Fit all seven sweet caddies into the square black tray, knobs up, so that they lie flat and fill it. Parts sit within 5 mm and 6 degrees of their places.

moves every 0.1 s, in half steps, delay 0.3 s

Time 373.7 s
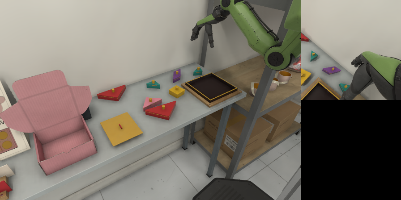C538 R558599490499600500439500579096t515488623i521606624m504606625r487607622e614587423

hold
Rm500498500
Ri498500500m500481499r500489501
Ri496500500m500456485r500458494
Ri495500500m502445462r502437467
Rm502459456r503450448
Ri498500500m502483469r502478458
Rr501496480
Rm500499494r500499493
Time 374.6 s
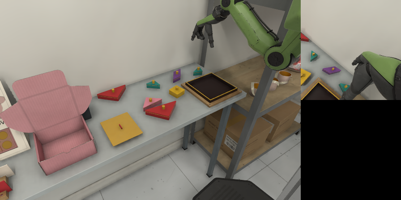C538 R558599490499600500439500579073t515488623i516605624m505547591r489543590e614587423

Rm500500496r500500495
Rr500501496 B500500502
B500500507
B500500515
B500500522
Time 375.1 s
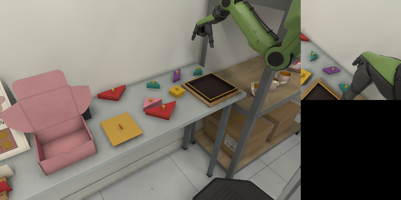C538 R558599490499600500439500579072t515488623i515605624m506544575r490540567e614587423

R498500500 B500500529
B500500536
B500500542
B500500548
R498500498 B500500554
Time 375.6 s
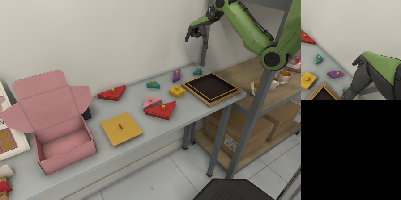C538 R546599485499600499432500573072t515488623i515605624m506544575r490540566e608587423

B500500560
B500500565
B500500569
B500500573
B500500576
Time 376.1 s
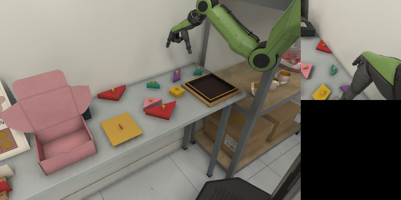C538 R522599469499600499418500557072t515488623i515605624m506544575r490540566e596587422

B500500578
B500500580
B500500583
R498500498 B500500584
B500500584
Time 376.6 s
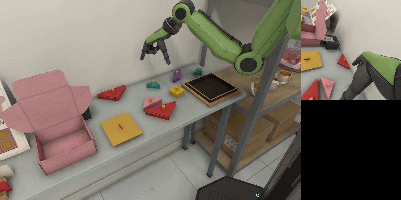C538 R495599440500600499405500531072t515488623i515605624m506544575r490540566e579587416

B500500584
B500500584
B500500581
B500500579
B500500576
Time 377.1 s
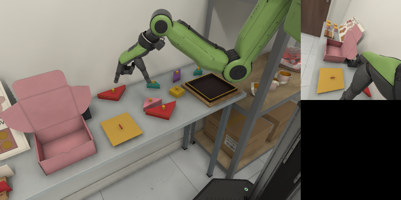C538 R476599400500600499400500500072t515488623i515606624m506544575r490540566e564586404

B500500573
B500500569
B500500565
B500500560
B500500554
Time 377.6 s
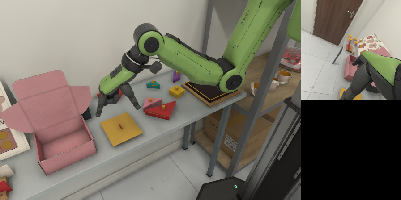C538 R471599361500600499404500471072t515488623i515606624m506544575r490540566e554586390

R500498502 B500500549
B500500543
B500500536
R502500500 B500500529
B500500522
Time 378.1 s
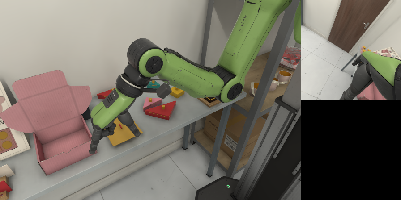C538 R474599334500600499412500453072t515488623i515606624m506544575r490540566e549586379

B500500515
R500500502 B500500508
B503500502
R500500500 B512500500
B526500499
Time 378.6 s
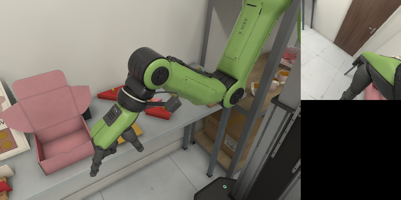C538 R476599325500600499416500447072t515488623i515606624m506544575r490540566e548587374

B539500499
B549500500
B556500500
B561500500
B562500500
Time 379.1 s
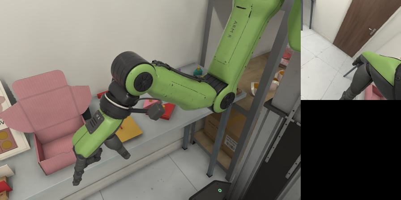C538 R463599316500600499415500447072t515488623i515605624m506544575r490540566e535587366

B560500500
B555500500
B547500500
B536500500
B524500500
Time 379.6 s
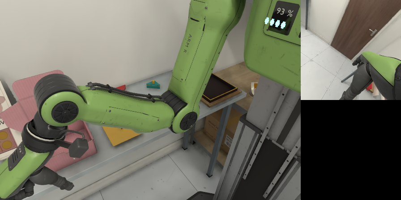C538 R435599299501600500415500447072t515488623i515605624m506544575r490540566e507587349

B511500499
B502500492
B499500479
B499500463
R498500502 B500500449
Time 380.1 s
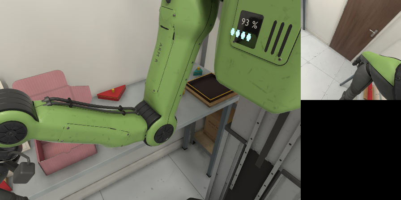C538 R425599294501600500415500447072t515488623i515606624m506544575r490540566e498587343

R498502502 B500500438
R500500502 B500500432
B500500431
B500500434
B500500441
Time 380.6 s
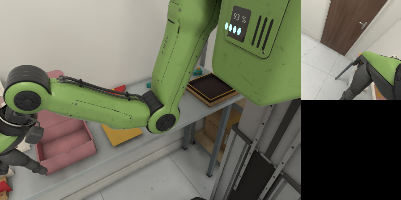C538 R421599321500600500406500465072t515488623i515606624m506544575r490540566e502587355

B500500451
B500500465
B500500481
R500500498
hold
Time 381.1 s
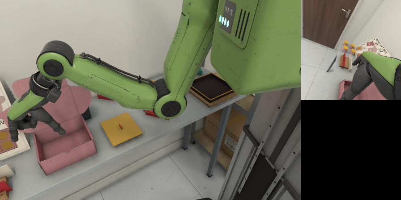C538 R422599349500600499401500485072t515488623i515606624m506544575r490540566e508587366

R498500498
hold
hold
hold
R501484524500510502500t500508501i500492501
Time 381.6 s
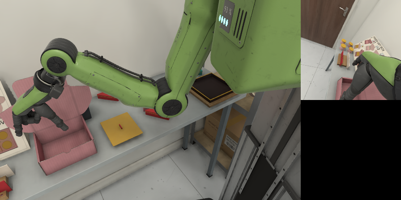C538 R422599350500600499401500486072t515488623i515606624m506544575r490540566e508587366

R500466552500522502500t500512501i500489501
R499448576502530504500t500513501i500488501
R497434594501538506500t500513500i500487500
R497426600503542506500t500513500i500486500
R499426600503542506500t500513500i500488500
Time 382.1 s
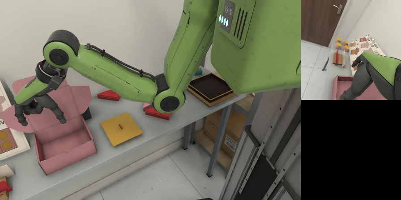C538 R422592360498600500400498499055t515499624i515594625m506544575r490540566e506586374

R498426602505544509500t500512500i500487500
R498432606505546509500t500510500i500488500
R498442610505546509500t500509500i500488500
R497454616507548509500t500509500i500496500
R498474621507548505500t500509500i500496500
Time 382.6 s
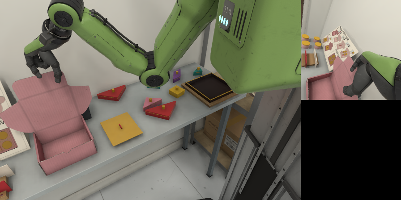C538 R421573387491600505409490539026t515518624i516573625m506544575r490540566e497577398

R502492623506552505500t500500499i500497500
R511518620502554502500t500503499i500491499m500500498r500500498
R519542613500556500500t500501500i500499500m500500499r500500499
R531564602498556498500t500506499i500497499
R538578591496556496500t500501500i500502500m500500501r500500501
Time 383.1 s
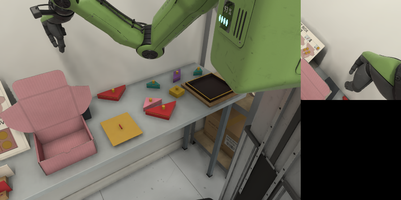C538 R422568419491599513438484576013t515526624i516565625m506544574r490540566e498565419

R542588577496554496500t500501500i500498500
R544592569496552498500t500503499i500494499m500500498r500500499
R545598563496550498500t501508498i501490497m500500497r500500497
R546600558496546498500t500499501i499503501m500500501r500500501
R544604551498540498500m500500502r500500502
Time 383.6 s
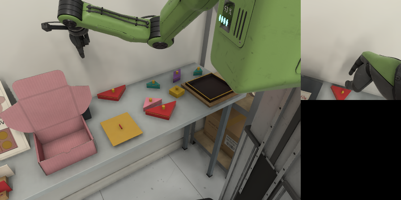C538 R432590443501599512483489598008t515530624i516561625m506544573r490540566e507564426

R541604549498534500500
R537608546498526502500m500500501
R531606546498520504500
R524586537497512506500
R515560526499506506500
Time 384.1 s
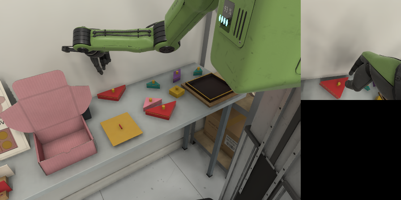C538 R443619457505600508519491598010t515529624i515564626m506544574r490540566e510568424

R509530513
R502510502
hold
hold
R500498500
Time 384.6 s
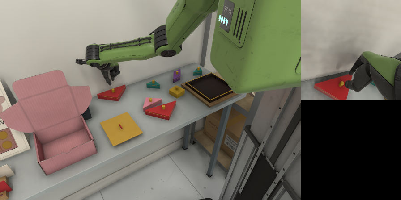C538 R447633463502600506525494597010t515529625i515564626m506544575r490540566e511569422

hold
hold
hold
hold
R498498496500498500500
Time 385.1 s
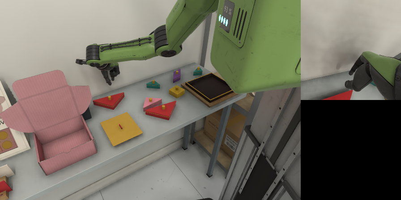C538 R447633463502600506525493597010t515529625i515564626m506544575r490540566e511569422

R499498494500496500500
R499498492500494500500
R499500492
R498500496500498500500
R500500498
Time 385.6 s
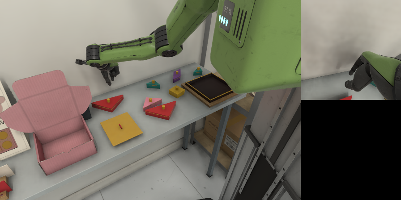C538 R447633462502600506523494597010t515529625i515564626m506544575r490540566e512570422

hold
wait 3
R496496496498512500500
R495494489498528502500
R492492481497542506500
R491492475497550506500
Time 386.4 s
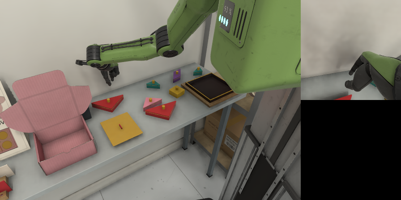C538 R447633461502600506523494597010t515529625i515564626m506544575r490540566e511570422

R493494469498556504500
R496498461498558502500
R497502453500556500500
R498506447500554498500
R499506452500544496500
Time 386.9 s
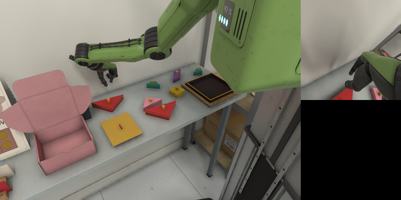C538 R445631455500600503562497578010t515529625i515564626m506544575r490540566e498569415

R500504462501532494500
R502504480500516496500
R501502494
R500500500500500500500
hold
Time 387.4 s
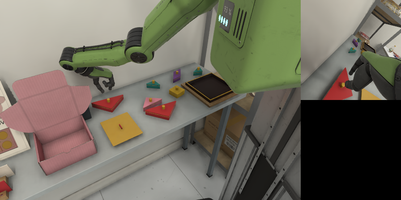C538 R444632443504600503588495547010t515529625i515564626m506544575r490540566e487566407

R500504500
R500520500500500502500
R502538500498500504500
R502546500498500504500
R500544500497500506500
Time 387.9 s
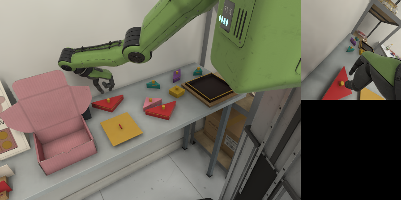C538 R444633443504600503588495547010t515529625i515564626m506544575r490540566e486566407

R500534500497500506500
R500524500t500505500i501495500
R500514500498500502500t500506500i501494500
R500508500t500506500i501493500
Rt500501500i501494500
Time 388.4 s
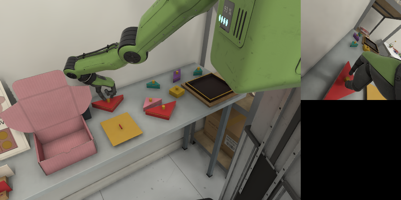C538 R445644443500600500589500546010t515529625i515564626m506544575r490540566e483565404

Rt500503499i500496499
Rt501508497i501492497m500500498r500500498
Rt501513496i501489495m500500497r500500497
R498498500t501513496i502489496m500500497r500500497
R498488500t501513496i502488496m500500497r500500497
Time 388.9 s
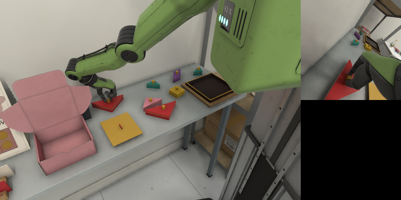C538 R444646443499600500589501546003t515533625i516558626m506544574r490540566e482564404

R498474500502500498500m500500497r500500497
R500456500505500494500m500500497r500500497
R502444498505500494500m500500497r500500497
R500442498505498494500
R500448498504498496500m500500497r500501497
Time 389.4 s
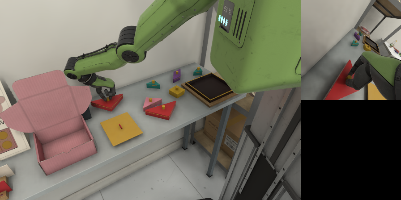C538 R444642443501600501588499547002t515534624i516558626m506544570r490540561e485565405

R502468500
Rm500500497
Rm500500497r500501499
hold
B500500499
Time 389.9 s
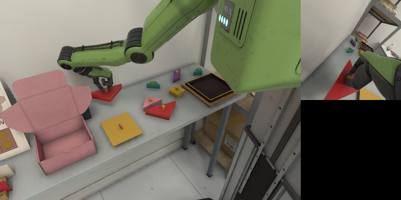C538 R444630443504600505588494547002t515534624i516558626m506544566r490541557e489567408

B496500492
B489500479
B481501464
B474501451
R508498503 B468502441
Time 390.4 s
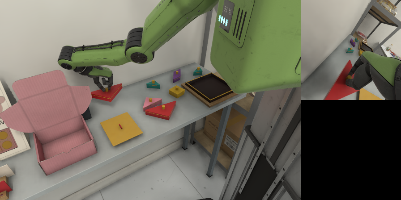C538 R447630445505600504589494546002t515534624i516558626m507544563r490542556e493567410

R504498500 B464502433
R502498500 B461502429
B461502429
B462503429
B465502433
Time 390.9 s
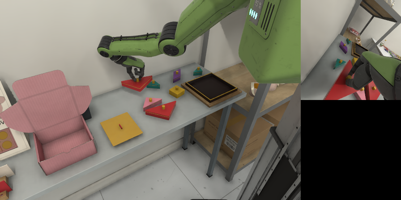C538 R490631466505600503596494526002t515534624i516558626m507544563r490542556e530567423

B469502444
B476501455
R494498497 B482501468
B490501482
hold
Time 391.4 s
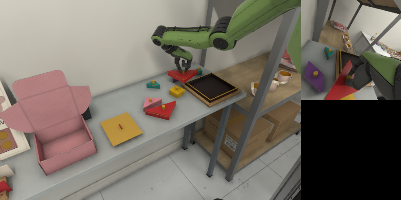C538 R544630479506600502600494502002t515534624i516558626m507544563r490542556e569567428

R496500498
hold
hold
hold
R502498500
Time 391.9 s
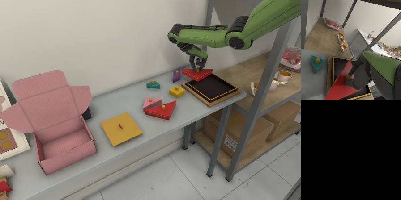C538 R554630480506600502600494498002t515534624i516558626m507544563r490542556e575567428

hold
hold
hold
hold
R511496507500488502500
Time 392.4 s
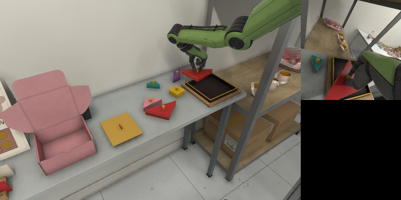C538 R554630480506600502600494498002t515534624i516558626m507544563r490542556e575567428

R521492514502472502500
R528492517502458502500
R532492516500448500500
R533496508498444498500
R528502499498446496500
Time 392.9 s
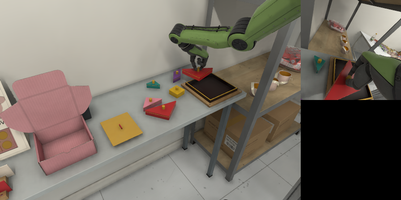C538 R557629482505600503599495511002t515534624i516558626m507544563r490542556e584570427

R523506495498456496500
R515506494498470498500
R506502497500484498500
hold
R500500500500500500500
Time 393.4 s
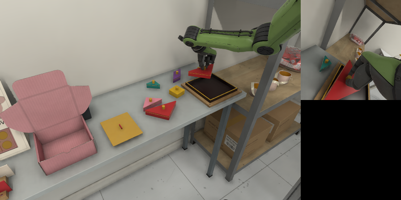C538 R564630483505600504583493555002t515534624i516558626m507544563r490542556e602572425

hold
R498500498
R498510498
R498522500498500502500
R498528500498500504500
R500526500
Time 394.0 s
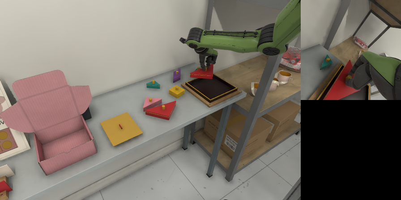C538 R565630482505600504581493558002t515534624i516558626m507544563r490542556e603573425

R502526500498500502500
R502526500498500502500
R500524500500500504500
R500522500500500504500
R500518500
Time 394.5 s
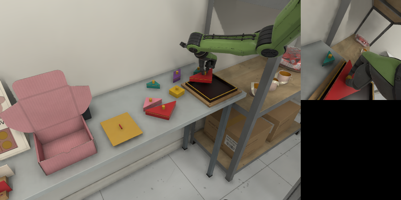C538 R565638483503600501581497559002t515534624i516558626m507544563r490542556e601574423

R500512500
R500506500
R500500498500500500500
hold
hold
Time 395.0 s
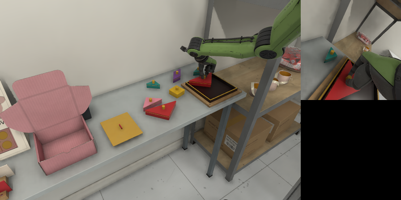C538 R565643483501600501581499559002t515534624i516558626m507544563r490542556e600574423

R498500504
R495500506
R496498504
R498500502500500500500t501509498i501491497m500501500r500501499
Rt500503499i500497499m500501500r500501500
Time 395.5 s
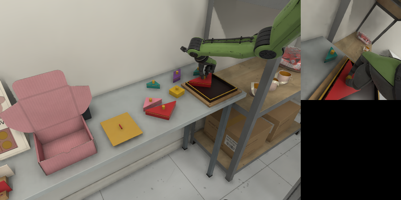C538 R565643483501600500581499559002t515534624i516558626m507544563r490542556e599574423

Rt500499500i500501500m500499500r500499500
R500500500t500498500i500502500m500499500r500499501
Rt500497500i499503500
Rt500496500i499504500
Ri499505500m500499505r500499504
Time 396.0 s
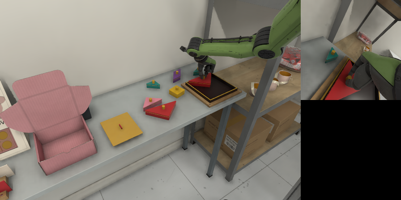C538 R564643484501600500581499559005t515532624i516559626m507544563r490542556e599574423

Rt501499500m500500504r500499505
Rm500500508r500499506
R500492500r500499505
R500474498502500498500m500500505r500499504
R502452486505500494500
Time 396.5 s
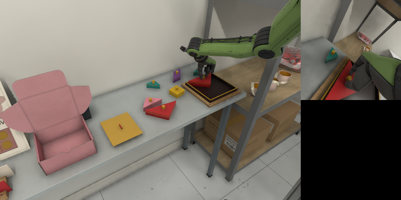C538 R565643484501600500581499559011t515529624i515565626m507543568r490541562e599574423

R506432466505500493500m499500502r500500501
R515440439505500493500
R528468413504500496500
R540496398502502500500
R548512397500504502500
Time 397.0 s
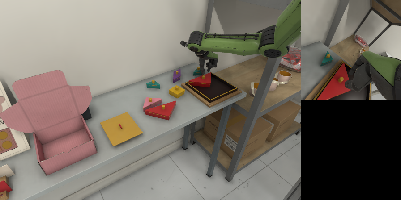C538 R566631477505600504581493559010t515529624i515565626m506543574r490540566e607574423

R546516411498504502500
R536516434498506502500
R523514458
R508508481
hold
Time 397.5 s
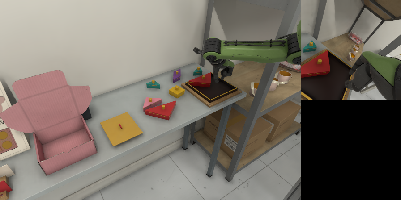C538 R577632453504600505583494556010t515529624i515565626m506543574r490540566e623576412

hold
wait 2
B500500501
B502500508
B504500521
R498500500500500500500 B506500534
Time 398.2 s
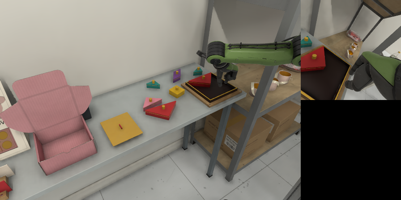C538 R578633451504600505583494555010t515529624i515565626m506543574r490540566e625576411

R496500500 B508500546
B510500556
B511501563
B511501567
B511501570
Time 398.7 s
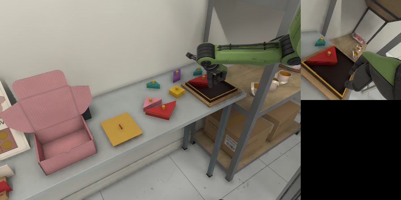C538 R560633448503600505575495566010t515529624i515565626m506543574r490540566e608576415

B511501568
B510501564
B509501556
B507501547
B505500535
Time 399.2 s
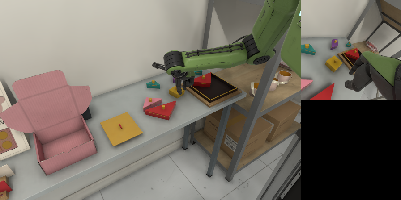C538 R523633436502600506556494583010t515529624i515565626m506543574r490540566e579576417

B502500522
hold
R504500500
hold
hold
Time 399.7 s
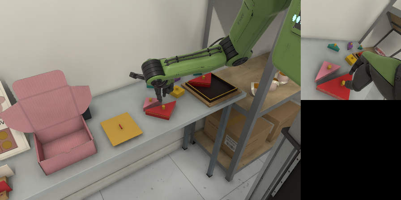C538 R506633426501600506545494589010t515529624i515565626m506543574r490540566e567576415

R498500500
hold
hold
hold
R504504502
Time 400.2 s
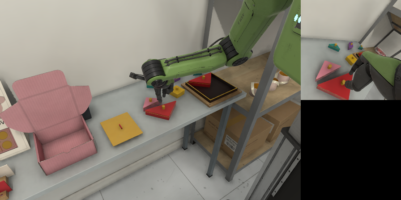C538 R507633426501600506544494589010t515529624i515565626m506543574r490540566e567576415

R507512505500498500500
R509522505498496500500
R507532505496494502500
R504538502494494501500
R502540502494494501500
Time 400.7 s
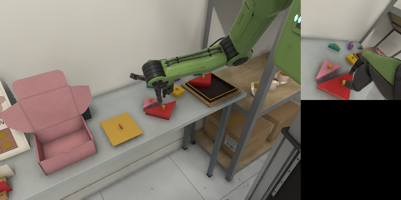C538 R508635427501600506543494590010t515529624i515565626m506543574r490540566e568576415

R500534500
R502524500496498500500t500504500i501494500
R500514500t500505500i501493500
R500508500t500505500i501492500
Rt500505500i501493500
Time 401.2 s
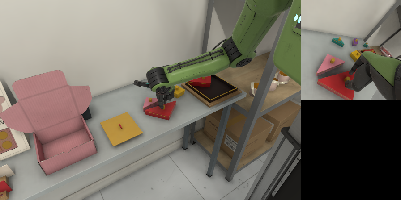C538 R508644428500600501539499592010t515529624i515565626m506543574r490540566e569577413

Rt500502500i501496499
Rt500506498i501492497m500500499r500500499
Rt501510496i502488495m501500497r500500497
Rt501512496i502487495
R500490498t501513496m500500497r500500497e500490500
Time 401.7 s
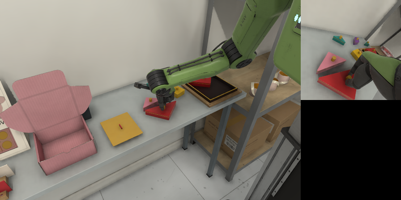C538 R509646428500600500539500592003t515533625i516558627m506543574r490540566e569577413

R500472498m500500497r500500497e500474500
R500456500m500500497e502460502
R500448500m500500497r500500497e502454504
R500450500e502454502
R500454500m500500497r500501497e500456502
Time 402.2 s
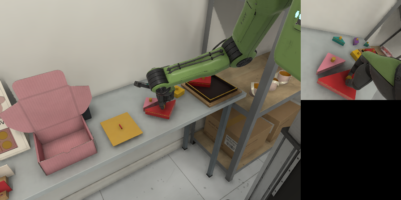C538 R508642427500600500539500592002t515533624i516557626m506543569r490540561e569573413

R502462502e500458498
R500478500m500500497e500470498
Rr500501499
R500500498
Rm500501498r500501499
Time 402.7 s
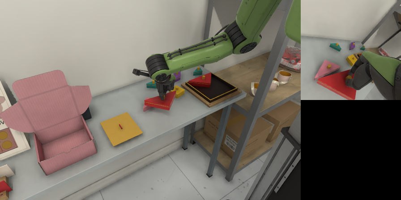C538 R509630428500600500539500592002t515533624i516557626m507544565r490541557e569561413

hold
hold
R499496508500492502500
R500494520500478502500
R502492534502462502500
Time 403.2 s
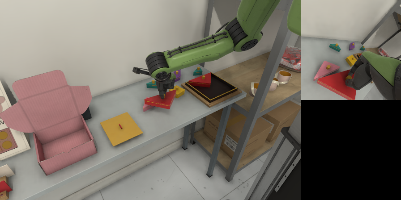C538 R509630428500600500539500592003t515533624i516557626m507545563r490542556e569561413

R505492543502450502500
R509492545502444502500
R513492546502442502500
R517492546502442502500
R521492547500442500500
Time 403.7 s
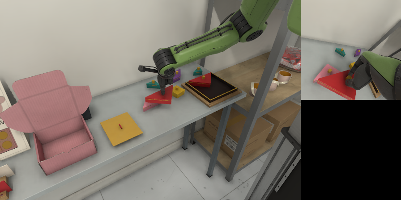C538 R509628436498600501509499600003t515533624i516557626m507545562r490542556e577552424

R519494546498442498500
R515496548494442495500
R511498544493442493500
R506498537493442491500
R505502529493442491500
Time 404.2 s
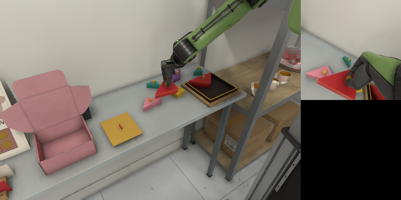C538 R514627449499600500455500589003t515533624i516557626m507545562r490542556e581528441

R506504521493442493500
R513506514491442495500t502513496r500501500
R523506509490442497500
R538508500490444499500
R555508494490444501500
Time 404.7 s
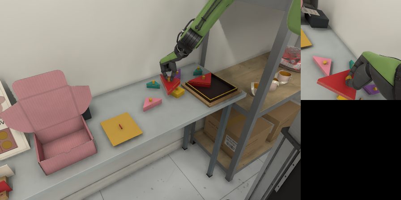C538 R517628457508600495415510552003t515533624i516557626m507545562r490542556e575516447

R564506487490452501500
R560504483492464501500
R542502487494478501500
hold
R502498498
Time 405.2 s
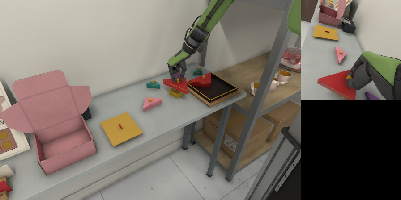C538 R530630456512599491401513504003t516534624i516557626m507545562r490543556e579515447

hold
hold
hold
hold
R500500498
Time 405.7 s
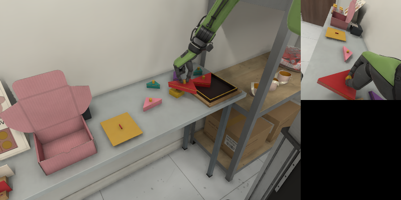C538 R533630455513599490401512497003t516534624i516557626m507545562r490543556e580515447

R500500498
hold
hold
B501500498
B503500489
B508500472
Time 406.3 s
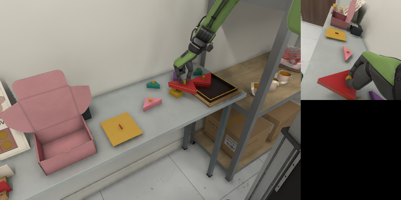C538 R534630454513599490401512497003t516534624i516557626m507545562r490543556e580515447

R502500500 B513499454
B517499441
Rt503513496 B519499436
B518499438
R500498500 B516499444
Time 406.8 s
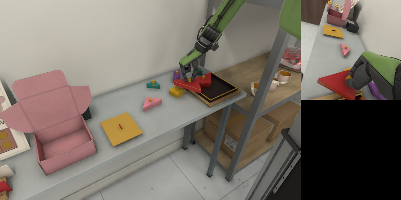C538 R544630459511599488401512509003t516534624i516557626m507545562r490543556e589515446

B512499458
B507500475
R498498498
hold
hold
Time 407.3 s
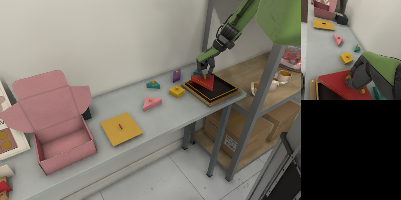C538 R561630464509599486404512527003t517534624i516557626m507545562r490543556e603515443

hold
hold
hold
hold
R498498502502498502500
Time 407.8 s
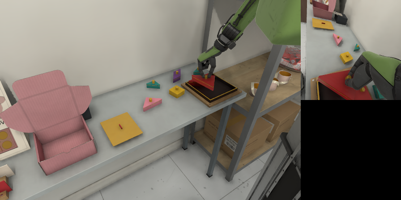C538 R561630464509599486404512527003t517534624i516557626m507545562r490543556e603515443

R498500504504494504500
R498510502507494507500
R498522500511496509500
R500526498511498507500
R500524496511498507500
R500526498511498507500t500513496
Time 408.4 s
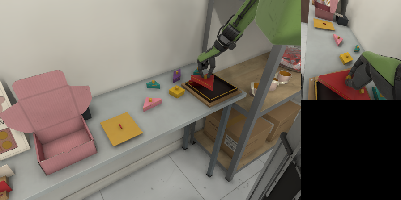C538 R560632465506599490403508523003t517534624i516557626m507545562r490543556e605520440

R500526496509500505500
R502524496507500505500
R502524496507500505500
R500520496506500503500
R500514498504500502500
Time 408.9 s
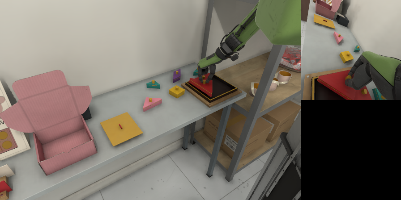C538 R560639464500600500403500523002t516534624i516557626m507545562r490543556e607529433

hold
hold
hold
hold
R496500502500502500500
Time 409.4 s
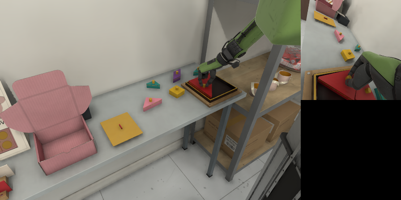C538 R560643464497600504403496522002t516534624i516557626m507545562r490543556e607533430

R494500503500504500500
R494500503
R496502504500502500500t501510497i501491497
R498502502t500503499i500497499
R498502500500500500500t500499500i500501500
Rt500498500i500502500
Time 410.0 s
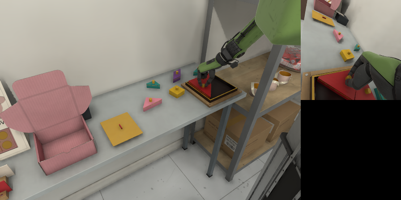C538 R559643465497600504403496524002t516534624i516557626m507545562r490543556e607534430

Rt500497500i500503500
R500500500500500500500t501496500i500504500
Rt500496500i499505500m500499505r500498504
Rt499499500m500499504r500497506
Rm500499507r500497507
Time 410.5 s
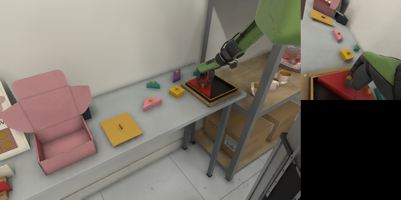C538 R559643465497600504403496525007t516531624i516560626m507545562r490543556e607534429

R500490500498498498500r500499506
R500474500494496495500
R489452511491494493500m500500502
R467432528489492493500m500500502
R441440544495502493500m500500502r500500501
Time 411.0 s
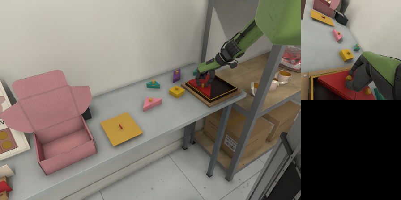C538 R559642465498600503403497524011t515529624i515565626m507543570r490540564e607531432

R417464555506518499500m500500502
R407484558516536504500m500500502
R410492552517548506500
R417496541515556508500m499501501
R420500527513558510500
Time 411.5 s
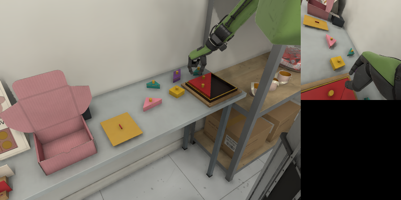C538 R545629475502600501405501530010t515529624i515565626m507543573r490540566e598521443

R418506517511558509500
R415510506507560509500
R406514495501560506500
R395516488496558504500
R399514485490548503500
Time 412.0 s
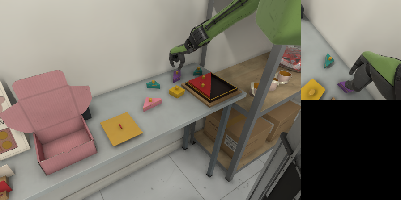C538 R525628484499599513429490570011t515529624i515565626m506544574r490540566e593534438

R420510481488536503500
R453506487492520501500
R483502494496508500500
hold
hold
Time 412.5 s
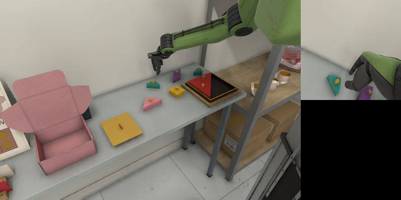C538 R499633480500600506471494596011t515529624i515565626m506544574r490540566e568556425

hold
hold
hold
R500500502
hold
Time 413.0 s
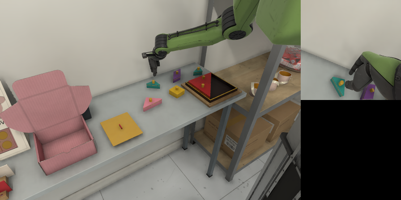C538 R498633480500600505473495596011t515529624i515565626m506544574r490540566e567557425

hold
hold
R498520500498500502500
R498540500496500502500
R500546500494500499500
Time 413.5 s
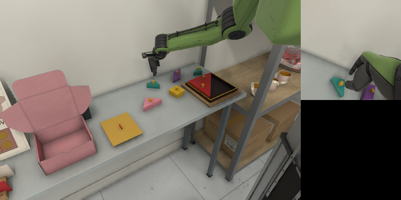C538 R498633480500600506473495596011t515529624i515565626m506544574r490540566e567557425

R500542500496500500500
R500534500496498502500
R500522500t500504500i501494500
R502512500498500500500t500505500i501493500
R500506500t500505500i501493500
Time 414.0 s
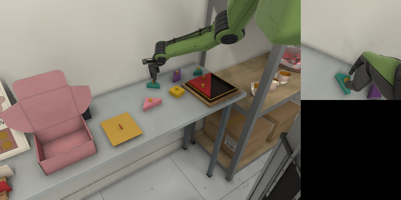C538 R498644480500600501472499596011t515529624i515565626m506544574r490540566e560559422

R500504500t500505500i501493500
Rt500502499i500496498
Rt501506498i501492497m500500499r500500499
Rt501511496i501489495m501500497r500500497
Rt502512496i502489496
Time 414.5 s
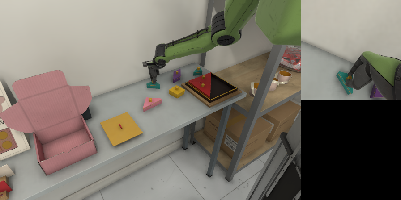C538 R498646480500600500472500596003t515533625i516558627m506544574r490540566e558560421

Rt501510497i501491497m500500497r500500497
R500490500t501504499i501495499m500500497r500500497
R500474500502500500500t500504499m500500497
R506450501506500501500i501494498m500500497r500501498
R516424502512496499500
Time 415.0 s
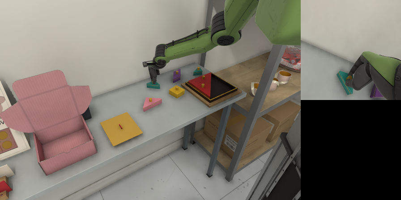C538 R498645480500600500472500596003t515534624i516558626m506544570r490540562e559560421

R543424497516482498500t500506499r500501499
R580446489515460496500t500507498i501493498m500500499r500501498
R601468477511444493500t500509498m500500498
R599482463501436492500t501510497i502491497m500500497r500501498
R589496444491436491500t501510497i502490496r500501498
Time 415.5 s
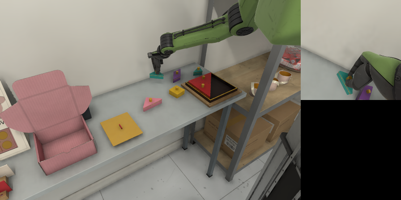C538 R507629480501599511459490590003t515533624i516557626m506544567r490541559e581550430

R583504425483438488500t501511497i502488496m500501498
R582510413479442488500r500501498
R585514407477450489500m500501499
R580514416479462492500m500500499
R566510437483476494500
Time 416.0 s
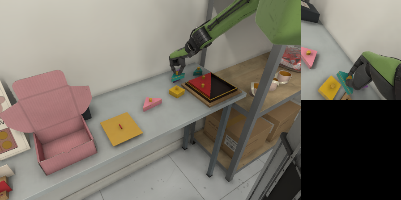C538 R531628464504600505415501553003t515534624i517557626m506545564r490543556e599525440

R542506463488486497500
R518502484
Rt501509497i501491496
Rt501506498i500494498
Rt501504499i500495499m500499502r500499502
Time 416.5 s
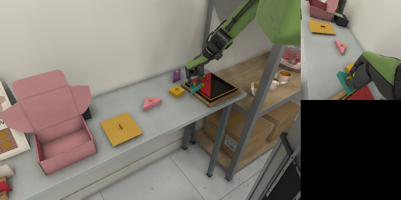C538 R545630449509599493406511534003t515534624i517557626m507545563r490543556e604519440

Rm500499503
Ri501494498r500499503
Rm500500502
R500500500
hold
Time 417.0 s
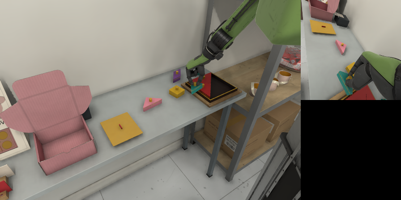C538 R545630449509599493406511534003t515533624i516557626m507544565r490542558e604519440

hold
B500500495
B500500481
R502500500 B500500463
B500500449
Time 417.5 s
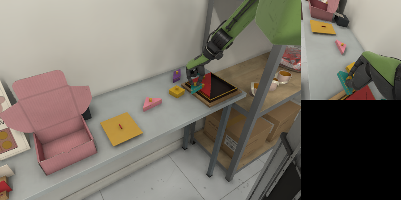C538 R545630449509599493407511534003t515533624i516557626m507544566r490542559e604519440

B500500444
B500500448
B500500461
B500500479
hold
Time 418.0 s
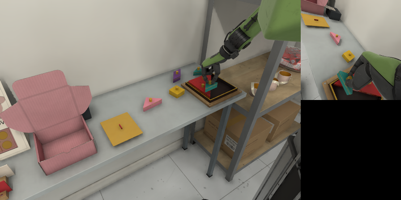C538 R568630452508599491414511550003t515533624i516557626m507544566r490542559e623519433

R496498500
hold
hold
hold
R500512500504492504500
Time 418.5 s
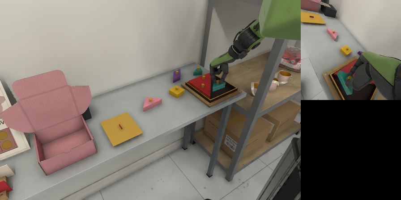C538 R571630452508599491416511553003t515533624i516557626m507544566r490542559e627519431

R500524500509486509500t500506498i501496498
R502528500509490509500i501495498
R502526498507496507500t500507498i501494498
R502526498507498505500t500505499i501495499
R500526498507498505500
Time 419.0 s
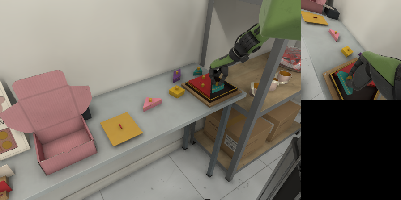C538 R572634452503600496412505547003t515533624i516558625m507544566r490542559e629525426

R500526496506500505500
R500524496506502503500
R500518498
R500514498504500502500
hold
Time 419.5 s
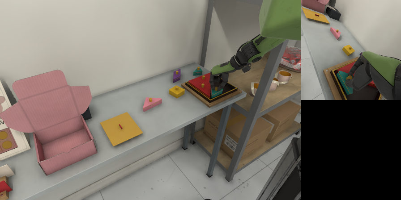C538 R572641452499600502412499547003t515533624i517558626m507544566r490542559e629534418

hold
hold
R498500496498504498500
R497500494498508496500
R497500494498506498500
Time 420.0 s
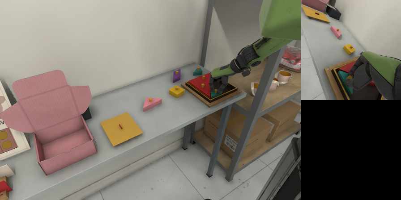C538 R572643452498600503412497547003t515533624i517558626m507544566r490542559e629537416

R496500496498504500500t500504499i500496499
Rt500501500i500499500
Rt500499500i500501500
R500502500t500498500i500502500
Rt500497500i500503500
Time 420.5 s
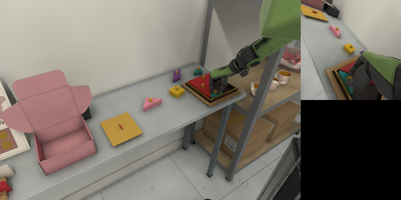C538 R571643450500600502414499551003t515533624i516559626m507544566r490542559e629537415

Rt500496500i500504500
Rt500498500i499504500
Ri499504500
Ri500502500
Ri500502500m500500502r500499501
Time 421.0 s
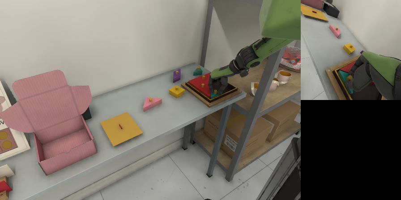C538 R571644450500600502414499551010t515529624i516563626m507544566r490542559e629537415

Rm500499503r500499504
Ri499500500m500499505r500499505
Rm500500505r500499505
Rm500500503
Rm500500502
R500492500m500500502r500500501
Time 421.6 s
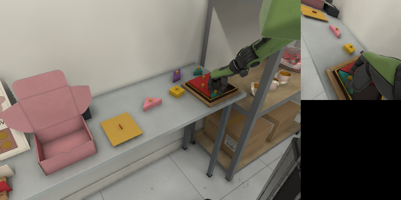C538 R571644450500600502414499551010t515529624i516565626m507543571r490541563e629537415

R500476500496498498500
R487454505494500495500
R468434513493502491500
R442440514499512494500
R416466513506528501500
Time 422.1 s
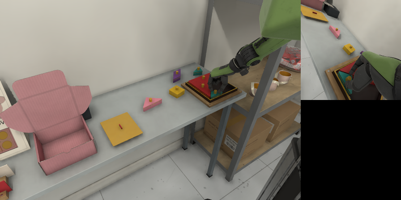C538 R571640451501600500413501550010t515529624i515565626m507543574r490540566e629531420

R400490509511538505500
R396504498509540507500
R405512489503534506500
R425514489500524504500
R452512497498514502500
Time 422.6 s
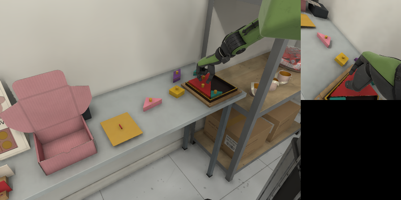C538 R551630454502600502427500568010t515529624i515565626m507543574r490540566e623539420

R480506500
hold
hold
hold
hold
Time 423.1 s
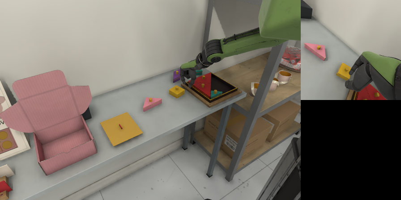C538 R537633452500600502439499579010t515529624i515565626m507543574r490540566e616551412

B501500504
B506500518
B512500536
B516501551
R492502501 B519501559
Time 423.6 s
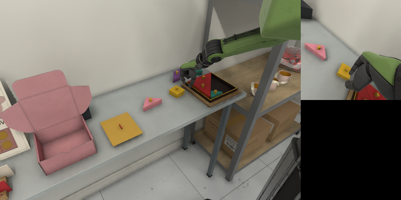C538 R536633452500600502438498578010t515529624i515565626m507543574r490540566e613551414

R494500499 B519501559
B517501552
B512501539
B507500520
hold
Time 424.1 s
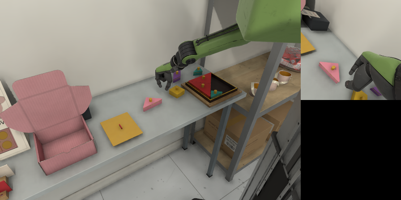C538 R502633445500600502423499564010t515529624i515565626m507543574r490540566e585551423

R506498501
hold
R500500500
hold
hold
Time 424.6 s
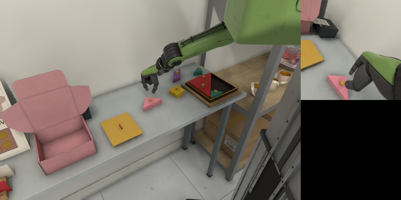C538 R495633442499600502420499560010t515529624i515565626m507543574r490540566e581551424

hold
hold
R500520500
R496540500498500500500
R496544498
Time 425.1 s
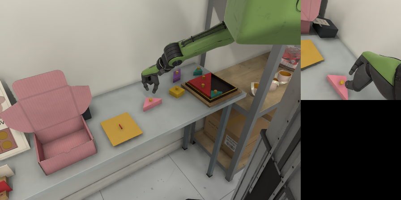C538 R494633442499600502420498560010t515529624i515565626m507543574r490540566e581551424

R498540500
R500532500
R500524500500500500500t500504500i500494500
R500514500t500505500i501493500
R500508500t500505500i501493499
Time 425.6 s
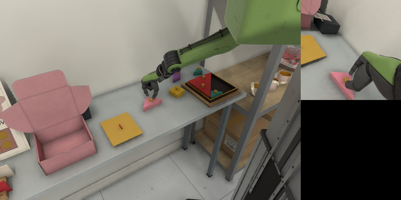C538 R494643442500600500420500560010t515529624i515565626m507543574r490540566e577557418

Rt500504500i501492499
Rt500502499i500495499
R500500500t501506498i501492498m500500498r500500499
Rt501511496i502489496m500500497r500500497
R500498500t501513496i502489496m500500497
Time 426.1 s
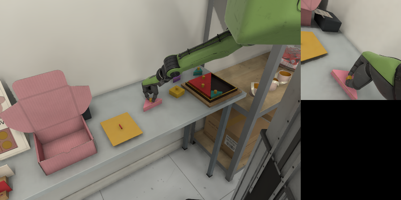C538 R494646441500600500420500560003t515533625i516558626m507543574r490540566e576558417

R500482500t501513496i502488496m500500497r500500497
R500460500500502500500m500500497r500500497
R499436506500510500500m500500497
R501422512500520500500m500500497r500500497
R502438520498538498500
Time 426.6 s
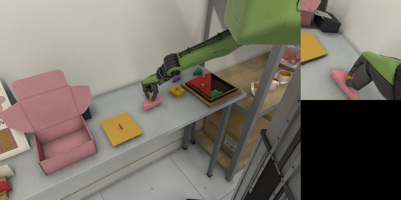C538 R494642442500600500420499561002t515533624i516557626m507544570r490540562e578556419

R503464528496554496500m500500497r500501497
R503480530496560498500
R503488527496560498500m500500497r500501498
R503492525498560498500
R503494523498560498500
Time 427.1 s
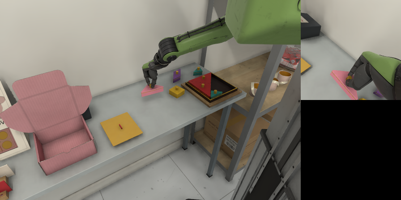C538 R495628448501600498449503586002t515533624i516557626m507544566r490541558e577551426

R503494523500560498500m500501498r500501499
R504496521500560498500
R508500519502560498500
R512502517504560498500
R514504516504560498500
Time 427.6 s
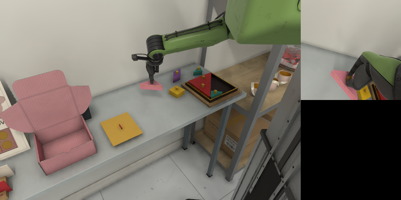C538 R496627454500600496504504600003t515533624i516557626m507545563r490542556e567557423

R517506514506558497500
R519510508506558497500
R520510502508558497500
R516506500508548497500
R512504497506534497500
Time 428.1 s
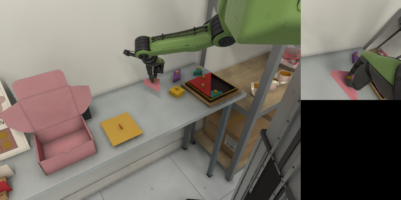C538 R499628457500600500552500585003t515533624i516557626m507545562r490542556e557561421

hold
R502500500500504498500
hold
R500500500500500500500
B500500499
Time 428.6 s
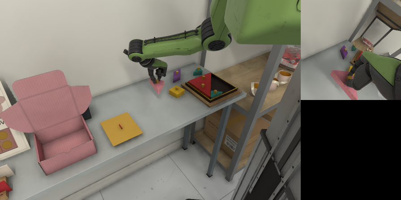C538 R502630457504600505576494564003t515533624i516557626m507545562r490542556e550563419

B500500493
B500500482
B500500468
R502500500t503513497r500501500 B500500455
B500500445
R502500500 B500500437
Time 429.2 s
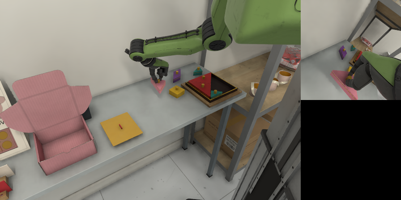C538 R507630459504600505579494561003t515533624i516557626m507545562r490542556e554563419

B500500431
Rt501512496 B500500426
B500500425
B500500425
B500500428
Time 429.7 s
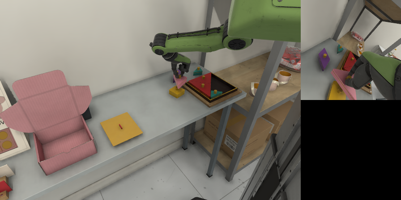C538 R538630468505600504591494542003t516534625i516557626m507545562r490543556e575563418

R500498498 B500500433
B500500441
B500500450
B500500461
B500500473
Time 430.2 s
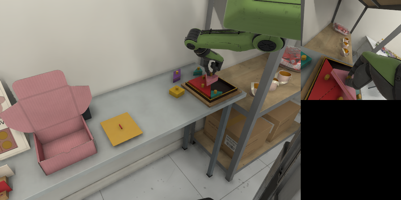C538 R575630469505600502598494516003t516534625i516557626m507545562r490543556e598563411

R498498502 B499500486
R496498502
hold
Rt500512496
hold
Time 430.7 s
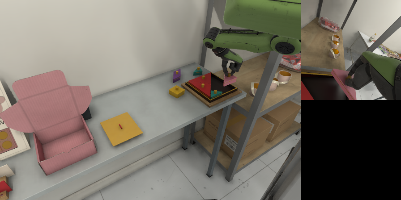C538 R590630467506600502600494505003t516534625i516557626m507545562r490543556e604563407

hold
R502510500498494502500
R504522500498488504500
R502526498498490504500
R500526500498496504500
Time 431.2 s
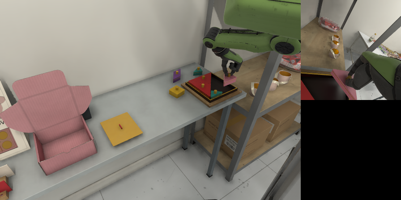C538 R590630467505600501600495506003t516534624i516557626m507545562r490543556e604563407

R500526500500498504500
R500524500500498504500
R502524500
R500524502500500504500
R500520500
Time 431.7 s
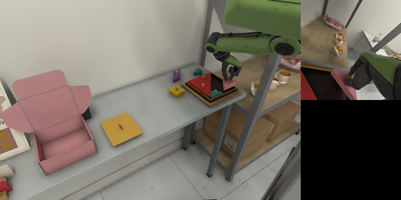C538 R590638467502600500599498512003t516534624i516557626m507545562r490543556e603564406

R500512500
R500506500
R500502500500500500500
hold
hold
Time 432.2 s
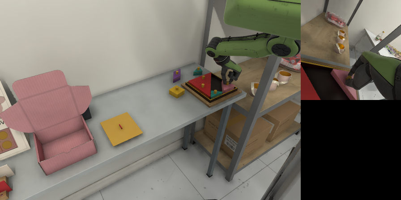C538 R591643467499600499599501512003t516534624i516557626m507545562r490543556e601564407

R502500496500502500500
R505500494500504498500
R504500496500504498500
R504500498t500509498i502491497
Rt500503499i501497499
R502502498t500499500i500501500
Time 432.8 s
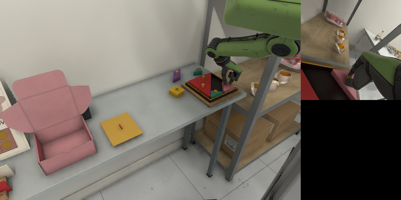C538 R591643466500600499599500511003t516534624i516557626m507545562r490543556e601564406

Rt500498500i499502500
Rt500497500i499503500
R500500500t500497500i499504500
Rt500496500i499506500m500499505r500498504
Rt500499500m500499504r500497506
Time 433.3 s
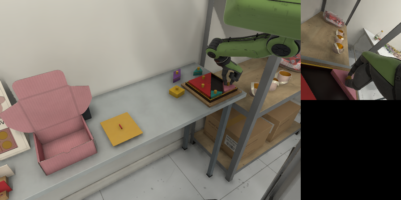C538 R592643466500600499599500510006t516531625i516559626m507545562r490543556e602564406

Rm499499507r500497507
Rm499500504r500499506
R498490500
R498472500502500496500i500499499m500500502
R489454489505508494500m500500502r500500501
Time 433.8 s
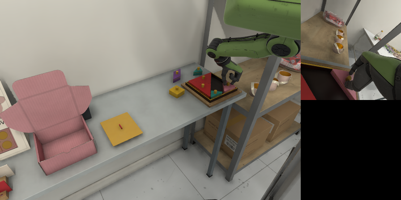C538 R592643466500600499599500510011t515528625i515565626m506543568r490540563e602564406

R469440468505522494500m500500502
R459452455504530496500m500500502
R459484455502532498500m500500502
R468506466500524500500m500500502
R483506486500512500500m500500502
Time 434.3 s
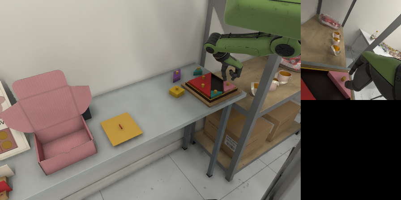C538 R588633462504600502600496500011t516529625i515565625m506543571r490540566e603565404

hold
hold
hold
B501500504
B504500516
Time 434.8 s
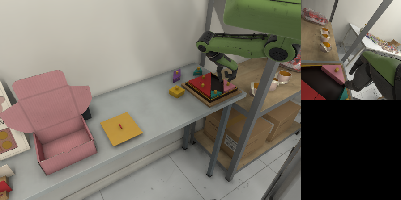C538 R583633457505600502599496486011t516529625i515565625m506543574r490540566e599567403

B508500533
B512501549
B515501560
R494500501 B516501566
B516501566
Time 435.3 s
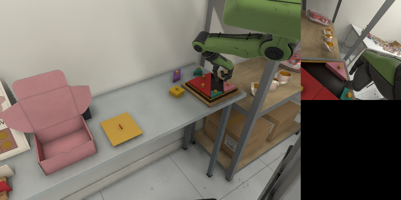C538 R573633459504600503600496492011t516529625i515565625m506543574r490540566e590567409

B515501560
B513501550
B509500536
R504500500 B504500518
hold
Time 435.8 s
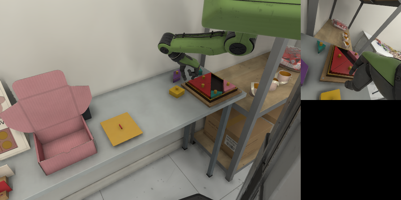C538 R534633464504600503599496516011t516529625i515565625m506543574r490540566e564567418

hold
R502500498
hold
hold
hold
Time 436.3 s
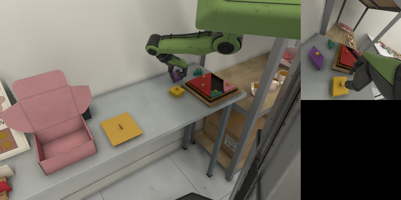C538 R528633463503600504598496521011t516529625i515565625m506543574r490540566e561567419

hold
R502502500
R500520500498500502500
R498538498
R500544498496500504500
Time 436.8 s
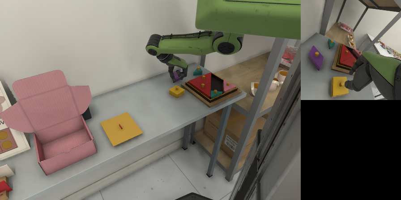C538 R528633463503600504598496521011t516529625i515565625m506543574r490540566e561567419

R500542500
R500534500498500504500
R500524500t499505499i500497500
R500516500t499506499i500496500
R500508498t500505500i501496500
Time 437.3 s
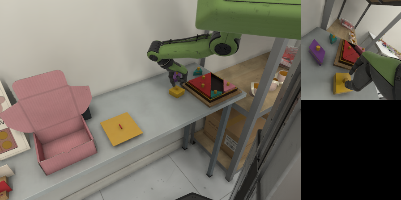C538 R528643463501600501598499520011t516529625i515565625m506543574r490540566e557568418

R500504498500500500500t500504500i500496500
Rt500503500i500496500
Rt500499500i500497500
Rt501504499i501496499
R500496500t501509497i501493497m500500497r500500498
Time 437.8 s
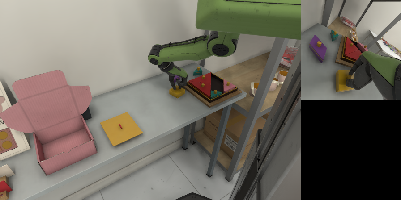C538 R528646463500600500598500520003t515534624i515561626m506543574r490540566e556568417

R500480500t501513496i502490496r500500497
R502460500502498496500m500500497
R512434501507494495500m500500497r500500497
R530416505509490493500i501490497m500500497r500500497
R567430510513480493500m500500497
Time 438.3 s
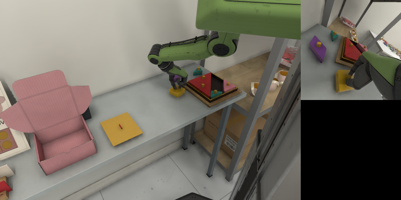C538 R528643463501600501598499521001t515535624i516559625m506543572r490540563e558567418

R603458514515470494500m500500497r500501497
R623482512513462495500
R626496506508460497500m500500497r500501497
R625506496502460498500
R618512487496462500500m500500497r500501498
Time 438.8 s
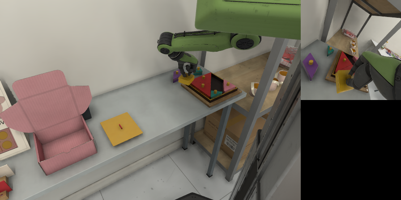C538 R545627466505599512592490538001t515535624i516559625m507544567r490541559e586558420

R593514482492468499500
R565512479490478499500
R534508486494488499500t502510497m500501499r500501499
hold
R500500500500500500500
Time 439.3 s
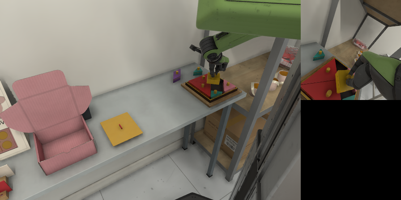C538 R574630463502599512574491567001t514535624i516559625m507544564r490542556e610537422

hold
R500502498
R500512496500506498500
R498522496498512496500
R496526496498510496500
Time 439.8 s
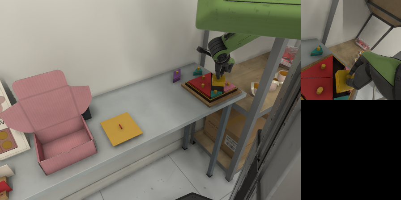C538 R577630462501599510572492569002t515535624i516559625m507545563r490543555e611536422

R498526498496506498500
R502526500496502500500
R502524502496500502500
R500524502
R498522500496500502500
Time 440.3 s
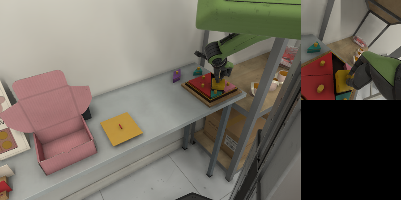C538 R577637461504600508576492564002t515535624i516559625m507545563r490543555e607543418

R500518500
R500514500
hold
R500500500500500500500
hold
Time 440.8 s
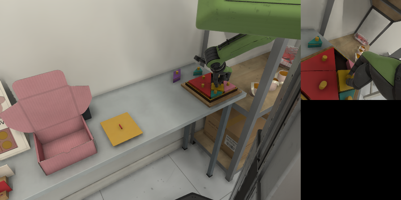C538 R577643462503600505576495565002t515535624i516559625m507545563r490543555e605547416

hold
R500500498
R500500498500498500500t501508498i501492498
R500502498t500503499i500497499
Rt500499500i500501500
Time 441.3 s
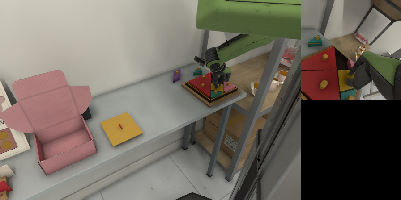C538 R577643462503600504576495565002t515535624i516559625m507545563r490543555e605547416

R500502500500500500500t500498500i500502500
Rt500497500i500503500
Rt500497500i499503500
Rt500497500m500500501r500500501
R500496498m500498504r500498505
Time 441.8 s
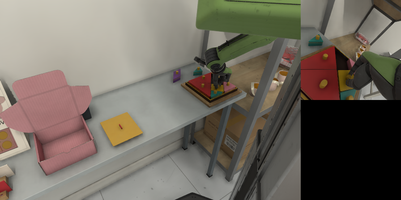C538 R577644461503600504576495565005t514533624i516561625m507545563r490543555e605547416

R500482498502498500500t501498500i500501500m500499507r500499505
R498464502504496498500m500500505r500499505
R481442512506488499500m500500503r500499505
R461430526506478499500m500500502r500499505
R437448543502468498500r500499504
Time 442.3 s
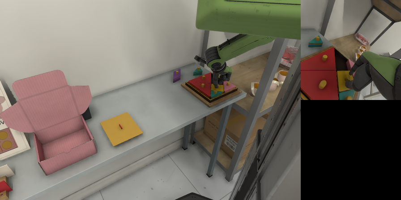C538 R577641461503600505575494566009t515530624i515564626m507543568r490542560e606546416

R417474559498462500500m499500502
R408490568498462500500m499500502
R410496570498466498500m500500502
R411502574498470498500m500500502
R415506577498474498500m500500502
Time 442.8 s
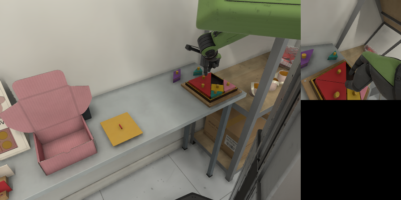C538 R560629474502600508552493585010t515529624i515565626m506543571r490540566e603541427

R421510578498474500500m500501502
R427514578498474500500
R442514566500478500500
R460510548500482500500
R481504526
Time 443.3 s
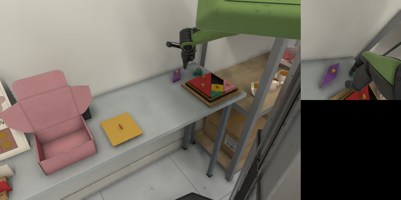C538 R537631495502600506528493596010t515529624i515565626m506543574r490540566e585551432

hold
R502498500500500500500
hold
hold
R502520502498500502500
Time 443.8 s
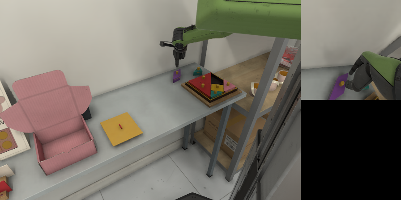C538 R531633502502600506521494598010t515529624i515565626m506544574r490540566e578553433

R502540502496500502500
R500546500494500501500
R500540502494500501500
R500532500496500502500
R500522500498500502500t500503500i501495500
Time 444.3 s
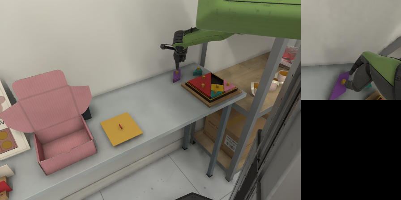C538 R532640502501600503521497598010t515529624i515565626m506544574r490540566e574556432

R500514500t500504500i501494500
R500508500i501494500
R500502500500500500500t499504500i500494500
Rt500504500i500499499
Rt500502499i500496498
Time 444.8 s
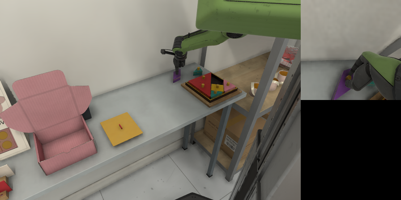C538 R532646502500600500520500598005t515532624i516560626m506544574r490540566e569558431

Rt501506498i501492497m500500498r500500498
R500498500t501510497i502487496m500500497r500500497
R500482500502500498500t501511497m500500497
R502460500506500499500m500500497r500500497
R512434501510494497500m500500497r500500497
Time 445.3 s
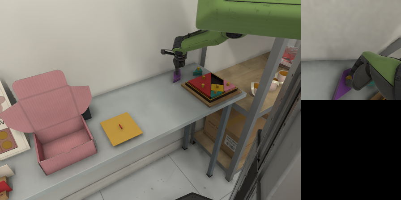C538 R532646502500600500521500598003t515533624i516557625m506544573r490540564e569558431

R528418499515482496500m500500497
R553436494513462495500m500500497r500500497
R572466488505446494500
R573488478496438496500m500500497r500501497
R566496467489436495500
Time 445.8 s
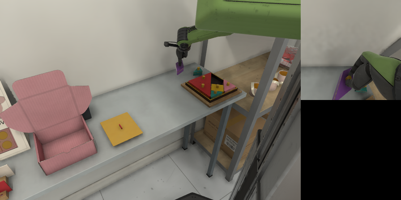C538 R538629502503599510506490599003t515533624i516557625m507544568r490540560e588546435

R560504448480438496500m500500497r500501498
R556510434476442495500
R548510435480454496500i502490497m500501498r500501499
R538508448484470498500
R522504468490484501500
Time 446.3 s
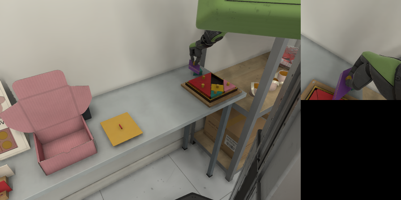C538 R556629491503600500450502587003t515533624i516557625m507544564r490542557e603523442

hold
hold
Rt502512496m500500499r500501500
B500500499
B504500489
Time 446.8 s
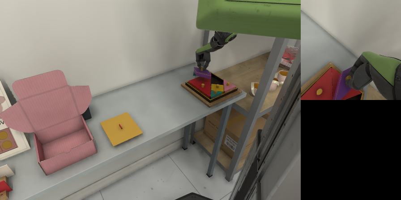C538 R561630484504600493438508578003t515533624i517557626m507545563r490542556e605520442

B511500472
R502500500 B517499455
B520499446
B521499444
B520499450
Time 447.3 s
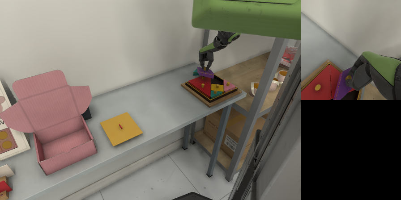C538 R568630484504600492444508582003t515534624i517558626m507545562r490543556e609519439

Rt503510497i501489496 B515499462
B507500481
hold
R498498498
hold
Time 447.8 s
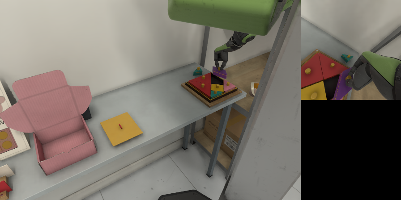C538 R584630484502600492458509590003t516534624i516557626m507545562r490543556e617519433

hold
hold
R498510504504500500500
R496522504508500501500
R498526502508500501500
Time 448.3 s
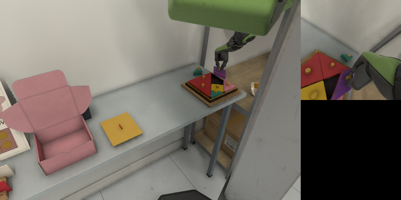C538 R583630483502600492458508590003t516534624i516557626m507545562r490543556e616520433

R498526500506500503500
R498526500506500503500
R498526500t500511496
R500526500504500500500
R500524498504500500500
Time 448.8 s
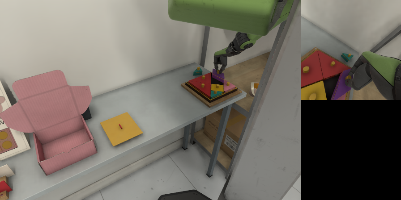C538 R583637484501600498457502590003t516534624i516557626m507545562r490543556e615530426

R500520498504500500500
R500514500
hold
R498502500
hold
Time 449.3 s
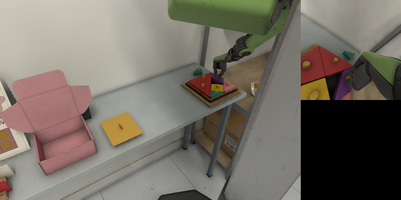C538 R583643484500600501457499590003t515534624i516557626m507545562r490543556e613537422

hold
R502498500500502502500
R502498502500506502500
R502498504
R502500502500504500500t501508498i501492498
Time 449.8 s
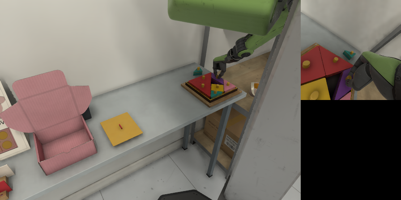C538 R583643484500600501458499591003t515533624i516557626m507545562r490543556e612538421

Rt500503499i500497499
Rt500499500i500501500
R500502500t500498500i500502500
Rt500497500i500503500
Rt500497500i499504500
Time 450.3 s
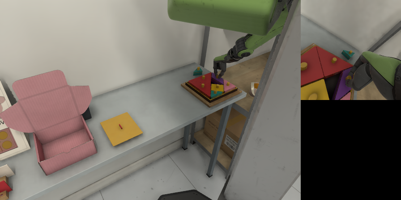C538 R583643485500600501461499592005t515532624i516558626m507545562r490543556e612538422

Rm500500501
R500496500t501500500i499504500m500500502r500498504
R500480500498500500500t500501500m500498507r500497506
R499460506496500500500t500500501m500499504r500497507
R493440529496508496500m499499507r500499506
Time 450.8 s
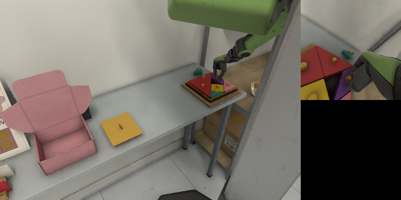C538 R583643485500600501461499592010t515529624i515563626m507545563r490543557e612538422

R486430557501520494500
R477448582513534495500m500500505
R469476595523548497500r500500501
R460496590522556499500m500500502
R447506580516560502500
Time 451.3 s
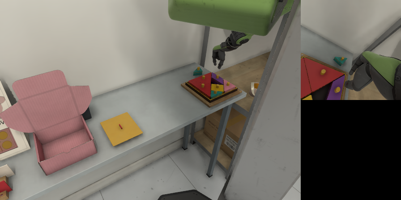C538 R581629496503600503474498597010t515529625i515565626m506543572r490540565e613526432

R426512566508562503500
R410514552497558506500
R412514534491544507500
R432512516491528505500
R465506504494514503500
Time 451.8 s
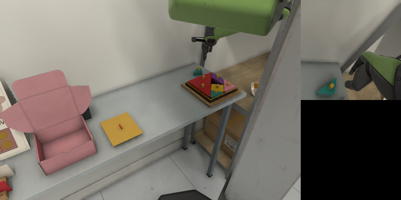C538 R565631516506599511529488595010t515529625i515565626m506543574r490540566e591550433

hold
R502498498
hold
hold
R498500500
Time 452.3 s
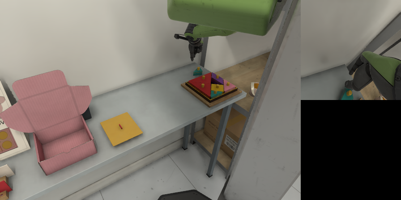C538 R556633518504600505542493591010t515529625i515565626m506543574r490540566e579555436

R498500500
R498498500
hold
hold
hold
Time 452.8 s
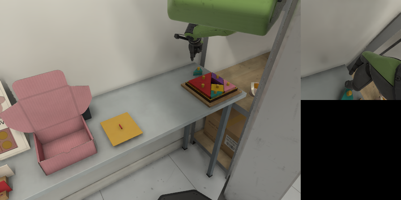C538 R555633518504600505541493591010t515529625i515565626m506543574r490540566e579555436

B496500501
R500500498 B484500503
B472500505
B468500505
R507496495 B475500505
hold
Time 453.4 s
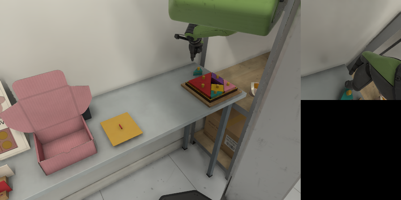C538 R557633516505600505541493591010t515529625i515565626m506543574r490540566e584555432

hold
hold
hold
hold
hold
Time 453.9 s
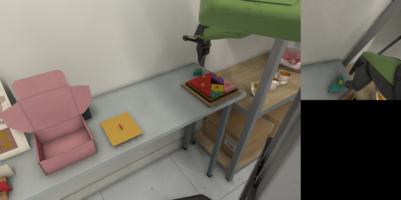C538 R562633511504600505540493591010t515529625i515565626m506543574r490540566e588555429

hold
hold
R497522506498500502500
R500542504496498504500
R502548502494498503500
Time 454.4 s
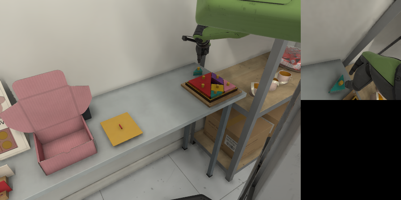C538 R563632511504600506540493591010t515529625i515565626m506543574r490540566e588555429

R502544502494498503500
R500534502
R500524500498500502500t500506500i501494500
R502512500t500507500
R500506498t500507500i501493500
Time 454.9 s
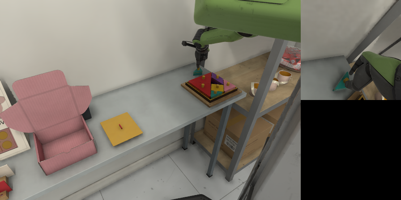C538 R563643512501600501539499592010t515529625i515565626m506543574r490540566e578557430

R500502500500500500500t500507500i501493500
Rt500504498i500495498
Rt501509496i501491496m500500498r500501498
Rt501513495i502488495m500500497r500500497
Rm500500497r500500497
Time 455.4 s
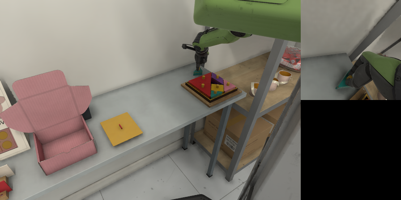C538 R563646512500600500539500592002t515534626i516559627m506543574r490540566e575557431

Rm500500497r500500497
Rm500500497r500500497
R502498498m500500497r500500497
hold
Rt502512496m500500497r500501497
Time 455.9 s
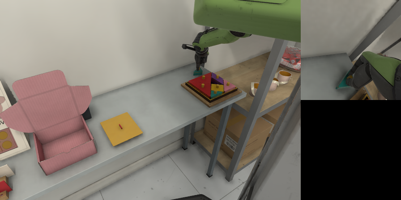C538 R563646512500600500539500592001t515535624i516558626m506544570r490540562e575557431

hold
hold
R498488500502500500500m500500497r500501498
R498472500504500498500
R500448498504504496500
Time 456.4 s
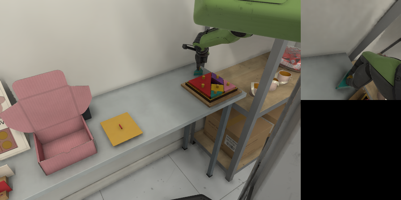C538 R563646512501600500539500592001t515536624i516559626m506544566r490541558e576557431

R496432496507510495500m500501499r500501499
R482436484504528502500
R467450472501548508500
R456468465499560512500
R450482462496562514500
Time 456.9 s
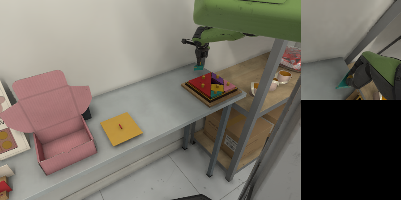C538 R563634511503600504545495589001t515536624i516559626m506544563r490543556e586555429

R447490456495562511500
R446492448493564509500
R444494439493564507500
R443498433495564506500
R444504429494562501500
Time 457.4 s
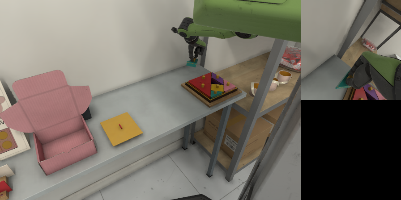C538 R550627501494600503585503552001t515536624i516559626m506545563r490543555e574559429

R446508427494562497500
R444512423495564493500
R442514423495560489500
R451512434495548487500
R463510450495534489500
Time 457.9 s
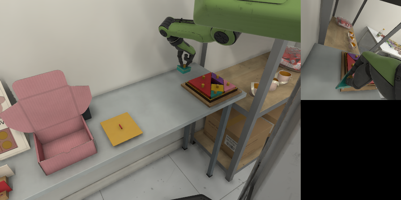C538 R535627482494600503600506495001t515536624i516559626m506545563r490543555e556562426

R481506474497518494500
hold
R500500500500500500500
hold
hold
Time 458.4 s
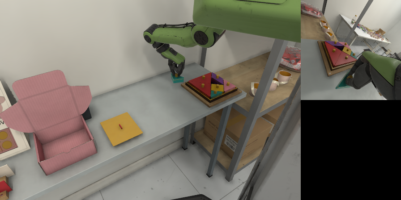C538 R526630469504600501593497462001t515536624i516559626m506545563r490543555e545562424

hold
hold
R500502500
hold
R498502500
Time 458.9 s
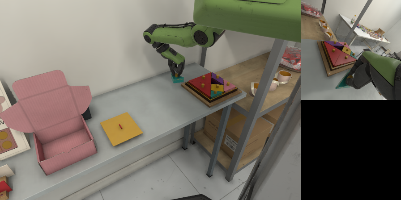C538 R526630469504600501593497463001t515536624i516559626m506545563r490543555e545562424

R498500500
hold
hold
B501500496
B503500485
B505500470
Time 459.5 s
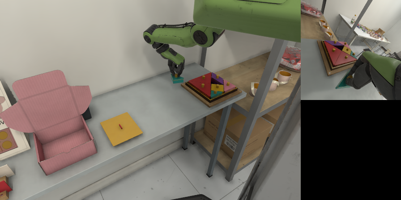C538 R526630469503600501593497463001t515536624i516559626m506545563r490543555e544562424

B508500455
R502500502 B511499442
B513499434
B513499430
R500500500 B513499430
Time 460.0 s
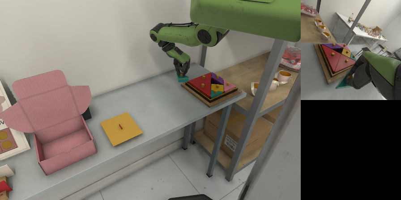C538 R535630472503600501589497455001t515536624i516559626m506545563r490543555e550562426

B513499432
R500500498t502511497i502488496 B512499440
B509499451
B506500465
B504500480
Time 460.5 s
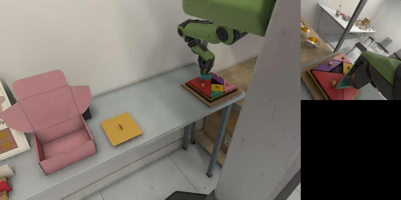C538 R568630476504600499574497432001t515536624i516559626m506545563r490543555e571562427

R498498498
R496498500
hold
hold
hold
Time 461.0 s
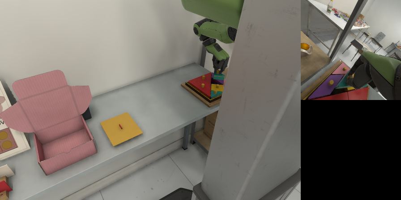C538 R579630475503600499567497426001t516535625i516559626m506545563r490543555e575562427

R500512500500496502500
R500522500500494504500
R498526500500494504500
R498526500500496504500
R500526500
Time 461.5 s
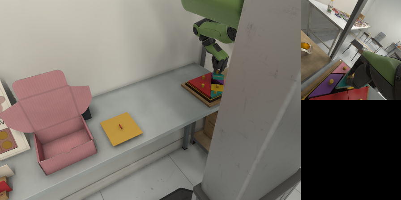C538 R578632475502600499568498427001t516535625i516559626m506545563r490543555e575561427

R500526500500500502500
R500526500502500502500
R500524500502500502500
R502518500
R502512500
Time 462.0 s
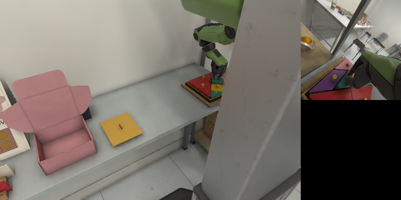C538 R578639475499600499570500428001t516535625i516559626m506545563r490543555e573560429

R500506500
hold
R498500502500500500500
R500500500
hold
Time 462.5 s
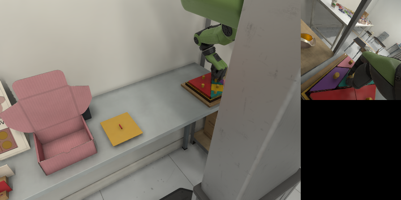C538 R578643475498600499570501428001t516535625i516559626m506545563r490543555e571559431

hold
hold
Rt501508498i501491497
R500500500t500503499i500497499
R500502500t500499500i500501500
R500502502502500500500t500498500i500502500
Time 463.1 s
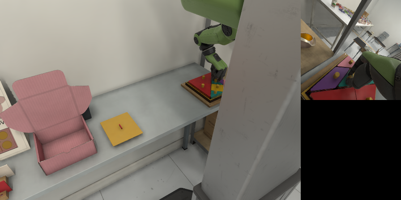C538 R578643475498600499570501428002t516535625i516559626m506545563r490543555e571559431

Rt500497500i500503500
Rt500496500i499504500
Rt500496500i499505500m500498503r500498505
Ri499503500m500497505r500499505
Rm500499507r500499505
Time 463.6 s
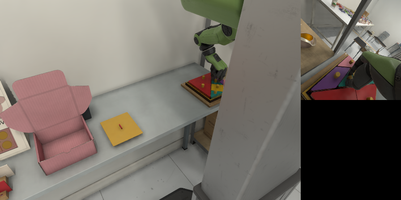C538 R578644475497600500570502428007t515531625i516562626m506545563r490543555e571559431

R500492500m500500504r500499506
R498480500498500498500m500500503
R498454504496494500500m500500502r500499504
R497428512494488501500m500500502
R497426524485476508500m500500502
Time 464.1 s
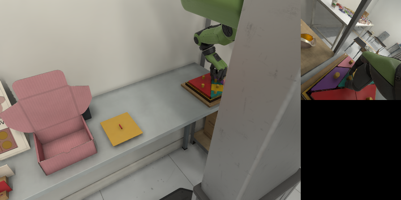C538 R578642475498600500570501428010t515529625i515565626m507542570r490540564e572560430

R496440536476464519500m500500502
R493454542471460527500
R494468540471460529500m500501501
R494476532470460531500
R496480522472460533500m499501501
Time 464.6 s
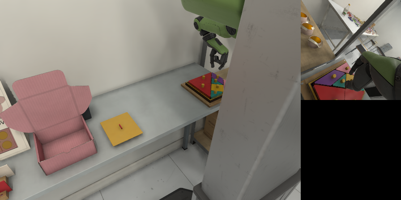C538 R577625482488598482585501448010t515529625i515565626m507542573r490540566e574556435

R496486514479466530500
R497492508483474522500
R498496504490484513500
hold
hold
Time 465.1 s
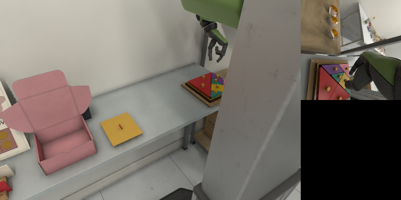C538 R575620486473585454596517476011t515529625i515565626m506543574r490540566e570544447

R500500498500500500500
hold
R500500500
hold
hold
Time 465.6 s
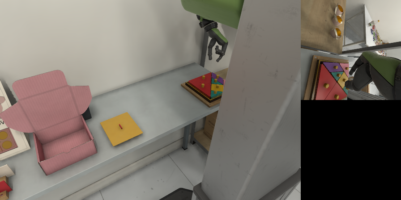C538 R575620486473583452596519479011t515529625i515565626m506543574r490540566e570544447

hold
hold
hold
hold
hold
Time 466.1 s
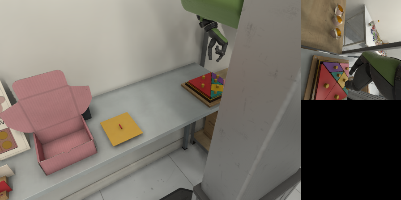C538 R575620486473583452596519478011t515529625i515565626m506543574r490540566e570544447

hold
hold
hold
hold
hold
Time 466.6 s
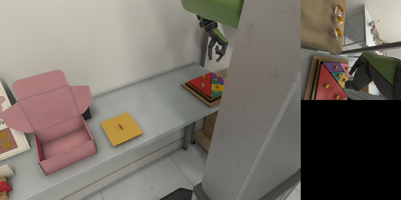C538 R575620486473583452596519478011t515529625i515565626m506543574r490540566e570544447

done
